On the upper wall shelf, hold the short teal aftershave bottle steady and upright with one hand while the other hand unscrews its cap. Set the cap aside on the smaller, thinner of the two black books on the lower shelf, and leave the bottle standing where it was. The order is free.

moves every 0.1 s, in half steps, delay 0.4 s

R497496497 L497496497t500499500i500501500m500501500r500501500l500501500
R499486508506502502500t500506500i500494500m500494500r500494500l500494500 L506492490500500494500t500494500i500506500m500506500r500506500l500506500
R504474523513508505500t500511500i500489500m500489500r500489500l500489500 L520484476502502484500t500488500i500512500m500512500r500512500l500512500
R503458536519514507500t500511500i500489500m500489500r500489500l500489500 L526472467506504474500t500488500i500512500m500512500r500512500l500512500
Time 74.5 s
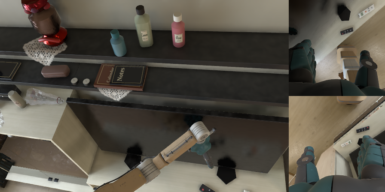C554 R599853290501600500442500581156t500404681i543593684m514593684r486593684l457593684e540813236 L526853387500600500558500419157t500597680i543407683m514407683r486407683l457407683e456815351

R502448544522516511500t500510499i500489500m500489500r500489500l500489500 L529458466508504469500t500490500i500511500m500511500r500511500l500511500
R496440548525518514500t500509499i500489500m500489500r500489500l500489500 L525444469508504464500t500490499i500511500m500511500r500511500l500511500
R492436548525520514500t500510499i500489499m500489499r500489499l500489499 L516434476508504464500t500490500i500511500m500511500r500511500l500511500
R485434548524520516500t500510499i500490499m500490499r500490499l500490499 L505424487511504466500t500490500i500511500m500511500r500511500l500511500
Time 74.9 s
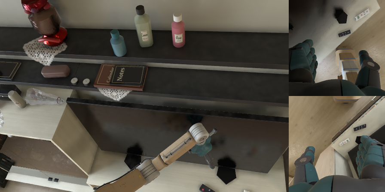C554 R600850294498600506445494584149t500411682i543585684m514585684r486585684l457585684e541810237 L529852384508600501557496418149t500589681i543415684m514415684r486415684l457415684e455817350

R482432546523520518500t500510500i500489500m500489500r500489500l500489500 L497414492513504467500t500490500i500511500m500511500r500511500l500511500
R478428545520520521500t500511500i500488500m500488500r500488500l500488500 L488404497515504467500t500490500i500511500m500511500r500511500l500511500
R473424545519520523500t500511500i500488500m500488500r500488500l500488500 L480398503516502470500t500490500i500511500m500511500r500511500l500511500
R470420544517520522500t500511500i500488500m500488500r500488500l500488500 L474396507517502472500t500490500i500511500m500511500r500511500l500511500
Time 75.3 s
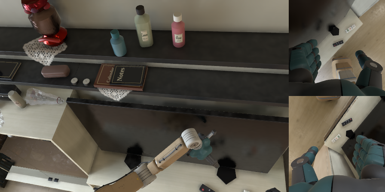C554 R599838305490597524459474588124t500422681i543572684m514572684r486572684l457572684e545801238 L535839379534594508553488416124t500578681i543428684m514428684r486428684l457428684e450824348

R467418539515518521500t500511500i500488500m500488500r500488500l500488500 L468398509518502477500t500490500i500510500m500510500r500510500l500510500
R464414535515516523500t500511500i500495500m500495500r500495500l500495500 L463398511521500480500t500490500i500504500m500504500r500504500l500504500
R463414535514516525500t500511500i500495500m500495500r500495500l500495500 L463398513523498481500t500490500i500504500m500504500r500504500l500504500
R461414532512516524500t500502500i500499500m500499500r500499500l500499500 L460400514522498483500t500499500i500501500m500501500r500501500l500501500
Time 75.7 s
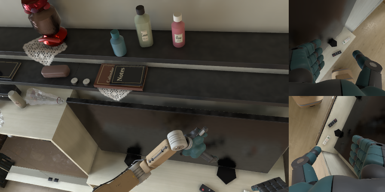C554 R594820317479588542481455587097t500434681i543557684m514557684r486557684l457557684e548791240 L532815379557580519547487413098t500567681i543443684m514443684r486443684l457443684e441825355

R461414528511516522500t500507500i500494500m500494500r500494500l500494500 L459400516523498485500t500493499i500506499m500506499r500506499l500506499
R462412526509514521500t500504500i500498500m500498500r500498500l500498500 L457402517522496487500t500497500i500502500m500502500r500502500l500502500
R463412524508514523500t500505500 L454404518524494488500t500496500i500501500m500501500r500501500l500501500
R461410523506514522500t500506500i500498500m500498500r500498500l500498500 L454404518523492490500t500496500i500501500m500501500r500501500l500501500
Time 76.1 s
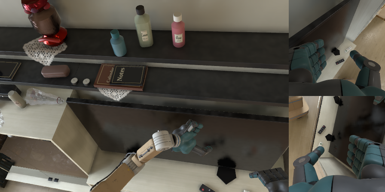C554 R588804325471580552499446584081t500444681i543550684m514550684r486550684l457550684e549785242 L525796382567568530546494412084t500558681i543448684m514448684r486448684l457448684e436820362

R462410519507514520500t500502500i500501500m500501500r500501500l500501500 L452406518523492490500t500498500i500499500m500499500r500499500l500499500
R463410518507512520500 L452406518523490490500
R464410516507512520500i500501500m500501500r500501500l500501500 L450408519523488492500i500499500m500499500r500499500l500499500
R464408516507512520500 L450406519521488491500
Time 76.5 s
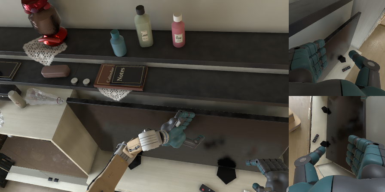C554 R580785332465572560518442580074t500447681i543548684m514548684r486548684l457548684e549778244 L516775387571555544549505413079t500555681i543450684m514450684r486450684l457450684e428809373

R464410514507512520500 L448408518521488491500
R464408514507512520500 L446408517521486491500
R465408512507512520500 L444408516519484490500
R463408511507512520500 L442410516519484490500
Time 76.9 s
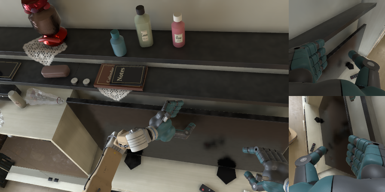C554 R571763338460562567536443574073t500449681i543548684m514548684r486548684l457548684e548768246 L504753393570540559558517420078t500554681i543450684m514450684r486450684l457450684e418791382

R464410509507512520500 L440412515518484492500
R464408509509512521500 L441414513516484491500
R462408509509510521500 L439414512515484489500
R462408509509510521500 L437414512515484489500
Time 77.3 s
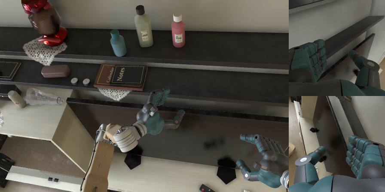C554 R564743342458553574551447567073t500449681i543548684m514548684r486548684l457548684e547760248 L492733397565526572568524430078t500554681i543450684m514450684r486450684l457450684e408777386

R461410510508510523500 L434416510515482489500
R461410510508510523500 L434418510513482488500
R461410510508510523500 L431418511511482487500
R461412512509510525500 L429418511511482487500
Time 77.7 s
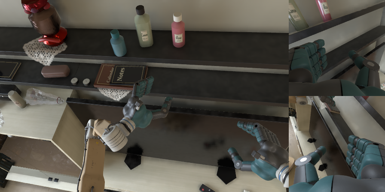C554 R557725345457544579563452561073t500449681i543548684m514548684r486548684l457548684e546755249 L480717401558514580576526440078t500554681i543450684m514450684r486450684l457450684e402767387

R458412513509510527500 L429420511510482487500
R458416518508510529500 L428424512508482486500
R459418522509510532500 L428426514506482485500
R458430531509510532500 L429426521504484484500
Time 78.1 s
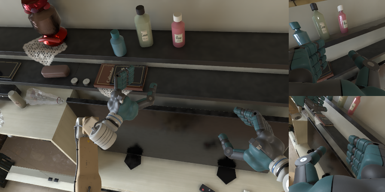C554 R548703350457530585577463552073t500449681i543548684m514548684r486548684l457548684e542745251 L463697405546500589586523455078t500554681i543450684m514450684r486450684l457450684e391754385

R459442538507510531500 L431428533500484483500
R465460540504508527500 L448442539497486486500
R475478535504506523500 L472462543493490491500
R487492523502504516500 L494480532494494493500
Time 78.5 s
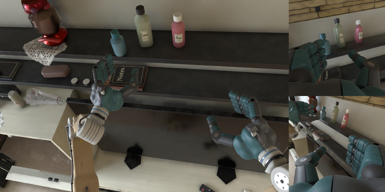C554 R540687355458517589586477546073t500449681i543548684m514548684r486548684l457548684e539740253 L450683409536494593593516466078t500554681i543450684m514450684r486450684l457450684e387749383

hold
L502496494
R496494488
hold
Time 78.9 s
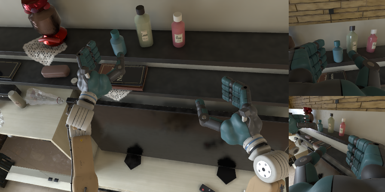C554 R533680364460507591591493541073t500449681i543548684m514548684r486548684l457548684e534738258 L439672419527495596596506473078t500554681i543450684m514450684r486450684l457450684e390745383

Li500501500m500501500r500501500l500501500
L503502503497500501500t500499500
L510508513495500502500t500495499i500502500m500502500r500502500l500502500
L513512522492498503500t500499500i500501500m500501500r500501500l500501500
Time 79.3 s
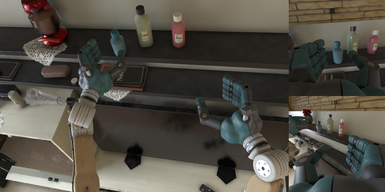C554 R534680365460506592591494540073t500449681i543548684m514548684r486548684l457548684e534739259 L440672419526495596596506474078t500554681i543450684m514450684r486450684l457450684e391745383

L512516529490498503500t500495500i500502500m500502500r500502500l500502500
L513514531490498503500t500499500i500501500m500501500r500501500l500501500
L510510534493498501500
L509508536495500502500
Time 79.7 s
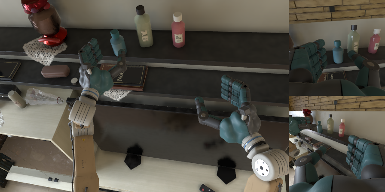C554 R533680365460507591591494540073t500449681i543548684m514548684r486548684l457548684e534739259 L441674422526498596596506474075t500552680i543451684m514451684r486451684l457451684e393745383

L509508538497500501500
L508504533
L507502524
L506498513500500500500
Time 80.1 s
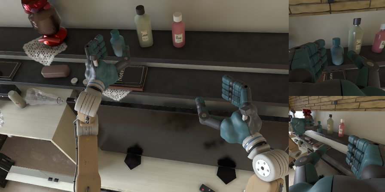C554 R533680365460506592591494540073t500449681i543548684m514548684r486548684l457548684e534739259 L444677430525505597597506475073t500551681i543452684m514452684r486452684l457452684e397747384

hold
hold
hold
hold
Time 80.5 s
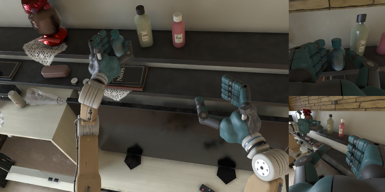C554 R533680365460507591591494540073t500449681i543548684m514548684r486548684l457548684e534739259 L446679438525506597597506475073t500551681i543452684m514452684r486452684l457452684e397749384

hold
hold
L499494491
hold
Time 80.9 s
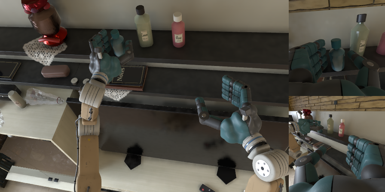C554 R533680365460506591591494540073t500449681i543548684m514548684r486548684l457548684e534739259 L446679438525506597597506475073t500551681i543452684m514452684r486452684l457452684e398749384

L497494490
hold
hold
L500498500t500499500i500501500m500501500r500501500l500501500
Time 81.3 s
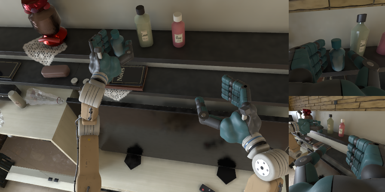C554 R533680365460507591591494540073t500449681i543548684m514548684r486548684l457548684e534739259 L446679438525506597597506475073t500551680i543452684m514452684r486452684l457452684e398749384

L501500503t500493500i500507500m500507500r500507500l500507500
Lt500488500i500512500m500512500r500512500l500512500
L500498496501498498500t500488500i500512500m500512500r500512500l500512500
Lt500488500i500512500m500512500r500512500l500512500
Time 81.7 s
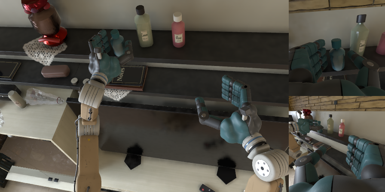C554 R533680365460507591591494540073t500449681i543548684m514548684r486548684l457548684e534739259 L446679438525506597597506475073t500551681i543452684m514452684r486452684l457452684e398749384

L500496494500500500500t500497500i500501500m500501500r500501500l500501500
Lt500493498i500501499m500501499r500501499l500501499
Lt500485495i500504498m500504498r500504498l500504498
Lt500481494i500507498m500507498r500507498l500507498
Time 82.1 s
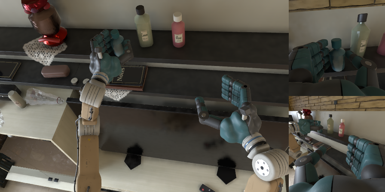C554 R533680365460507591591494540073t500449681i543548684m514548684r486548684l457548684e534739259 L446679439524506597597505476052t500541681i543464684m514464684r486464684l457464684e398749384

hold
Lt500482495i500509498m500510498r500510498l500510498
L496494494
L498488495t500482496
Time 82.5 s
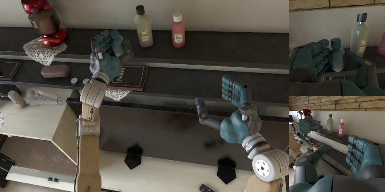C554 R533680365460507591591494540073t500449681i543548684m514548684r486548684l457548684e534739259 L446679439524506597597506475050t500539680i543463683m514463683r486463683l457463683e398749384

L498482495
L499484493
L499490491
L501492492
hold
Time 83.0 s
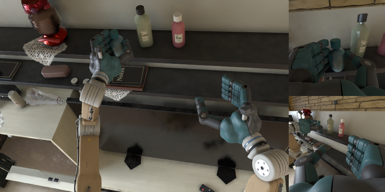C554 R533680365460507591591494540073t500449681i543548684m514548684r486548684l457548684e534739259 L446679439524506597597506475049t500538679i543464683m514464683r486464683l457464683e399749384

hold
L498486495500502500500
L501476492500504500500
L516472481501512498500
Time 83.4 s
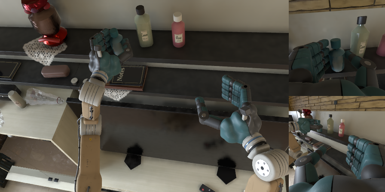C554 R533680365460507591591494540073t500449681i543548684m514548684r486548684l457548684e534739259 L446677439524506597597506475049t500538680i543464683m514464683r486464683l457464683e401748384

L534476468503520499500
L550482455502528501500
L561486449500532500500
L565490444500536500500
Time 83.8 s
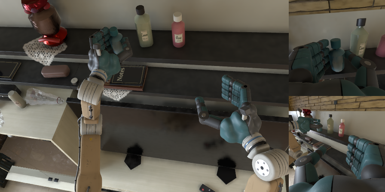C554 R533680365460507591591494540073t500449681i543548684m514548684r486548684l457548684e534739259 L447675438527507596596505473049t500538680i543464683m514464683r486464683l457464683e403746384

L568494443502538501500
L567496445502538501500
L567496445500538500500
L570496444501538498500
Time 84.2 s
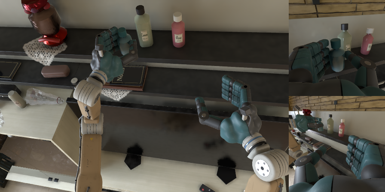C554 R533680365460507591591494540073t500449681i543548684m514548684r486548684l457548684e534739259 L457672431544506590590505456049t500538680i543464683m514464683r486464683l457464683e405744383

L570498442501538498500
L570500444500538500500
L570500444500538500500
L572498445500538500500
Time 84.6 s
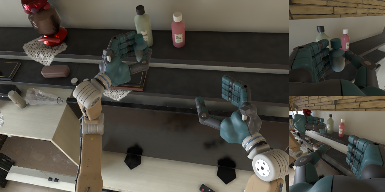C554 R533680365460507591591494540073t500449681i543548684m514548684r486548684l457548684e534739259 L473672419567506574574506433049t500538680i543464683m514464683r486464683l457464683e405744383

L571500446500538500500
L571500446501538498500
L572502449501538498500
L573502452500538500500
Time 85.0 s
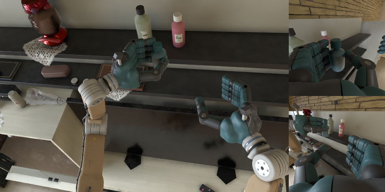C554 R533680365460507591591494540073t500449681i543548684m514548684r486548684l457548684e534739259 L489673407585506553552506415049t500538680i543464683m514464683r486464683l457464683e409745383

L572502453500536500500
L562504462501530498500
L546504475501522498500
L522500487
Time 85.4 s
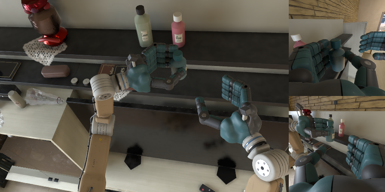C554 R533680365460507591591494540073t500449681i543548684m514548684r486548684l457548684e534739259 L505674396596506526526506404049t500538680i543464683m514464683r486464683l457464683e417747383

hold
hold
hold
R494504504
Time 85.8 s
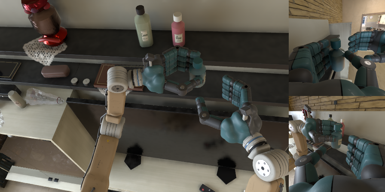C554 R534680365460506592591494540073t500449681i543548684m514548684r486548684l457548684e534739259 L519675389600506504503506400049t500538680i543464683m514464683r486464683l457464683e427748381

R493508519
R487512532
R482512536
R477510536502502501500
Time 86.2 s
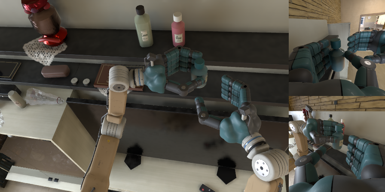C554 R533680365460506591591494540073t500449681i543548684m514548684r486548684l457548684e533739259 L520675389600505503503506400049t500538680i543464683m514464683r486464683l457464683e427749381

R478508534
R479508532
R479506530
R481504525 L501496492
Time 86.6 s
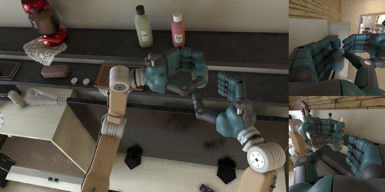C554 R530683374460506591591494540073t500449681i543548684m514548684r486548684l457548684e529738263 L520676389600506503503505400049t500538680i543464683m514464683r486464683l457464683e427749381

R485502516 L500496494500502500500
R492502503
hold
R496500488
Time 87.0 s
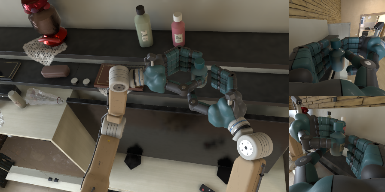C554 R526684383460506592591494540073t500449681i543548684m514548684r486548684l457548684e523735267 L520675389600505503503506400049t500538680i543464683m514464683r486464683l457464683e428749381

hold
hold
hold
hold
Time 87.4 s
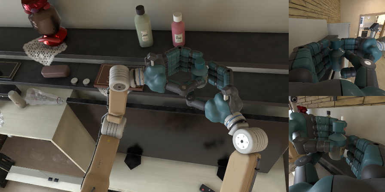C554 R526685386460506592591494540073t500449681i543548684m514548684r486548684l457548684e521733267 L520676389600506502502505400049t500538680i543464683m514464683r486464683l457464683e428748381

Rt500505500i500494500m500494500r500494500l500494500
Rt500511500i500489500m500489500r500489500l500489500
Rt500512500i500488500m500488500r500488500l500488500
Rt500512500i500488500m500488500r500488500l500488500
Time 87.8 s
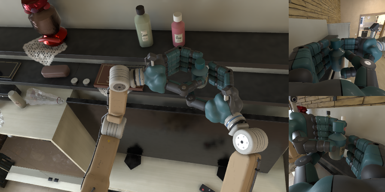C554 R526685385461506592592494540073t500449681i543548684m514548684r486548684l457548684e522734268 L520675389600506502502505400049t500538680i543464683m514464683r486464683l457464683e428748381

Rt500501500i500500499m500500499r500500499l500500499
Rt500506498i500499499m500499499r500499499l500499499
Rt500513496i500497498m500497498r500497498l500497498
Rt500518494i500493498m500493498r500493498l500493498
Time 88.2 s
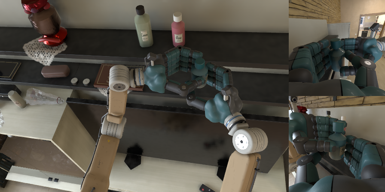C554 R526685386461506592592494540055t500457681i543538684m514538684r486538684l457538684e522734268 L520675389600506502502505400049t500538680i543464683m514464683r486464683l457464683e428748381

Rt500516496i500493499m500493499l500493499
Rt500518496i500490499m500490499r500490499l500491499
Rt500517496
hold
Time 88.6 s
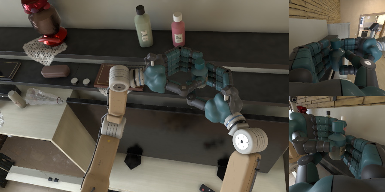C554 R525685386461506592592495540052t500460680i543538683m514538683r486538683l457538683e522734268 L520675389600505502502506400049t500538680i543464683m514464683r486464683l457464683e427749381

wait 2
Lt500487497i500506499m500507499r500507499l500507498
Lt500495500i500502500m500502500r500502500l500502500
Lt500501500i500499500m500499500r500499500l500499500
Lt500501500i500498500m500498500r500498500
Lt500501500i500498500m500498500r500498500l500498500
Lt500502500i500497500m500497500r500497500l500497500
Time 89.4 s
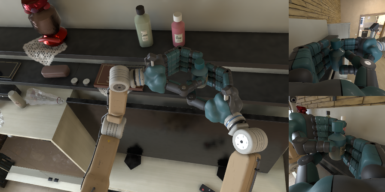C554 R526685386461506592592495539050t500461680i543537684m514537684r486537684l457537683e522734268 L520675389600505503502506400049t500539680i543464683m514464683r486464683l457464683e427749381

Lt500505500i500495500m500495500r500494500l500495500
Lt500506500i500495500m500495500l500495500
Lt500506500
Lt500503500i500498500m500498500l500498500
L499496493502500501500
L499486493506502502500
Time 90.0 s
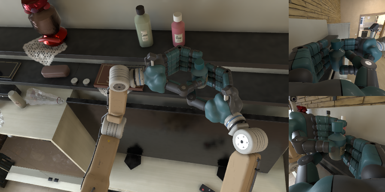C554 R526685386461506592592494540050t500461680i543537684m514537684r486537684l457536684e522734268 L520675389600505502502506400056t500542680i543461683m514461683r486461683l457461683e428748381

L500474496511506504500
L500462496519512506500
L500454494525516508500
L500454494529516509500
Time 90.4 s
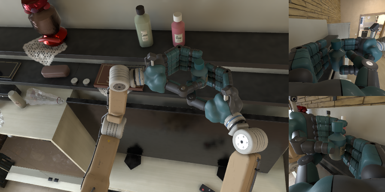C554 R526685386461506592592494540050t500461680i543537684m514537684r486536684l457536684e522734268 L520675389600506502502506400064t500546680i543457683m514457683r486457683l457457683e428748381

L500458494529516509500
L500468494523512507500
L500476494517508505500
hold
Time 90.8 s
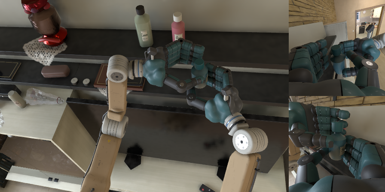C554 R526685386461506592592494540050t500461680i543537684m514537684r486536684l457536684e522734267 L520667389599511493491522403064t500546680i543457683m514457683r486457683l457457683e433734374

L498494495
L498498495
L498498495500500500500
hold
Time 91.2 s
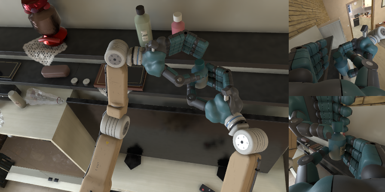C554 R526685385461506592592494540050t500461680i543537684m514537684r486536684l457536684e522734268 L521662389597518487481535408064t500546680i543457683m514457683r486457683l457457683e435724369

hold
hold
hold
L497498492
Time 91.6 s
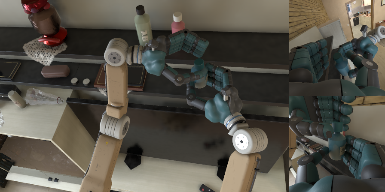C554 R525685386461506592592494540050t500461680i543537684m514537684r486536684l457536684e522734268 L521662389597518487481536409064t500546680i543457683m514457683r486457683l457457683e435724368

L497498492
hold
hold
hold
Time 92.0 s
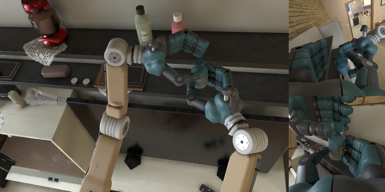C554 R526685385461506592592494540050t500461680i543537684m514537684r486536684l457536684e522734268 L521662389597518487481536409064t500546680i543457683m514457683r486457683l457457683e435724368

R494500489499500502500 L499498491501500498500t500495500i500505500m500505500r500505500l500505500
R494500489499500504500 Lt500489500i500511500m500511500r500511500l500511500
R494500489500500506500 Lt500488500i500512500m500512500r500512500l500512500
Lt500488500i500512500m500512500r500512500l500512500
Lt500488500i500512500m500512500r500512500l500512500
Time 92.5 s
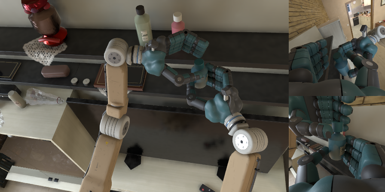C554 R526685386461506592592494540050t500461680i543537684m514537684r486536684l457536684e522734268 L521662389597518487481536409064t500546680i543457683m514457683r486457683l457457683e435724368

Lt500488500i500512500m500512500r500512500l500512500
R494498489499500502500 Lt500489500i500505500m500505500r500505500l500505500
Lt500495500i500504500m500504500r500499500l500504500
R496498490 Lt500497498i500501499m500501499r500501499l500501499
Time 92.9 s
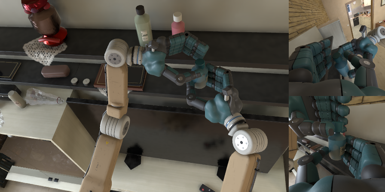C554 R525685386460505592592498540050t500461680i543537684m514537684r486536684l457536684e522735268 L521662389598517487481536409040t500536680i543470683m514470683r486470683l457470683e435725369

Lt500491496i500505498m500505498r500505498l500505498
Rt500516497i500491498m500490498r500490497 Lt500484494i500508498m500507498r500508498l500507498
Lt500483494i500508498m500508498r500508498l500508498
Lr500508498
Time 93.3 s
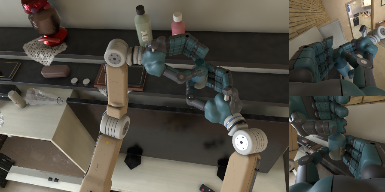C554 R525685385460505592592499540050t500461680i543536684m514536684r486536684l457536684e522735268 L521662389598517487481536409026t500528681i543477684m514477684r486477684l457477684e435725369

Lt500483494i500508497m500508497r500509497l500508497
hold
L497496492500498500500
L497496490500488500500i500508498m500508498l500508498
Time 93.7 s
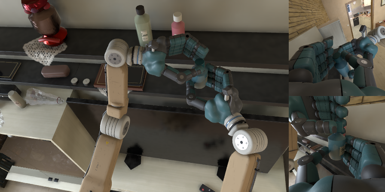C554 R525685385460505592592498540050t500460680i543536683m514536683r486536683l457536683e522735268 L521662389598517487481536409023t500527679i543478683m514478683r486478683l457478683e436725369

L498496488501478498500
L499496487501470498500
L501496487500464500500
L501496487499462502500t500485495r500509497
L501496487498462499500
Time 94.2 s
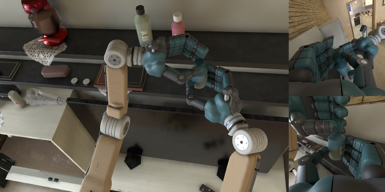C554 R525685385460505592592498540050t500460680i543536683m514536683r486536683l457536683e522734268 L521662388598517493487537408023t500526679i543478683m514478683r486478683l457478683e436727370

L501496487498462499500
L503496488500462500500
L503496488500462500500
L503496488500462500500
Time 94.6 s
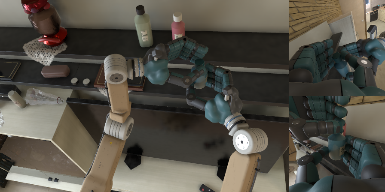C554 R525685385460505591591499540050t500460680i543536683m514536683r486536683l457536683e522734268 L521662387597517519511537408023t500526679i543477684m514477684r486477684l457477684e441730369

L503496488500462500500t500486496r500510496
L503496486500462500500
L503496486500462500500
L503496486499462502500
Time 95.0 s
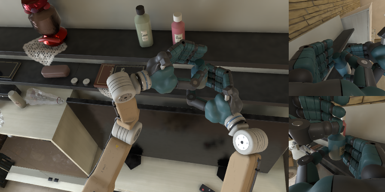C554 R525685385460505592592498540050t500460680i543536683m514536683r486536683l457536683e522734268 L522662387588517545537536414023t500526679i543477684m514477684r486477684l457477684e451730363

L504496489499462502500
L504496489500462500500
R492500493500500500500 L504496489500462500500
L504496489500464500500
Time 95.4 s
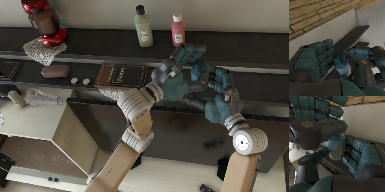C554 R525685385460505592592498540050t500460680i543535683m514536683r486535683l457535683e522735268 L522662386574516565557536426023t500526679i543477684m514477684r486477684l457477684e460730355

L504496489500468500500
L504496489500476500500
L504496491500486500500t500486496i500508497m500508497l500508497
R492500493 L501496492
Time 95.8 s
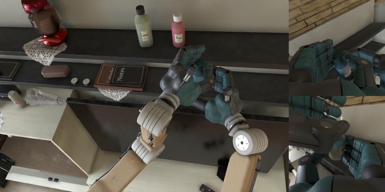C554 R525685385460505592592498540050t500460680i543535683m514535683r486535683l457535683e522735268 L523662386550517585577536448023t500526679i543478684m514478684r486477684l457478684e471728340

hold
hold
L501498492500502500500t500489496i500505498m500505498r500507497l500505498
L502498490500504500500t500496499i500502499m500502499r500502499l500502499
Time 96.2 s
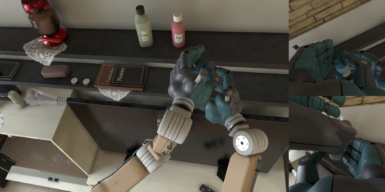C554 R526685385460504592592498540050t500460680i543535683m514535683r486535683l457535683e522735268 L523661386536517592584536460023t500527679i543478684m514478684r486478684l457478684e473727335

L501498492500508500500t500501500i500499500m500499500r500499500l500499500
L500496494500514500500t500501500i500499500m500499500r500499500l500499500
L498496495500526500500t500502500i500498500m500498500r500498500l500498500
L494498498500536500500t500502500i500498500m500498500r500498500l500498500
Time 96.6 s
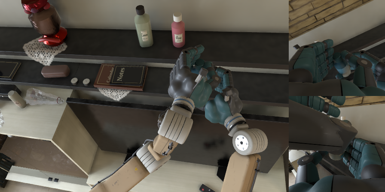C554 R525685385460504592592498540050t500460680i543535683m514535683r486535683l457535683e522735268 L523662386536517592585536460023t500527680i543478683m514478683r486478683l457478683e473727335

R490498492 L492498499499540502500t500506500i500493500m500493500r500493500l500493500
L491496501499540502500t500505500r500492500
L494496500500540500500t500503500r500493500
L496496499500540500500r500497500
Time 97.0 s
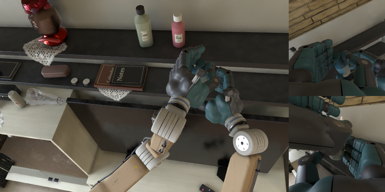C554 R526685385460504592592498540050t500460680i543536683m514536683r486535683l457535683e522735268 L523662385549516586578536449028t500529680i543475684m514475684r486475684l457475684e470729342

L496498499500540500500t500501500r500499500
L496498499499540502500
L496498500500540500500
L495496502500540500500
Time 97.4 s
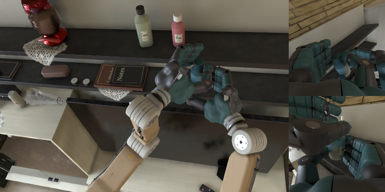C554 R525685386460505592592498540050t500460680i543535683m514535683r486535683l457535683e522735268 L522661386572516568559536428039t500533680i543469684m514469684r486469684l457469684e460729355

L495496502500540500500
L495496502500538500500
L497498503500538500500
L499498502500540500500
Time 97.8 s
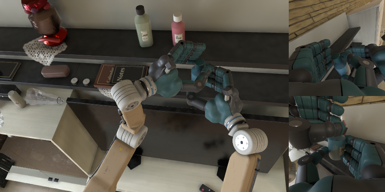C554 R525685385460505592592498540050t500460680i543535683m514535683r486535683l457535683e522735268 L522662386587517547539536415039t500534680i543469684m514469684r486469684l457469684e451730363

L499498502500540500500
L497496501499538497500
L496496500499532497500
L497496497501524498500
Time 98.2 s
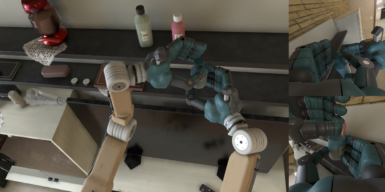C554 R525685385460505592592498540050t500460680i543535683m514535683r486535683l457535683e522735268 L521662387596517520513537408040t500534680i543469684m514469684r486469684l457469684e441729369

L499496493500512500500
hold
hold
hold
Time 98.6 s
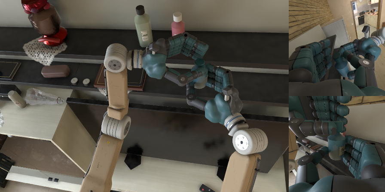C554 R525685386460505592592498540050t500460680i543535683m514535683r486535683l457535683e522735268 L521662388598517492486536408040t500534680i543469684m514469684r486469684l457469684e436726369

hold
L497498497
L496498499
L496498499
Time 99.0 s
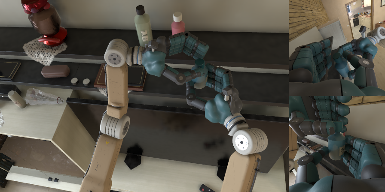C554 R525685385460505592592498540050t500460680i543535683m514535683r486535683l457535683e522735268 L521661388598517487481536409040t500534680i543469684m514469684r486469684l457469684e436725369

L498498495
hold
hold
hold
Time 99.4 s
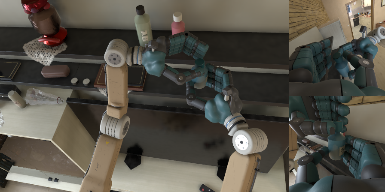C554 R525685385460505592592498540050t500460680i543535683m514535683r486535683l457535683e522735268 L521662389598517487482536409040t500534680i543469684m514469684r486469684l457469684e435725369

Lt500496500i500505500m500505500r500505500l500505500
Lt500490500i500511500m500511500r500511500l500511500
Lt500498500i500501500m500501500r500501500l500501500
Lt500493498i500502499m500502499r500502499l500502499
Lt500488495i500502498m500502498r500502498l500502498
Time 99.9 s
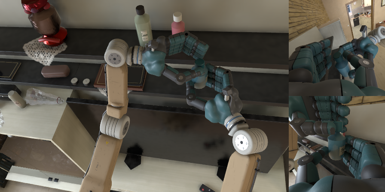C554 R525685385460505592592498540050t500460680i543535683m514535683r486535683l457535683e522735268 L521662389598517487482536409040t500534680i543469684m514469684r486469684l457469684e435725369

Lt500483494i500506498m500506498r500506498l500506498
Lt500484494
Lt500485496i500506499m500506499r500506499l500506499
L498496495502496501500
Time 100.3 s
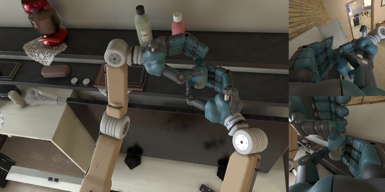C554 R525685385460505592592498540050t500460680i543535683m514536683r486535683l457535683e522734268 L521662389598517487481536409031t500530680i543474684m514474684r486474684l457474684e435725369

L497496492500484500500t500485496r500507499
L498494488500474500500t500485495i500507498m500507498r500507498l500507498
L499494487500468500500t500484495
L501496487500464500500t500486495i500506498m500506498l500506498
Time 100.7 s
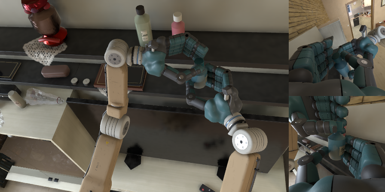C554 R525685386460506592592499540050t500460680i543536683m514536683r486535683l457535683e522734268 L521662389598517487482536409024t500525678i543476683m514476683r486476683l457476683e435725369

L501496487500462500500t500491498i500504499m500504499r500505499l500504499
L501496487500462500500t500495499i500502499m500502499r500503499l500502499
L503496488500464500500
Ri500493499m500491498r500490497 L502496490500464500500
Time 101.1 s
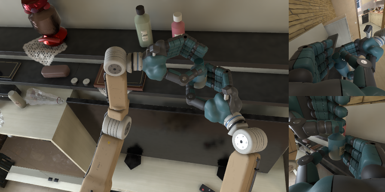C554 R525685386460506592592498540050t500460680i543535683m514535683r486535683l457535683e522734268 L521662388598517504497536407023t500525679i543476683m514476683r486476683l457476683e437728370

L500494489500464500500
L501494487500462500500t500492497i500504499m500504499r500504499l500504499
L503494488500462500500t500490497r500505499
L503496488502462501500t500488496i500505499m500505499r500506499l500505499
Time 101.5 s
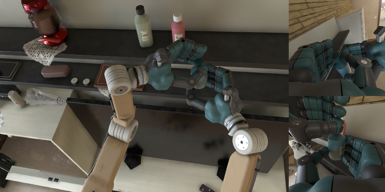C554 R525685385460505592592498540050t500460680i543535683m514535683r486535683l457535683e522734268 L521662387593517532524536410025t500526679i543476683m514476683r486476683l457476683e444730367

L504496489502462501500t500487495i500506498m500506498r500507498l500506498
L504496491500462500500t500485495i500507498m500507498r500508498l500507498
L504496491500462500500t500484495
L504494491500462500500
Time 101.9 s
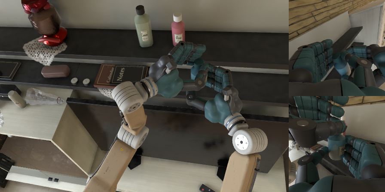C554 R525685385460505592592498540050t500460680i543535683m514535683r486535683l457535683e522734268 L522662387579517559551536422024t500526679i543476683m514476683r486476683l457476683e458729357

L504494491500462500500i500507498m500507498l500507498
L504496489500464500500
L503496488502470501500
L502496490502480501500
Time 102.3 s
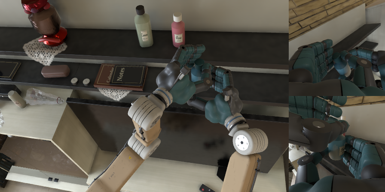C554 R525685385460505592592498540050t500460680i543535683m514535683r486535683l457535683e522734268 L522662386562517577569536437023t500525679i543476683m514476683r486476683l457476683e466729348

hold
L498496495501498498500
hold
hold
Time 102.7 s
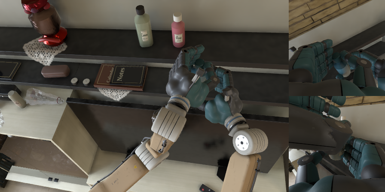C554 R525685385460505592592498540050t500460680i543535683m514535683r486535683l457535683e522735268 L523662386540517590582536456023t500525679i543476683m514476683r486476683l457476683e472727337

Lt500491497i500504499m500504499r500505499l500504499
L501494492500502500500t500499500i500501500m500501500r500501500l500501500
L500494494500508500500t500501500i500499500m500499500r500499500l500499500
L498496495500514500500t500501500i500498500m500498500r500498500l500498500
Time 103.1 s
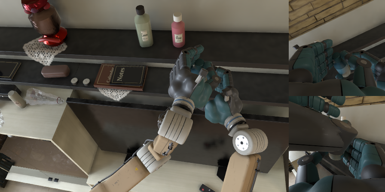C554 R525685385460505592592497540050t500460680i543535683m514535683r486535683l457535683e522735268 L523662386536517592584536460023t500525679i543476683m514476683r486476683l457476683e473727335

L494496498500526500500t500501500i500498500m500498500r500498500l500498500
L492496499500536500500t500502500i500497500m500497500r500497500l500497500
L491496501500538500500t500506500i500496500m500496500r500495500l500496500
L491498501499538502500t500507500r500494500
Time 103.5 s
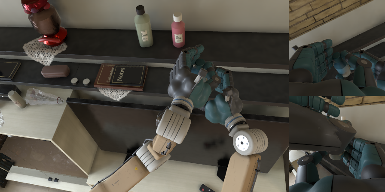C554 R526685385460505592592498540050t500460680i543535683m514535683r486535683l457535683e522735268 L523662386541516590582536456027t500527680i543474683m514474683r486474683l457474683e472728337

L494498500499540502500t500505500r500497500
L497496497500540500500i500499500m500499500l500499500
L497498497500540500500
L496498499499540502500
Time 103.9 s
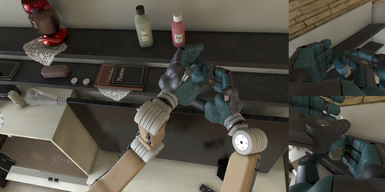C554 R525685386460505592592498540050t500460680i543535683m514535683r486535683l457535683e522735268 L522661387563517576568536436035t500531680i543470684m514470684r486470684l457470684e465729349

L496496500500542500500
L495498502500542500500
L495498502500540500500
L495498502500540500500
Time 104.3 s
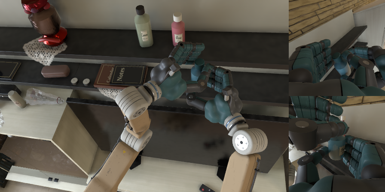C554 R525685385460505592592498540050t500460680i543535683m514535683r486535683l457535683e522735268 L522661386580517557549537421038t500533680i543469684m514469684r486469684l457469684e457729358

L497498501500540500500
L497498501500540500500
L497496501498538499500
L497496501498536499500
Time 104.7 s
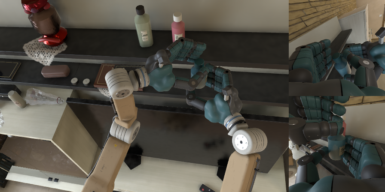C554 R525685386460505592592498540050t500460680i543535683m514535683r486535683l457535683e522735268 L521661387595517527519537409039t500534680i543469684m514469684r486469684l457469684e443729368

L497496501501532498500
L499496497501524498500
L498498495500512500500
L499496493500504500500
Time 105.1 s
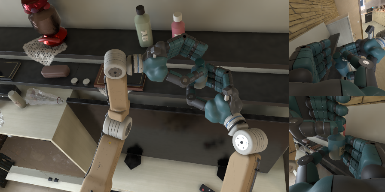C554 R525685385460505592592498540050t500460680i543535683m514535683r486535683l457535683e522735268 L521661388598518502495536407039t500534680i543469684m514469684r486469684l457469684e437728370

L499496493
hold
hold
hold
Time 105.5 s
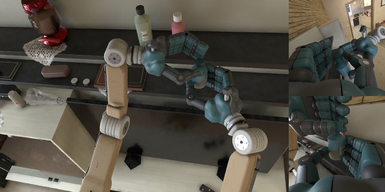C554 R525685385460505592592498540050t500460680i543535683m514535683r486535683l457535683e522735268 L521661389598517486481536409039t500534680i543469684m514469684r486469684l457469684e435724368

hold
L499498493
hold
hold
Lt500498501i500503500m500503500r500503500l500503500
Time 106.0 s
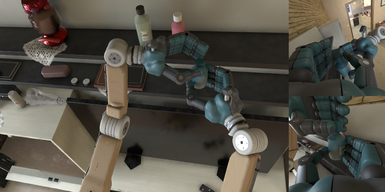C554 R525685385460505592592498540050t500460680i543535683m514535683r486535683l457535683e522735268 L521661389598517487481536409039t500534680i543469684m514469684r486469684l457469684e435724369

Lt500493501i500508500m500508500r500508500l500508500
Lt500499500i500501500m500501500r500501500l500501500
Lt500494498i500502499m500502499r500502499l500502499
Lt500488496i500505498m500505498r500505498l500505498
Lt500481494i500509498m500509498r500509498l500509498
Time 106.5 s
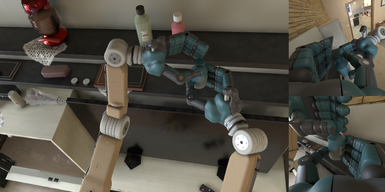C554 R525685385460505592592498540050t500460680i543535683m514535683r486535683l457535683e522735268 L521661389598517487481536409038t500533680i543470684m514470684r486470684l457470684e435724369

Lt500482494i500508498m500508498r500508498l500508498
Lt500489496i500504499m500504499r500504499l500504499
L499496493500498500500t500495499i500502500m500502500r500502500l500502500
L497496492500488500500i500501500m500501500l500501500
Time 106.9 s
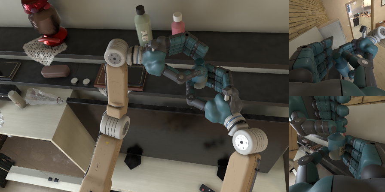C554 R525685385460505592592498540050t500460680i543535683m514535683r486535683l457535683e522734268 L521661388598517487481536409026t500527679i543475682m514475682r486475682l457475682e436724369

L497496490500478500500r500502500
L498496488500470500500t500494498i500502499m500502499l500502499
L499496487500466500500t500491497i500503499m500503499r500504499l500503499
L500496485500464500500t500490497i500504499m500504499l500504499
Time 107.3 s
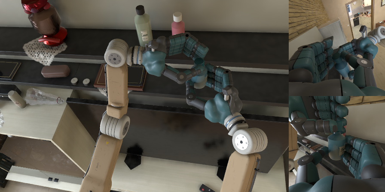C554 R525685386460505592592498540050t500460680i543535683m514535683r486535683l457535683e522734268 L521661388598517487482536409024t500526679i543476683m514476683r486476683l457476683e436725369

L501496486500464500500t500488496i500505498m500505498r500505498l500505498
L503496488502464501500t500486495i500506498m500506498r500506498l500506498
L503496488502462501500t500488496
L501496487500462500500t500491497i500504499m500504499r500504499l500504499
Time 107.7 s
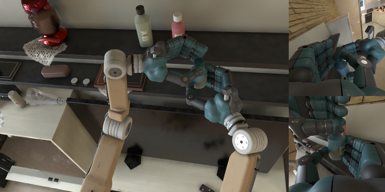C554 R525685385460505592592498540050t500460680i543535683m514535683r486535683l457535683e522734268 L521661388598517508502536407025t500526679i543476683m514476683r486476683l457476683e438729370

L501496487500464500500t500493498i500503499m500503499l500503499
L500496489500464500500t500491498i500504499m500504499r500505499l500504499
L502494490500462500500t500489497i500505499m500505499l500505499
L503494488500462500500t500487495i500506498m500506498r500507498l500506498
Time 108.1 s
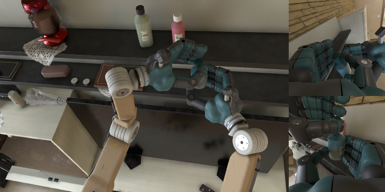C554 R525685385460505592592498540050t500460680i543535683m514535683r486535683l457535683e522734268 L522662387592517536528537411023t500525679i543476683m514476683r486476683l457476683e446730366

L503496486500462500500t500485495i500507498m500507498l500507498
L504496489500462500500
L504496489499462502500t500485495i500508498m500508498r500509498l500508498
L504496489499462502500
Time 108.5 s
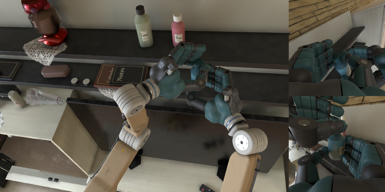C554 R525685385460505592592498540050t500460680i543535683m514535683r486535683l457535683e522735268 L522661387579516560551536422024t500525679i543476683m514476683r486476683l457476683e457729358

L504496491500462500500
L504496491500468500500
L502496490502476501500
L499496491502486501500
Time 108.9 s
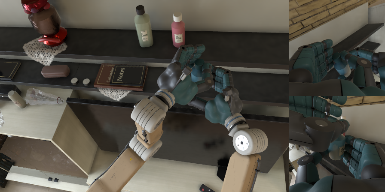C554 R525685385460505592592497540050t500460680i543535683m514535683r486535683l457535683e522735268 L523661386559517579571536439023t500525679i543476683m514476683r486476683l457476683e467728346

hold
L499496493
hold
Lt500488496i500505498m500505498r500506498l500505498
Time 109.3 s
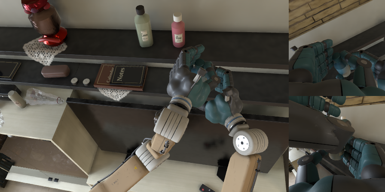C554 R526685385460505592592497540050t500460680i543535683m514535683r486535683l457535683e522735268 L523661386538517591583536458023t500525679i543476683m514476683r486476683l457476683e473727336

Lt500496499i500502499m500502499r500502499l500502499
L501496492500502500500t500501500i500499500m500499500r500499500l500499500
L500496494500508500500t500501500i500499500m500499500r500499500l500499500
L498498495500514500500t500502500i500498500m500498500r500498500l500498500
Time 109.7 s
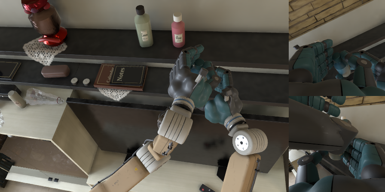C554 R525685385460505592592497540050t500460680i543535683m514535683r486535683l457535683e522735268 L523661386536517592584536460023t500525679i543476683m514477683r486476683l457477683e473726335

L495498496500526500500t500502500i500498500m500498500r500498500l500498500
L493496497500536500500t500505500i500495500m500495500r500494500l500495500
L491496501500538500500t500507501r500494500
L491496501499538502500t500505501r500494500
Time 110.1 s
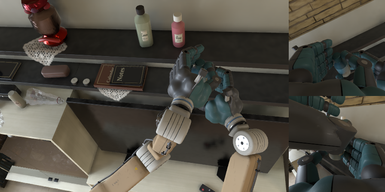C554 R526685385460504592592498540050t500460680i543535683m514535683r486535683l457535683e522735268 L523661386541517590582536456027t500527679i543474683m514474683r486474683l457474683e472727337

L494498500499540502500r500498500
L497496497500540500500
L497496497500540500500
L496498499500540500500t500501500
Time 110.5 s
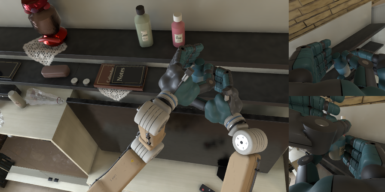C554 R525685386460505592592498540050t500460680i543535683m514535683r486535683l457535683e522735268 L522661386563517576567536436037t500532680i543470684m514470684r486470684l457470684e465728348

L496498500500540500500
L495498502500540500500
L495496502500540500500
L497496503500540500500
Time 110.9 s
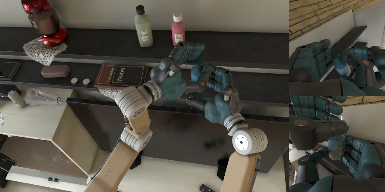C554 R525685385460505592592498540050t500460680i543535683m514535683r486535683l457535683e522735268 L522661386581517557549537421038t500533680i543469684m514469684r486469684l457469684e457729357

L497498501500540500500
L497498501500540500500
L499498502498540499500
Ri500494499m500491497r500489496 L497496501498538499500
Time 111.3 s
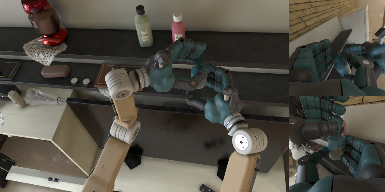C554 R525685386460505592592498540050t500460680i543535683m514535683r486535683l457535683e522735268 L521661387595517528520537409039t500534680i543469684m514469684r486469684l457469684e443729368

L497496501500532500500
L497496497501524498500
L498498495501512498500
hold
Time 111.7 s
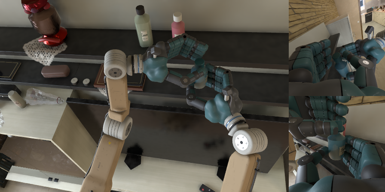C554 R525685385460505592592498540050t500460680i543535683m514535683r486535683l457535683e522735268 L521661388598517501495536407039t500534680i543469684m514469684r486469684l457469684e438728370

L499496493
hold
hold
hold
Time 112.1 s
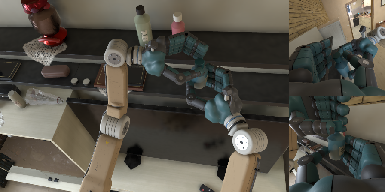C554 R525685385460505592592498540050t500459680i543535683m514535683r486535683l457535683e522735268 L521661388598517487481537409039t500534680i543469684m514469684r486469684l457469684e435724369

Lt500495500i500506500m500506500r500506500l500506500
Lt500489500i500511500m500511500r500511500l500511500
Lt500496499i500502499m500502499r500502499l500502499
Lt500499500i500501500m500501500r500501500l500501500
Li500504500m500504500r500501500l500504500
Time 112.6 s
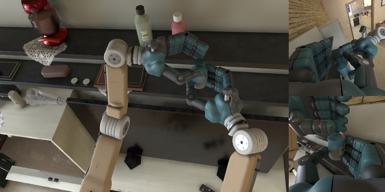C554 R525685385460505592592498540050t500459680i543535683m514535683r486535683l457535683e522735268 L521661388598517487482537409039t500534680i543469684m514469684r486469684l457469684e435724369

Lt500492498i500505499m500505499r500505499l500505499
Lt500485495i500507498m500507498r500507498l500507498
Lt500482494i500506498m500506498r500506498l500506498
L499496493500494500500t500489497i500504499m500504499r500503499l500504499
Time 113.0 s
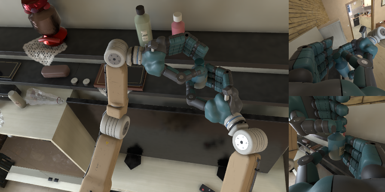C554 R525685385460505592592498540050t500459680i543535683m514535683r486535683l457535683e522735268 L521661388598517487482537409029t500529680i543474683m514474683r486474683l457474683e435724369

L497496490500484500500t500493498i500502499m500502499r500502499l500502499
L498496488500474500500
L498496488500468500500
L499496487500464500500t500492498i500503499m500503499r500504499l500503499
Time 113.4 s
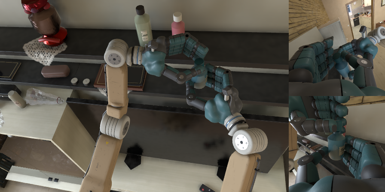C554 R525685385460505592592498540050t500459680i543535683m514535683r486535683l457535683e522735268 L521661388598517488482536409023t500527679i543478683m514478683r486478683l457478683e436724369

L501496487500462500500t500490497i500504499m500504499l500504499
L503498488500464500500t500488497i500505499m500505499r500505499l500505499
L503496488500464500500t500486495i500506498m500506498r500506498l500506498
L503496488500462500500t500488496
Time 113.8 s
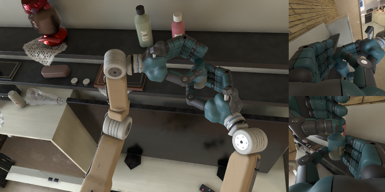C554 R525685385460505592592498540050t500459680i543535683m514535683r486535683l457535683e522734268 L521661388598517508502536407024t500527679i543477683m514477683r486477683l457477683e437728370

L501496487500462500500t500487496r500507498
L501496487500464500500t500485495i500507498m500507498l500507498
Ri500495500 L503496488499464502500t500484494r500508498
L503496488499462502500
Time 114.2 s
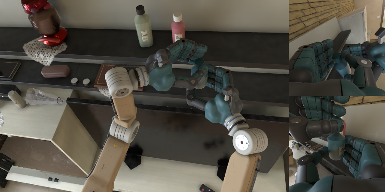C554 R525685385460505592592498540050t500459680i543535683m514535683r486535683l457535683e522734268 L521661387592517536528536411023t500526679i543477683m514477683r486477683l457477683e444730367

L504496489500462500500
L504496489500462500500
L504496489500462500500
L504496491500462500500
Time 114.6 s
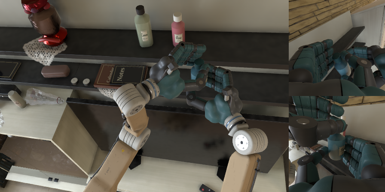C554 R525685385460505592592498540050t500459680i543535683m514535683r486535683l457535683e522735268 L522661387579517560551536422023t500526679i543477683m514477683r486477683l457477683e455729359

L504496491502462501500
L504498489501466503500
L504498489501472503500
L503494493500480500500
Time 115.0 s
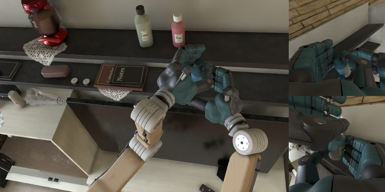C554 R525685385460505592592498540050t500459680i543535683m514535683r486535683l457535683e522735268 L522661386556517581574535442023t500525679i543477683m514477683r486477683l457477683e468728344

L500490494
L498490495
Lt500487496
L500496496t500492498i500504499m500504499r500506498l500504499
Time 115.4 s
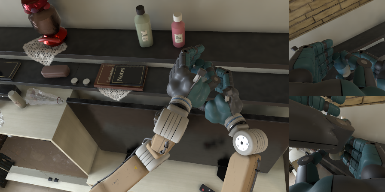C554 R525685385460504592592498540050t500459680i543535683m514535683r486535683l457535683e522735268 L523661386538517591583536458023t500525679i543477683m514477683r486477683l457477683e472727336

Lt500495499i500503499m500503499r500504499l500503499
hold
hold
hold
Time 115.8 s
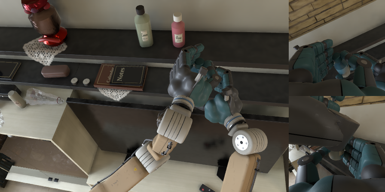C554 R525685385460505592592498540050t500459680i543535683m514535683r486535683l457535683e521734268 L523660386537517591584535460023t500526679i543477683m514477683r486477683l457477683e473725334

hold
L496494494
hold
L499496493
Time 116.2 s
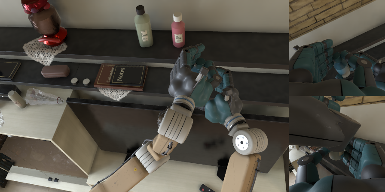C554 R525685385460505592592498540050t500459680i543535683m514535683r486535683l457535683e522734268 L524660385537517591584535460024t500527680i543477683m514477683r486477683l457477683e473725334

hold
L499496493
L494486493
L485476494
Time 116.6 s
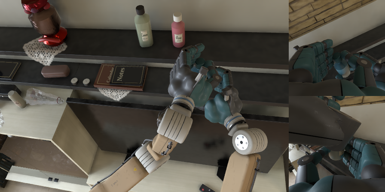C554 R525685385460505592592498540050t500459680i543535683m514535683r486535683l457535683e521734268 L523660385537517591584535459024t500527680i543477683m514477683r486477683l457477683e473725334

L460474493502500501500
L436478492505500498500
L428488502516500491500
L434508515527502487500t500492498i500504499m500504499r500505499l500504499
L434534532527502485500t500490497i500505499m500505499r500506498l500505499
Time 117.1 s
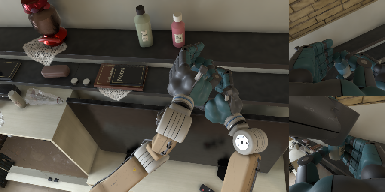C554 R526685385460505592592498540050t500459680i543535683m514535683r486535683l457535683e522734268 L522657385537517591584535460024t500527680i543477683m514477683r486477683l457477683e472722333

L430554545522500487500t500488496i500506498r500507498
L429564549519500490500t500486495m500506498l500506498
L431568544516500493500t500484494i500507498m500507498r500508497l500507498
L436572537513498499500t500484494
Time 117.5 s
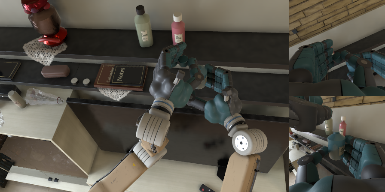C554 R525685385460505592592498540050t500459680i543535683m514535683r486535683l457535683e521734268 L506656387539501592586535463024t500527680i543477683m514477683r486477683l457477683e469736348

L440578532509498504500
L447582531506498507500r500509497
L450584529504498510500
L452588528501496513500
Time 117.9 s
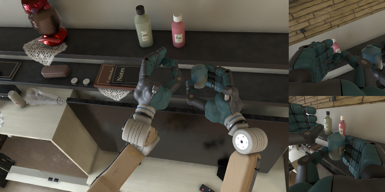C554 R525685386460505592592498540050t500459680i543535683m514535683r486535683l457535683e522734268 L493669397539487591588534467023t500526679i543477683m514477683r486477683l457477683e460753364

L454588529496494516500
L457586528493492517500
L455584527491490518500
L453580531488488519500
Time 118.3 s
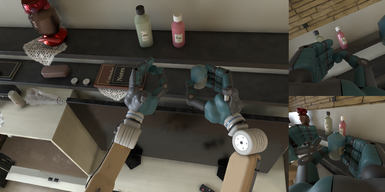C554 R525685385460505592592498540050t500459680i543535683m514535683r486535683l457535683e522735268 L481688405538482591587540471023t500526679i543477683m514477683r486477683l457477683e437769380

L451576536484486517500
L445570545481484516500
L443562552479480515500
L441550563478478513500
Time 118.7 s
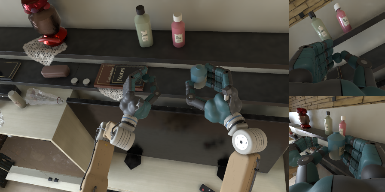C554 R525685385460505592592498540050t500459680i543535683m514535683r486535683l457535683e522735268 L470710413534491594583550475023t500526679i543477683m514477683r486477683l457477683e403776386

L444540570477478510500
L447532578473482509500
L456528579469486507500
L470520565472492506500
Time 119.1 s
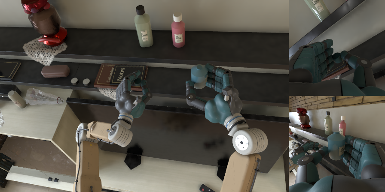C554 R525685385460505592592498540050t500459680i543535683m514535683r486535683l457535683e522735268 L458726425521507598580556479023t500526679i543477683m514477683r486477683l457477683e384771385

L486514546479496504500
Ri500496501 L496506522488500502500
hold
Lt500487496i500506498m500506498l500506498
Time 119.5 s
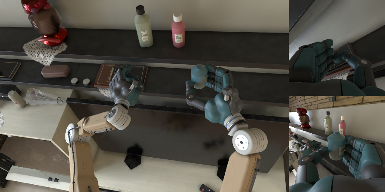C554 R525685385460505592592498540050t500459680i543535683m514535683r486535683l457535683e522735267 L447735443507528596579557477023t500526679i543477683m514477683r486477683l457477683e379767384

Lt500492498i500504499m500504499r500506498l500504499
L497496497t500495499i500503499m500503499r500505498l500503499
L496504509498500499500
L495510517494500500500
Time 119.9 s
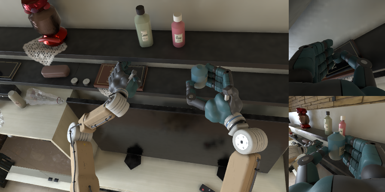C554 R525685386460505592592498540050t500459680i543535683m514535683r486535683l457535683e522735267 L446737448506536593578556473023t500526679i543477683m514477683r486477683l457477683e381767384

L496514516491500501500
L496514509491500501500
L496512500
L495508496
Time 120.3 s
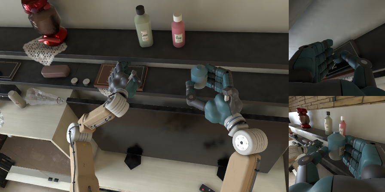C554 R525685385460505592592498540050t500459680i543535683m514535683r486535683l457535683e522735267 L446737449506536593578556473024t500527680i543477683m514477683r486477683l457477683e380767384

L496504494500500500500
L498502495
hold
hold
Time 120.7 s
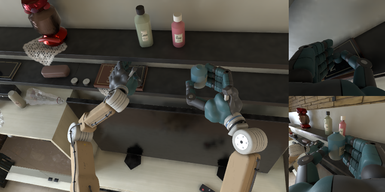C554 R525685386460505592592498540050t500459680i543535683m514535683r486535683l457535683e522735267 L446741452506542591578555470024t500527680i543477683m514477683r486477683l457477683e381768384

hold
hold
L496498494
L496500494
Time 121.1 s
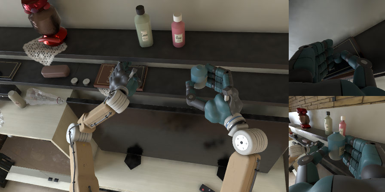C554 R525685385460505592592498540050t500459680i543535683m514535683r486535683l457535683e522735267 L446743452506542591578555470024t500527680i543477683m514477683r486477683l457477683e380768384

hold
L498498495t500492498
Lt500490497i500504499m500504499r500506498l500504499
Lt500488496i500505498m500505498r500507497l500505498
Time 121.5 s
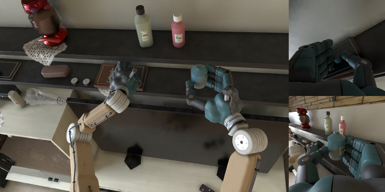C554 R525685385460505592592498540050t500459680i543535683m514535683r486535683l457535683e522735267 L446743452506542591578555470024t500527680i543477683m514477683r486477683l457477683e379768384

Lt500486495i500506498m500506498r500508497l500506498
hold
L498496495t500494498i500503499m500503499r500504499l500503499
L495492496t500501500i500499500m500499500r500499500l500499500
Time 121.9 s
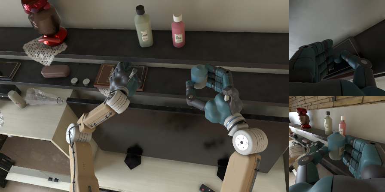C554 R525685385460505592592498540050t500459680i543535683m514535683r486535683l457535683e522735267 L446743452506542591578555470024t500527680i543477683m514477683r486477683l457477683e379768384

L493488495
R496498490 L493486495t500502500i500498500m500498500r500498500l500498500
L494484493t500502500i500498500m500498500r500498500l500498500
L495484491503500499500t500503500i500496500m500496500r500496500l500496500
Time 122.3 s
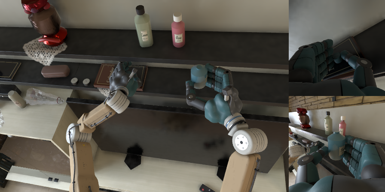C554 R525685385460505592592498540050t500459680i543535683m514535683r486535683l457535683e522735267 L446743452506542591578555470024t500527679i543477683m514477683r486477683l457477683e379768384

L497476481507500499500t500510500i500490500m500490500r500489500l500490500
L495462468512500498500t500515500i500485500m500485500r500485500l500485500
L508458454509504495500t500519500i500482500m500482500r500482500l500482500
L528468445502512490500t500516500i500485500m500485500r500485500l500485500
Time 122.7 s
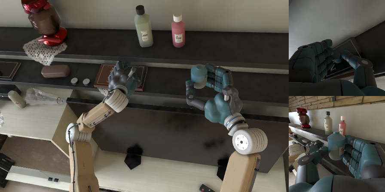C554 R525685385460505592592498540050t500459680i543535683m514535683r486535683l457535683e522735267 L445741452506542591578555470029t500529680i543475683m514475683r486475683l457475683e379767384

L553482443494522487500
L569492446490528487500
L575496446487530489500
L577498442487534490500
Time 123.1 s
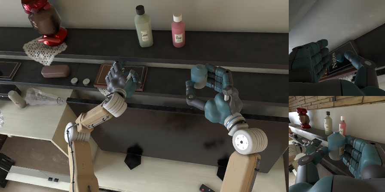C554 R525685385460505592592498540050t500459680i543535683m514535683r486535683l457535683e522735267 L447734445509536593579554471058t500543680i543459683m514459683r486459683l457459683e379765383

L575496437488536491500
L572492434490536492500
L568486432492536493500
L567482430494536493500
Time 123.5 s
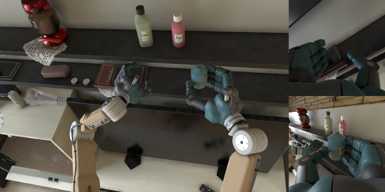C554 R525685385460505592592498540050t500459680i543535683m514535683r486535683l457535683e522734267 L462733434531542585575544451072t500550680i543452683m514452683r486452683l457452683e385765385

L564474431498536495500
L559466433499536493500
L551450436502536490500
L540434438505534487500
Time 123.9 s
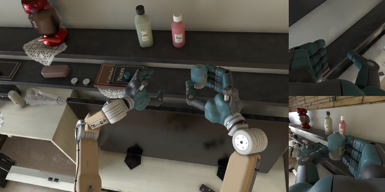C554 R525685385460505592592498540050t500459680i543535683m514535683r486535683l457535683e522735268 L478732420554545571562536430073t500551680i543452683m514452683r486452683l457452683e391765386

L528418446509530484500
L515406457511526483500
L504398467510522480500
L496396477508516480500
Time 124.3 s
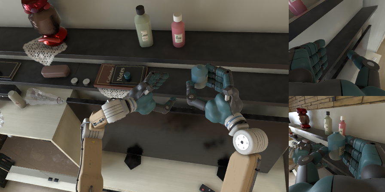C554 R526685386460505592592498540050t500459680i543535683m514535683r486535683l457535683e522734268 L493722405576540552541533415073t500551680i543452683m514452683r486452683l457452683e398762386

L489394485509512478500
L484394487507512477500
L478396489501512477500
L478398489494514476500
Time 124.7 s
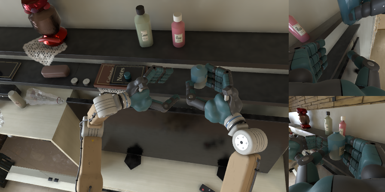C554 R525685385460505592592498540050t500459680i543535683m514535683r486535683l457535683e522735268 L495703398587527542532534412073t500551680i543452683m514452683r486452683l457452683e400756386

L488412487489518478500
L504434480486522481500
L523462475481526488500
L536486469477526493500
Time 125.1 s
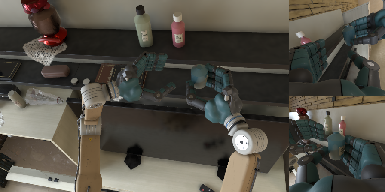C554 R525685385460505592592498540050t500459680i543535683m514535683r486535683l457535683e522735268 L491681396593512533528531409073t500551680i543452683m514452683r486452683l457452683e400749384

L539500468480524496500
L531506471485518500500
L517504479491512501500
hold
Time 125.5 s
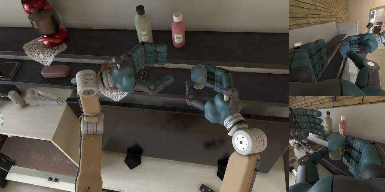C554 R525685385460505592592498540050t500459680i543535683m514535683r486535683l457535683e522734268 L495669391599505513512514402073t500551680i543452683m514452683r486452683l457452683e407744383

hold
hold
L502498494t500499500i500501500m500501500r500501500l500501500
L513502494t500498500
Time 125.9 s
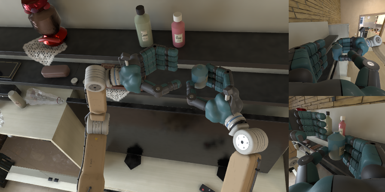C554 R526685385460505592592498540050t500459680i543535683m514535683r486535683l457535683e522734268 L500671388600506502502506400073t500551680i543452683m514452683r486452683l457452683e410745383

L523508496t500495500i500502500m500502500r500502500l500502500
L534510496499500502500t500498500i500501500m500501500r500501500l500501500
L538510496t500496500i500502500m500502500r500502500l500502500
L541508495t500501500i500501500m500501500r500501500l500501500
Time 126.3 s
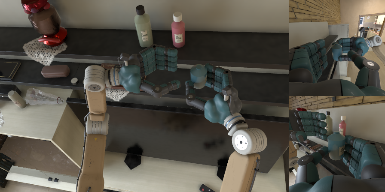C554 R525685385460505592592498540050t500459680i543535683m514535683r486535683l457535683e522735268 L500671388600505503502506400072t500550680i543452683m514452683r486452683l457452683e411745383

L540506497
L538504496
L538504496
L533502494
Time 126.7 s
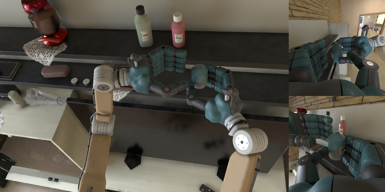C554 R526685385460505592592498540050t500459680i543535683m514535683r486535683l457535683e522734268 L509674388600506502502506400068t500548680i543454683m514454683r486454683l457454683e418747383

L526500493
hold
Ri500497501
hold
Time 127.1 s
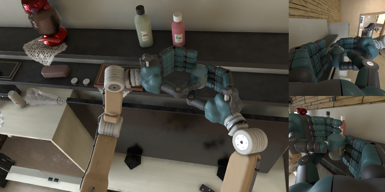C554 R525685385460505592592498540050t500459680i543535683m514535683r486535683l457535683e522735268 L517676388600507502502506400069t500549680i543454683m514454683r486454683l457454683e424748382

L498496495
Lt500497500i500503500m500503500r500503500l500503500
Lt500492500i500508500m500508500r500508500l500508500
Lt500488500i500512500m500512500r500512500l500512500
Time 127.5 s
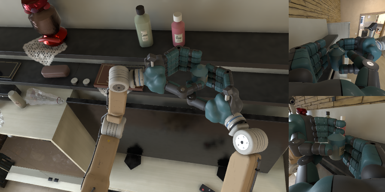C554 R526685385460505592592498540050t500459680i543535683m514535683r486535683l457535683e522735268 L519676388600506503502506400069t500549680i543454683m514454683r486454683l457454683e427748381

Lt500488500i500512500m500512500r500512500l500512500
Lt500497500i500501500m500501500r500501500l500501500
Lt500496500i500500499m500500499r500500499l500500499
Lt500489498i500503499m500503499r500503499l500503499
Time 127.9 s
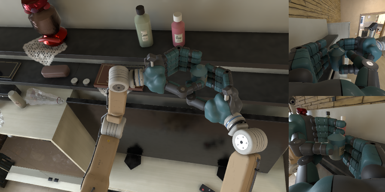C554 R525685385460505592592498540050t500459680i543535683m514535683r486535683l457535683e522735268 L520676388600506503502506400062t500546680i543458683m514458683r486458683l457458683e427748381

Lt500482495i500507498m500508498r500508498l500507498
hold
Lt500481495i500509498m500510498r500510498l500509498
hold
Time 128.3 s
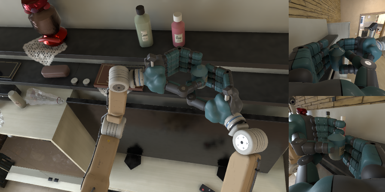C554 R525685385460505592592498540050t500459680i543535683m514535683r486535683l457535683e522735268 L520676388600506503502506400053t500541680i543462683m514462683r486462683l457462683e427748381

hold
hold
hold
L495496496
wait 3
Rt500509499i500499501m500496499r500495499l500497500
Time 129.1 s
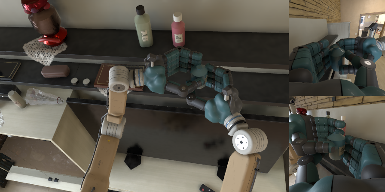C554 R525685385460505592592498540050t500459680i543535683m514535683r486535683l457535683e522735268 L520676388600506503502506400049t500538680i543464683m514463683r486463683l457464683e427748381

Rt500499500i500499500m500499500r500499500l500499500
Ri500501500m500501500r500501500l500501500
Rt500499500i500502500m500502500r500502500l500502500
Rt500499500i500503500m500503500r500503500l500503500
Rt500498500i500503500m500503500r500503500l500503500
Rt500491500i500509500m500509500r500509500l500509500
Rt500490499
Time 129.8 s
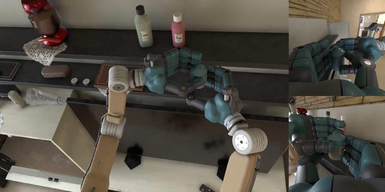C554 R525685385460505592592498540054t500457681i543537683m514537683r486537683l457537683e522734268 L519676389600506503502506400049t500538680i543464683m514464683r486464683l457464683e427748381

Rt500493499i500507500m500507500r500507500l500507500
Rt500498499
Rt500501500
Rt500501500
R500500478
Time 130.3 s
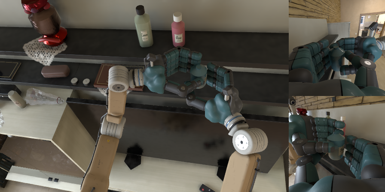C554 R525685385460505592592498540066t500452681i543543683m514543683r486543683l457543683e522734268 L519676389600506503502506400049t500538680i543464683m514464683r486464683l457464683e427749381

R507502460
R520502439
R528500425
R533496418
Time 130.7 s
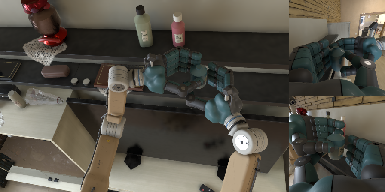C554 R526685385460505592592498540071t500450680i543546683m514546683r486546683l457546683e523735267 L519676389600506503502506400049t500538680i543464683m514464683r486464683l457464683e427749381

R531494417
R528492419 L482492502500494500500
R525490420 L460490510500486500500
R523490427 L440488521500476500500
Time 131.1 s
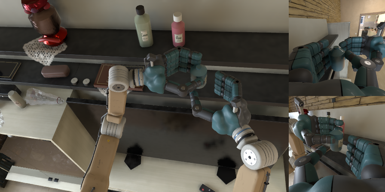C554 R532685371461505592592498539071t500450680i543546683m514546683r486546683l457546683e533745262 L520676388600507502502506400049t500538680i543464683m514464683r486464683l457464683e427748381

R519490441 L427488531500468500500
R512492459 L422488538500464500500
R506496481502500501500 L425488543500464500500
L428490545500464500500
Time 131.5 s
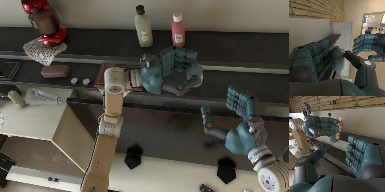C554 R537685356461505592592498539071t500450680i543546683m514546683r486546683l457546683e539748256 L514675391599507510509506401049t500538680i543464683m514464683r486464683l457464683e424748382

L430492545499462502500
L430492545499462502500
R499496491 L430492545500464500500
L428492545502464501500
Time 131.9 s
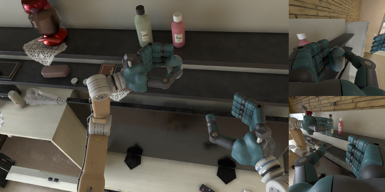C554 R540684350461505592592498539071t500450680i543546683m514546683r486546683l457546683e543749251 L497673401593506536536505407049t500538680i543464683m514464683r486464683l457464683e413747383

L428494545499462502500
L430494547499462502500
L431496548500462500500
L433498549500462500500
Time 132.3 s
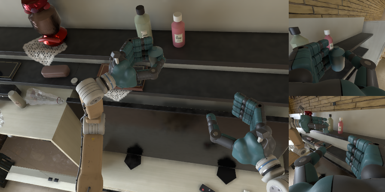C554 R540684350461505592592498539071t500450680i543546683m514546683r486546683l457546683e543749251 L482673413579507560560505420049t500538680i543464683m514464683r486464683l457464683e406745383

L431500548500462500500
L435502545499464502500
L438506542499466502500
L448510533502472501500
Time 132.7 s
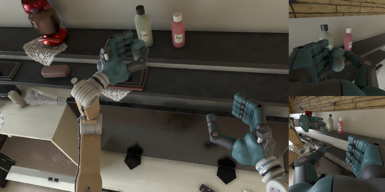C554 R540684350461505592592498539071t500450680i543546683m514546683r486546683l457546683e543749251 L466673424559507580580506440049t500538680i543464683m514464683r486464683l457464683e403744383

L460514525502476501500
L473516515500482500500
L487514506500488500500
L494510498500492500500
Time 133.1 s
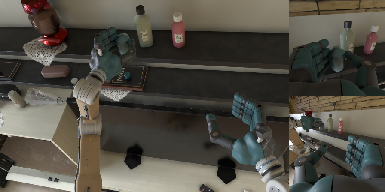C554 R540684350461505592592498539071t500450680i543546683m514546683r486546683l457546683e543749251 L452674436537508593593506463049t500538680i543464683m514464683r486464683l457464683e402745384

L500506496
L500502494
hold
hold
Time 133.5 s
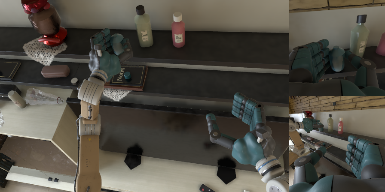C554 R540684350461505592592498539071t500450680i543546683m514546683r486546683l457546683e543749250 L446678440526508596596506474049t500538680i543464683m514464683r486464683l457464683e400748384

hold
hold
hold
hold
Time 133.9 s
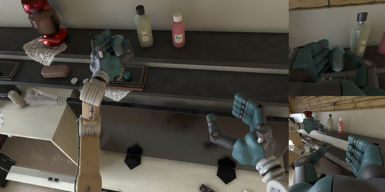C554 R540684350461505592592498539071t500450680i543546683m514546683r486546683l457546683e543749250 L447680439525508597597506475049t500538680i543464683m514464683r486464683l457464683e399749384

R497496490 L500496496
R498494488
L500498494
hold
L500496496
hold
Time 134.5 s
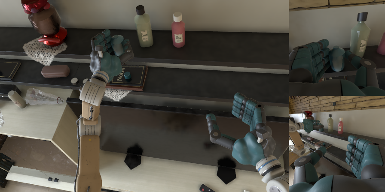C554 R540684350461505592592498539071t500450680i543546683m514546683r486546683l457546683e544749250 L447680440525508597597506475049t500538680i543464683m514464683r486464683l457464683e399749384

L499498497t500489498i500505499m500506499r500506499l500506499
Lt500498500i500501500m500501500r500501500l500501500
Lt500501500i500499500m500499500r500499500l500499500
Lt500501500i500498500m500498500r500498500l500498500
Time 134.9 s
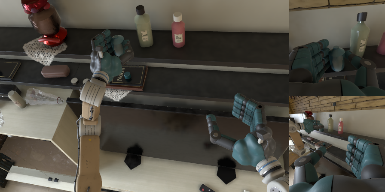C554 R540684349461505592592498539071t500450680i543546683m514546683r486546683l457546683e544749250 L447680439525508597597506475049t500538680i543464683m514464683r486464683l457464683e400749384

Lt500502500i500498500m500498500r500498500l500498500
Lt500502500i500497500m500497500r500497500l500497500
Lt500508500i500493500m500492500r500492500l500493500
L498496495t500514500i500489500m500486500r500489500l500489500
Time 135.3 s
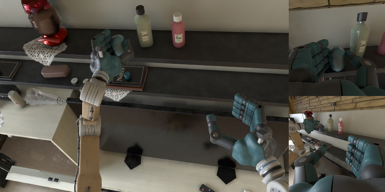C554 R540684350461505592592498539071t500450680i543546683m514546683r486546683l457546683e544749250 L447680440525508597597506475052t500540680i543462683m514462683r486462683l457462683e399749384

Lt500511500m500490500
Lm500494500
Lm500498500
hold
hold
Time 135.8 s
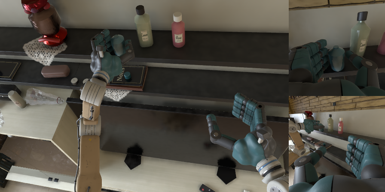C554 R540684350461505592592498539071t500450680i543546683m514546683r486546683l457546683e544749250 L447680440525508597597506475069t500548680i543453683m514453683r486453683l457453683e399749384

hold
hold
hold
L497494486
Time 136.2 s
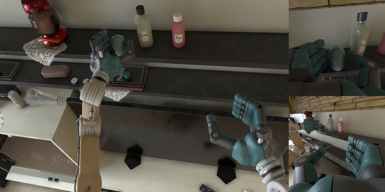C554 R540684350461505592592498539071t500450680i543546683m514546683r486546683l457546683e544749250 L447680440525508597597506475076t500552680i543450683m514450683r486450683l457450683e399749384

L491492468500502500500
L484488448500504500500
L477484433502506501500
R497496492 L475480423503508499500
L470480424503508499500
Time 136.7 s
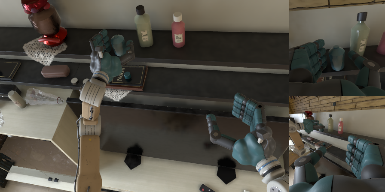C554 R540684350461505592592498539071t500450680i543546683m514546683r486546683l457546683e544749250 L447680438525508596596506474077t500552680i543450683m514450683r486450683l457450683e399749384

L469480427504508500500
L470478430507508499500
L470478434508508497500
L474482447505508498500
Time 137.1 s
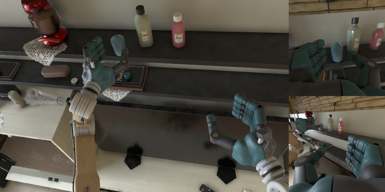C554 R540684349461505592592498539071t500450680i543546683m514546683r486546683l457546683e544749250 L442677424529506595595506470077t500553680i543450683m514450683r486450683l457450683e393745383

L481486460503506499500
L491490479
hold
hold
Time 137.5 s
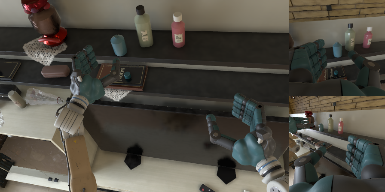C554 R540684350461505592592498539071t500450680i543546683m514546683r486546683l457546683e544749250 L435673409535500594593506465077t500553680i543450683m514450683r486450683l457450683e380740379

hold
hold
R495496491500500500500
R497496492 L495494491503500499500
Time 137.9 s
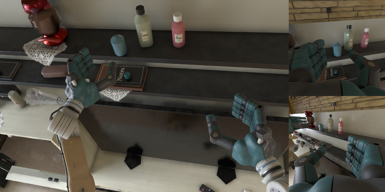C554 R540684350461505592592498539071t500450680i543546683m514546683r486546683l457546683e544749250 L434672407536500593593506464077t500553680i543450683m514450683r486450683l457450683e379739378

L495492491
hold
hold
hold
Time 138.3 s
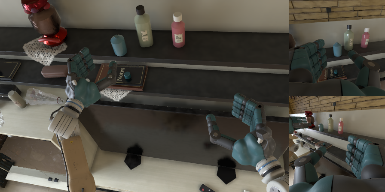C554 R540684350461505592592498539071t500450680i543546683m514546683r486546683l457546683e544749250 L434672407536500593593506464077t500553680i543450683m514450683r486450683l457450683e378739378

hold
hold
hold
hold
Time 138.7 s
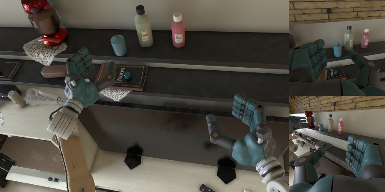C554 R540684350461505592592498539071t500450680i543546683m514546683r486546683l457546683e543749250 L433671407536499593593506464077t500553680i543450683m514450683r486450683l457450683e377739378

hold
hold
hold
hold
hold
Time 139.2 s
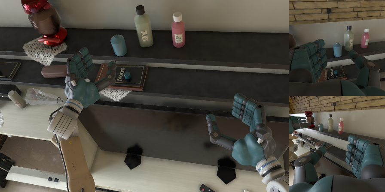C554 R540684350461505592592498539071t500450680i543546683m514546683r486546683l457546683e544749250 L433671407536499593593506464077t500553680i543450683m514450683r486450683l457450683e377739378

hold
hold
hold
hold
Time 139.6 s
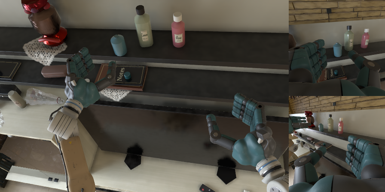C554 R540684350461505592592498539071t500450680i543546683m514546683r486546683l457546683e544749250 L433671407536499593593506464077t500553680i543450683m514450683r486450683l457450683e377739378

hold
hold
hold
hold
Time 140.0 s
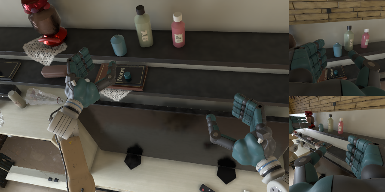C554 R540684350461505592592498539071t500450680i543546683m514546683r486546683l457546683e544749250 L433672407536499593593506464077t500553680i543450683m514450683r486450683l457450683e377739378

done
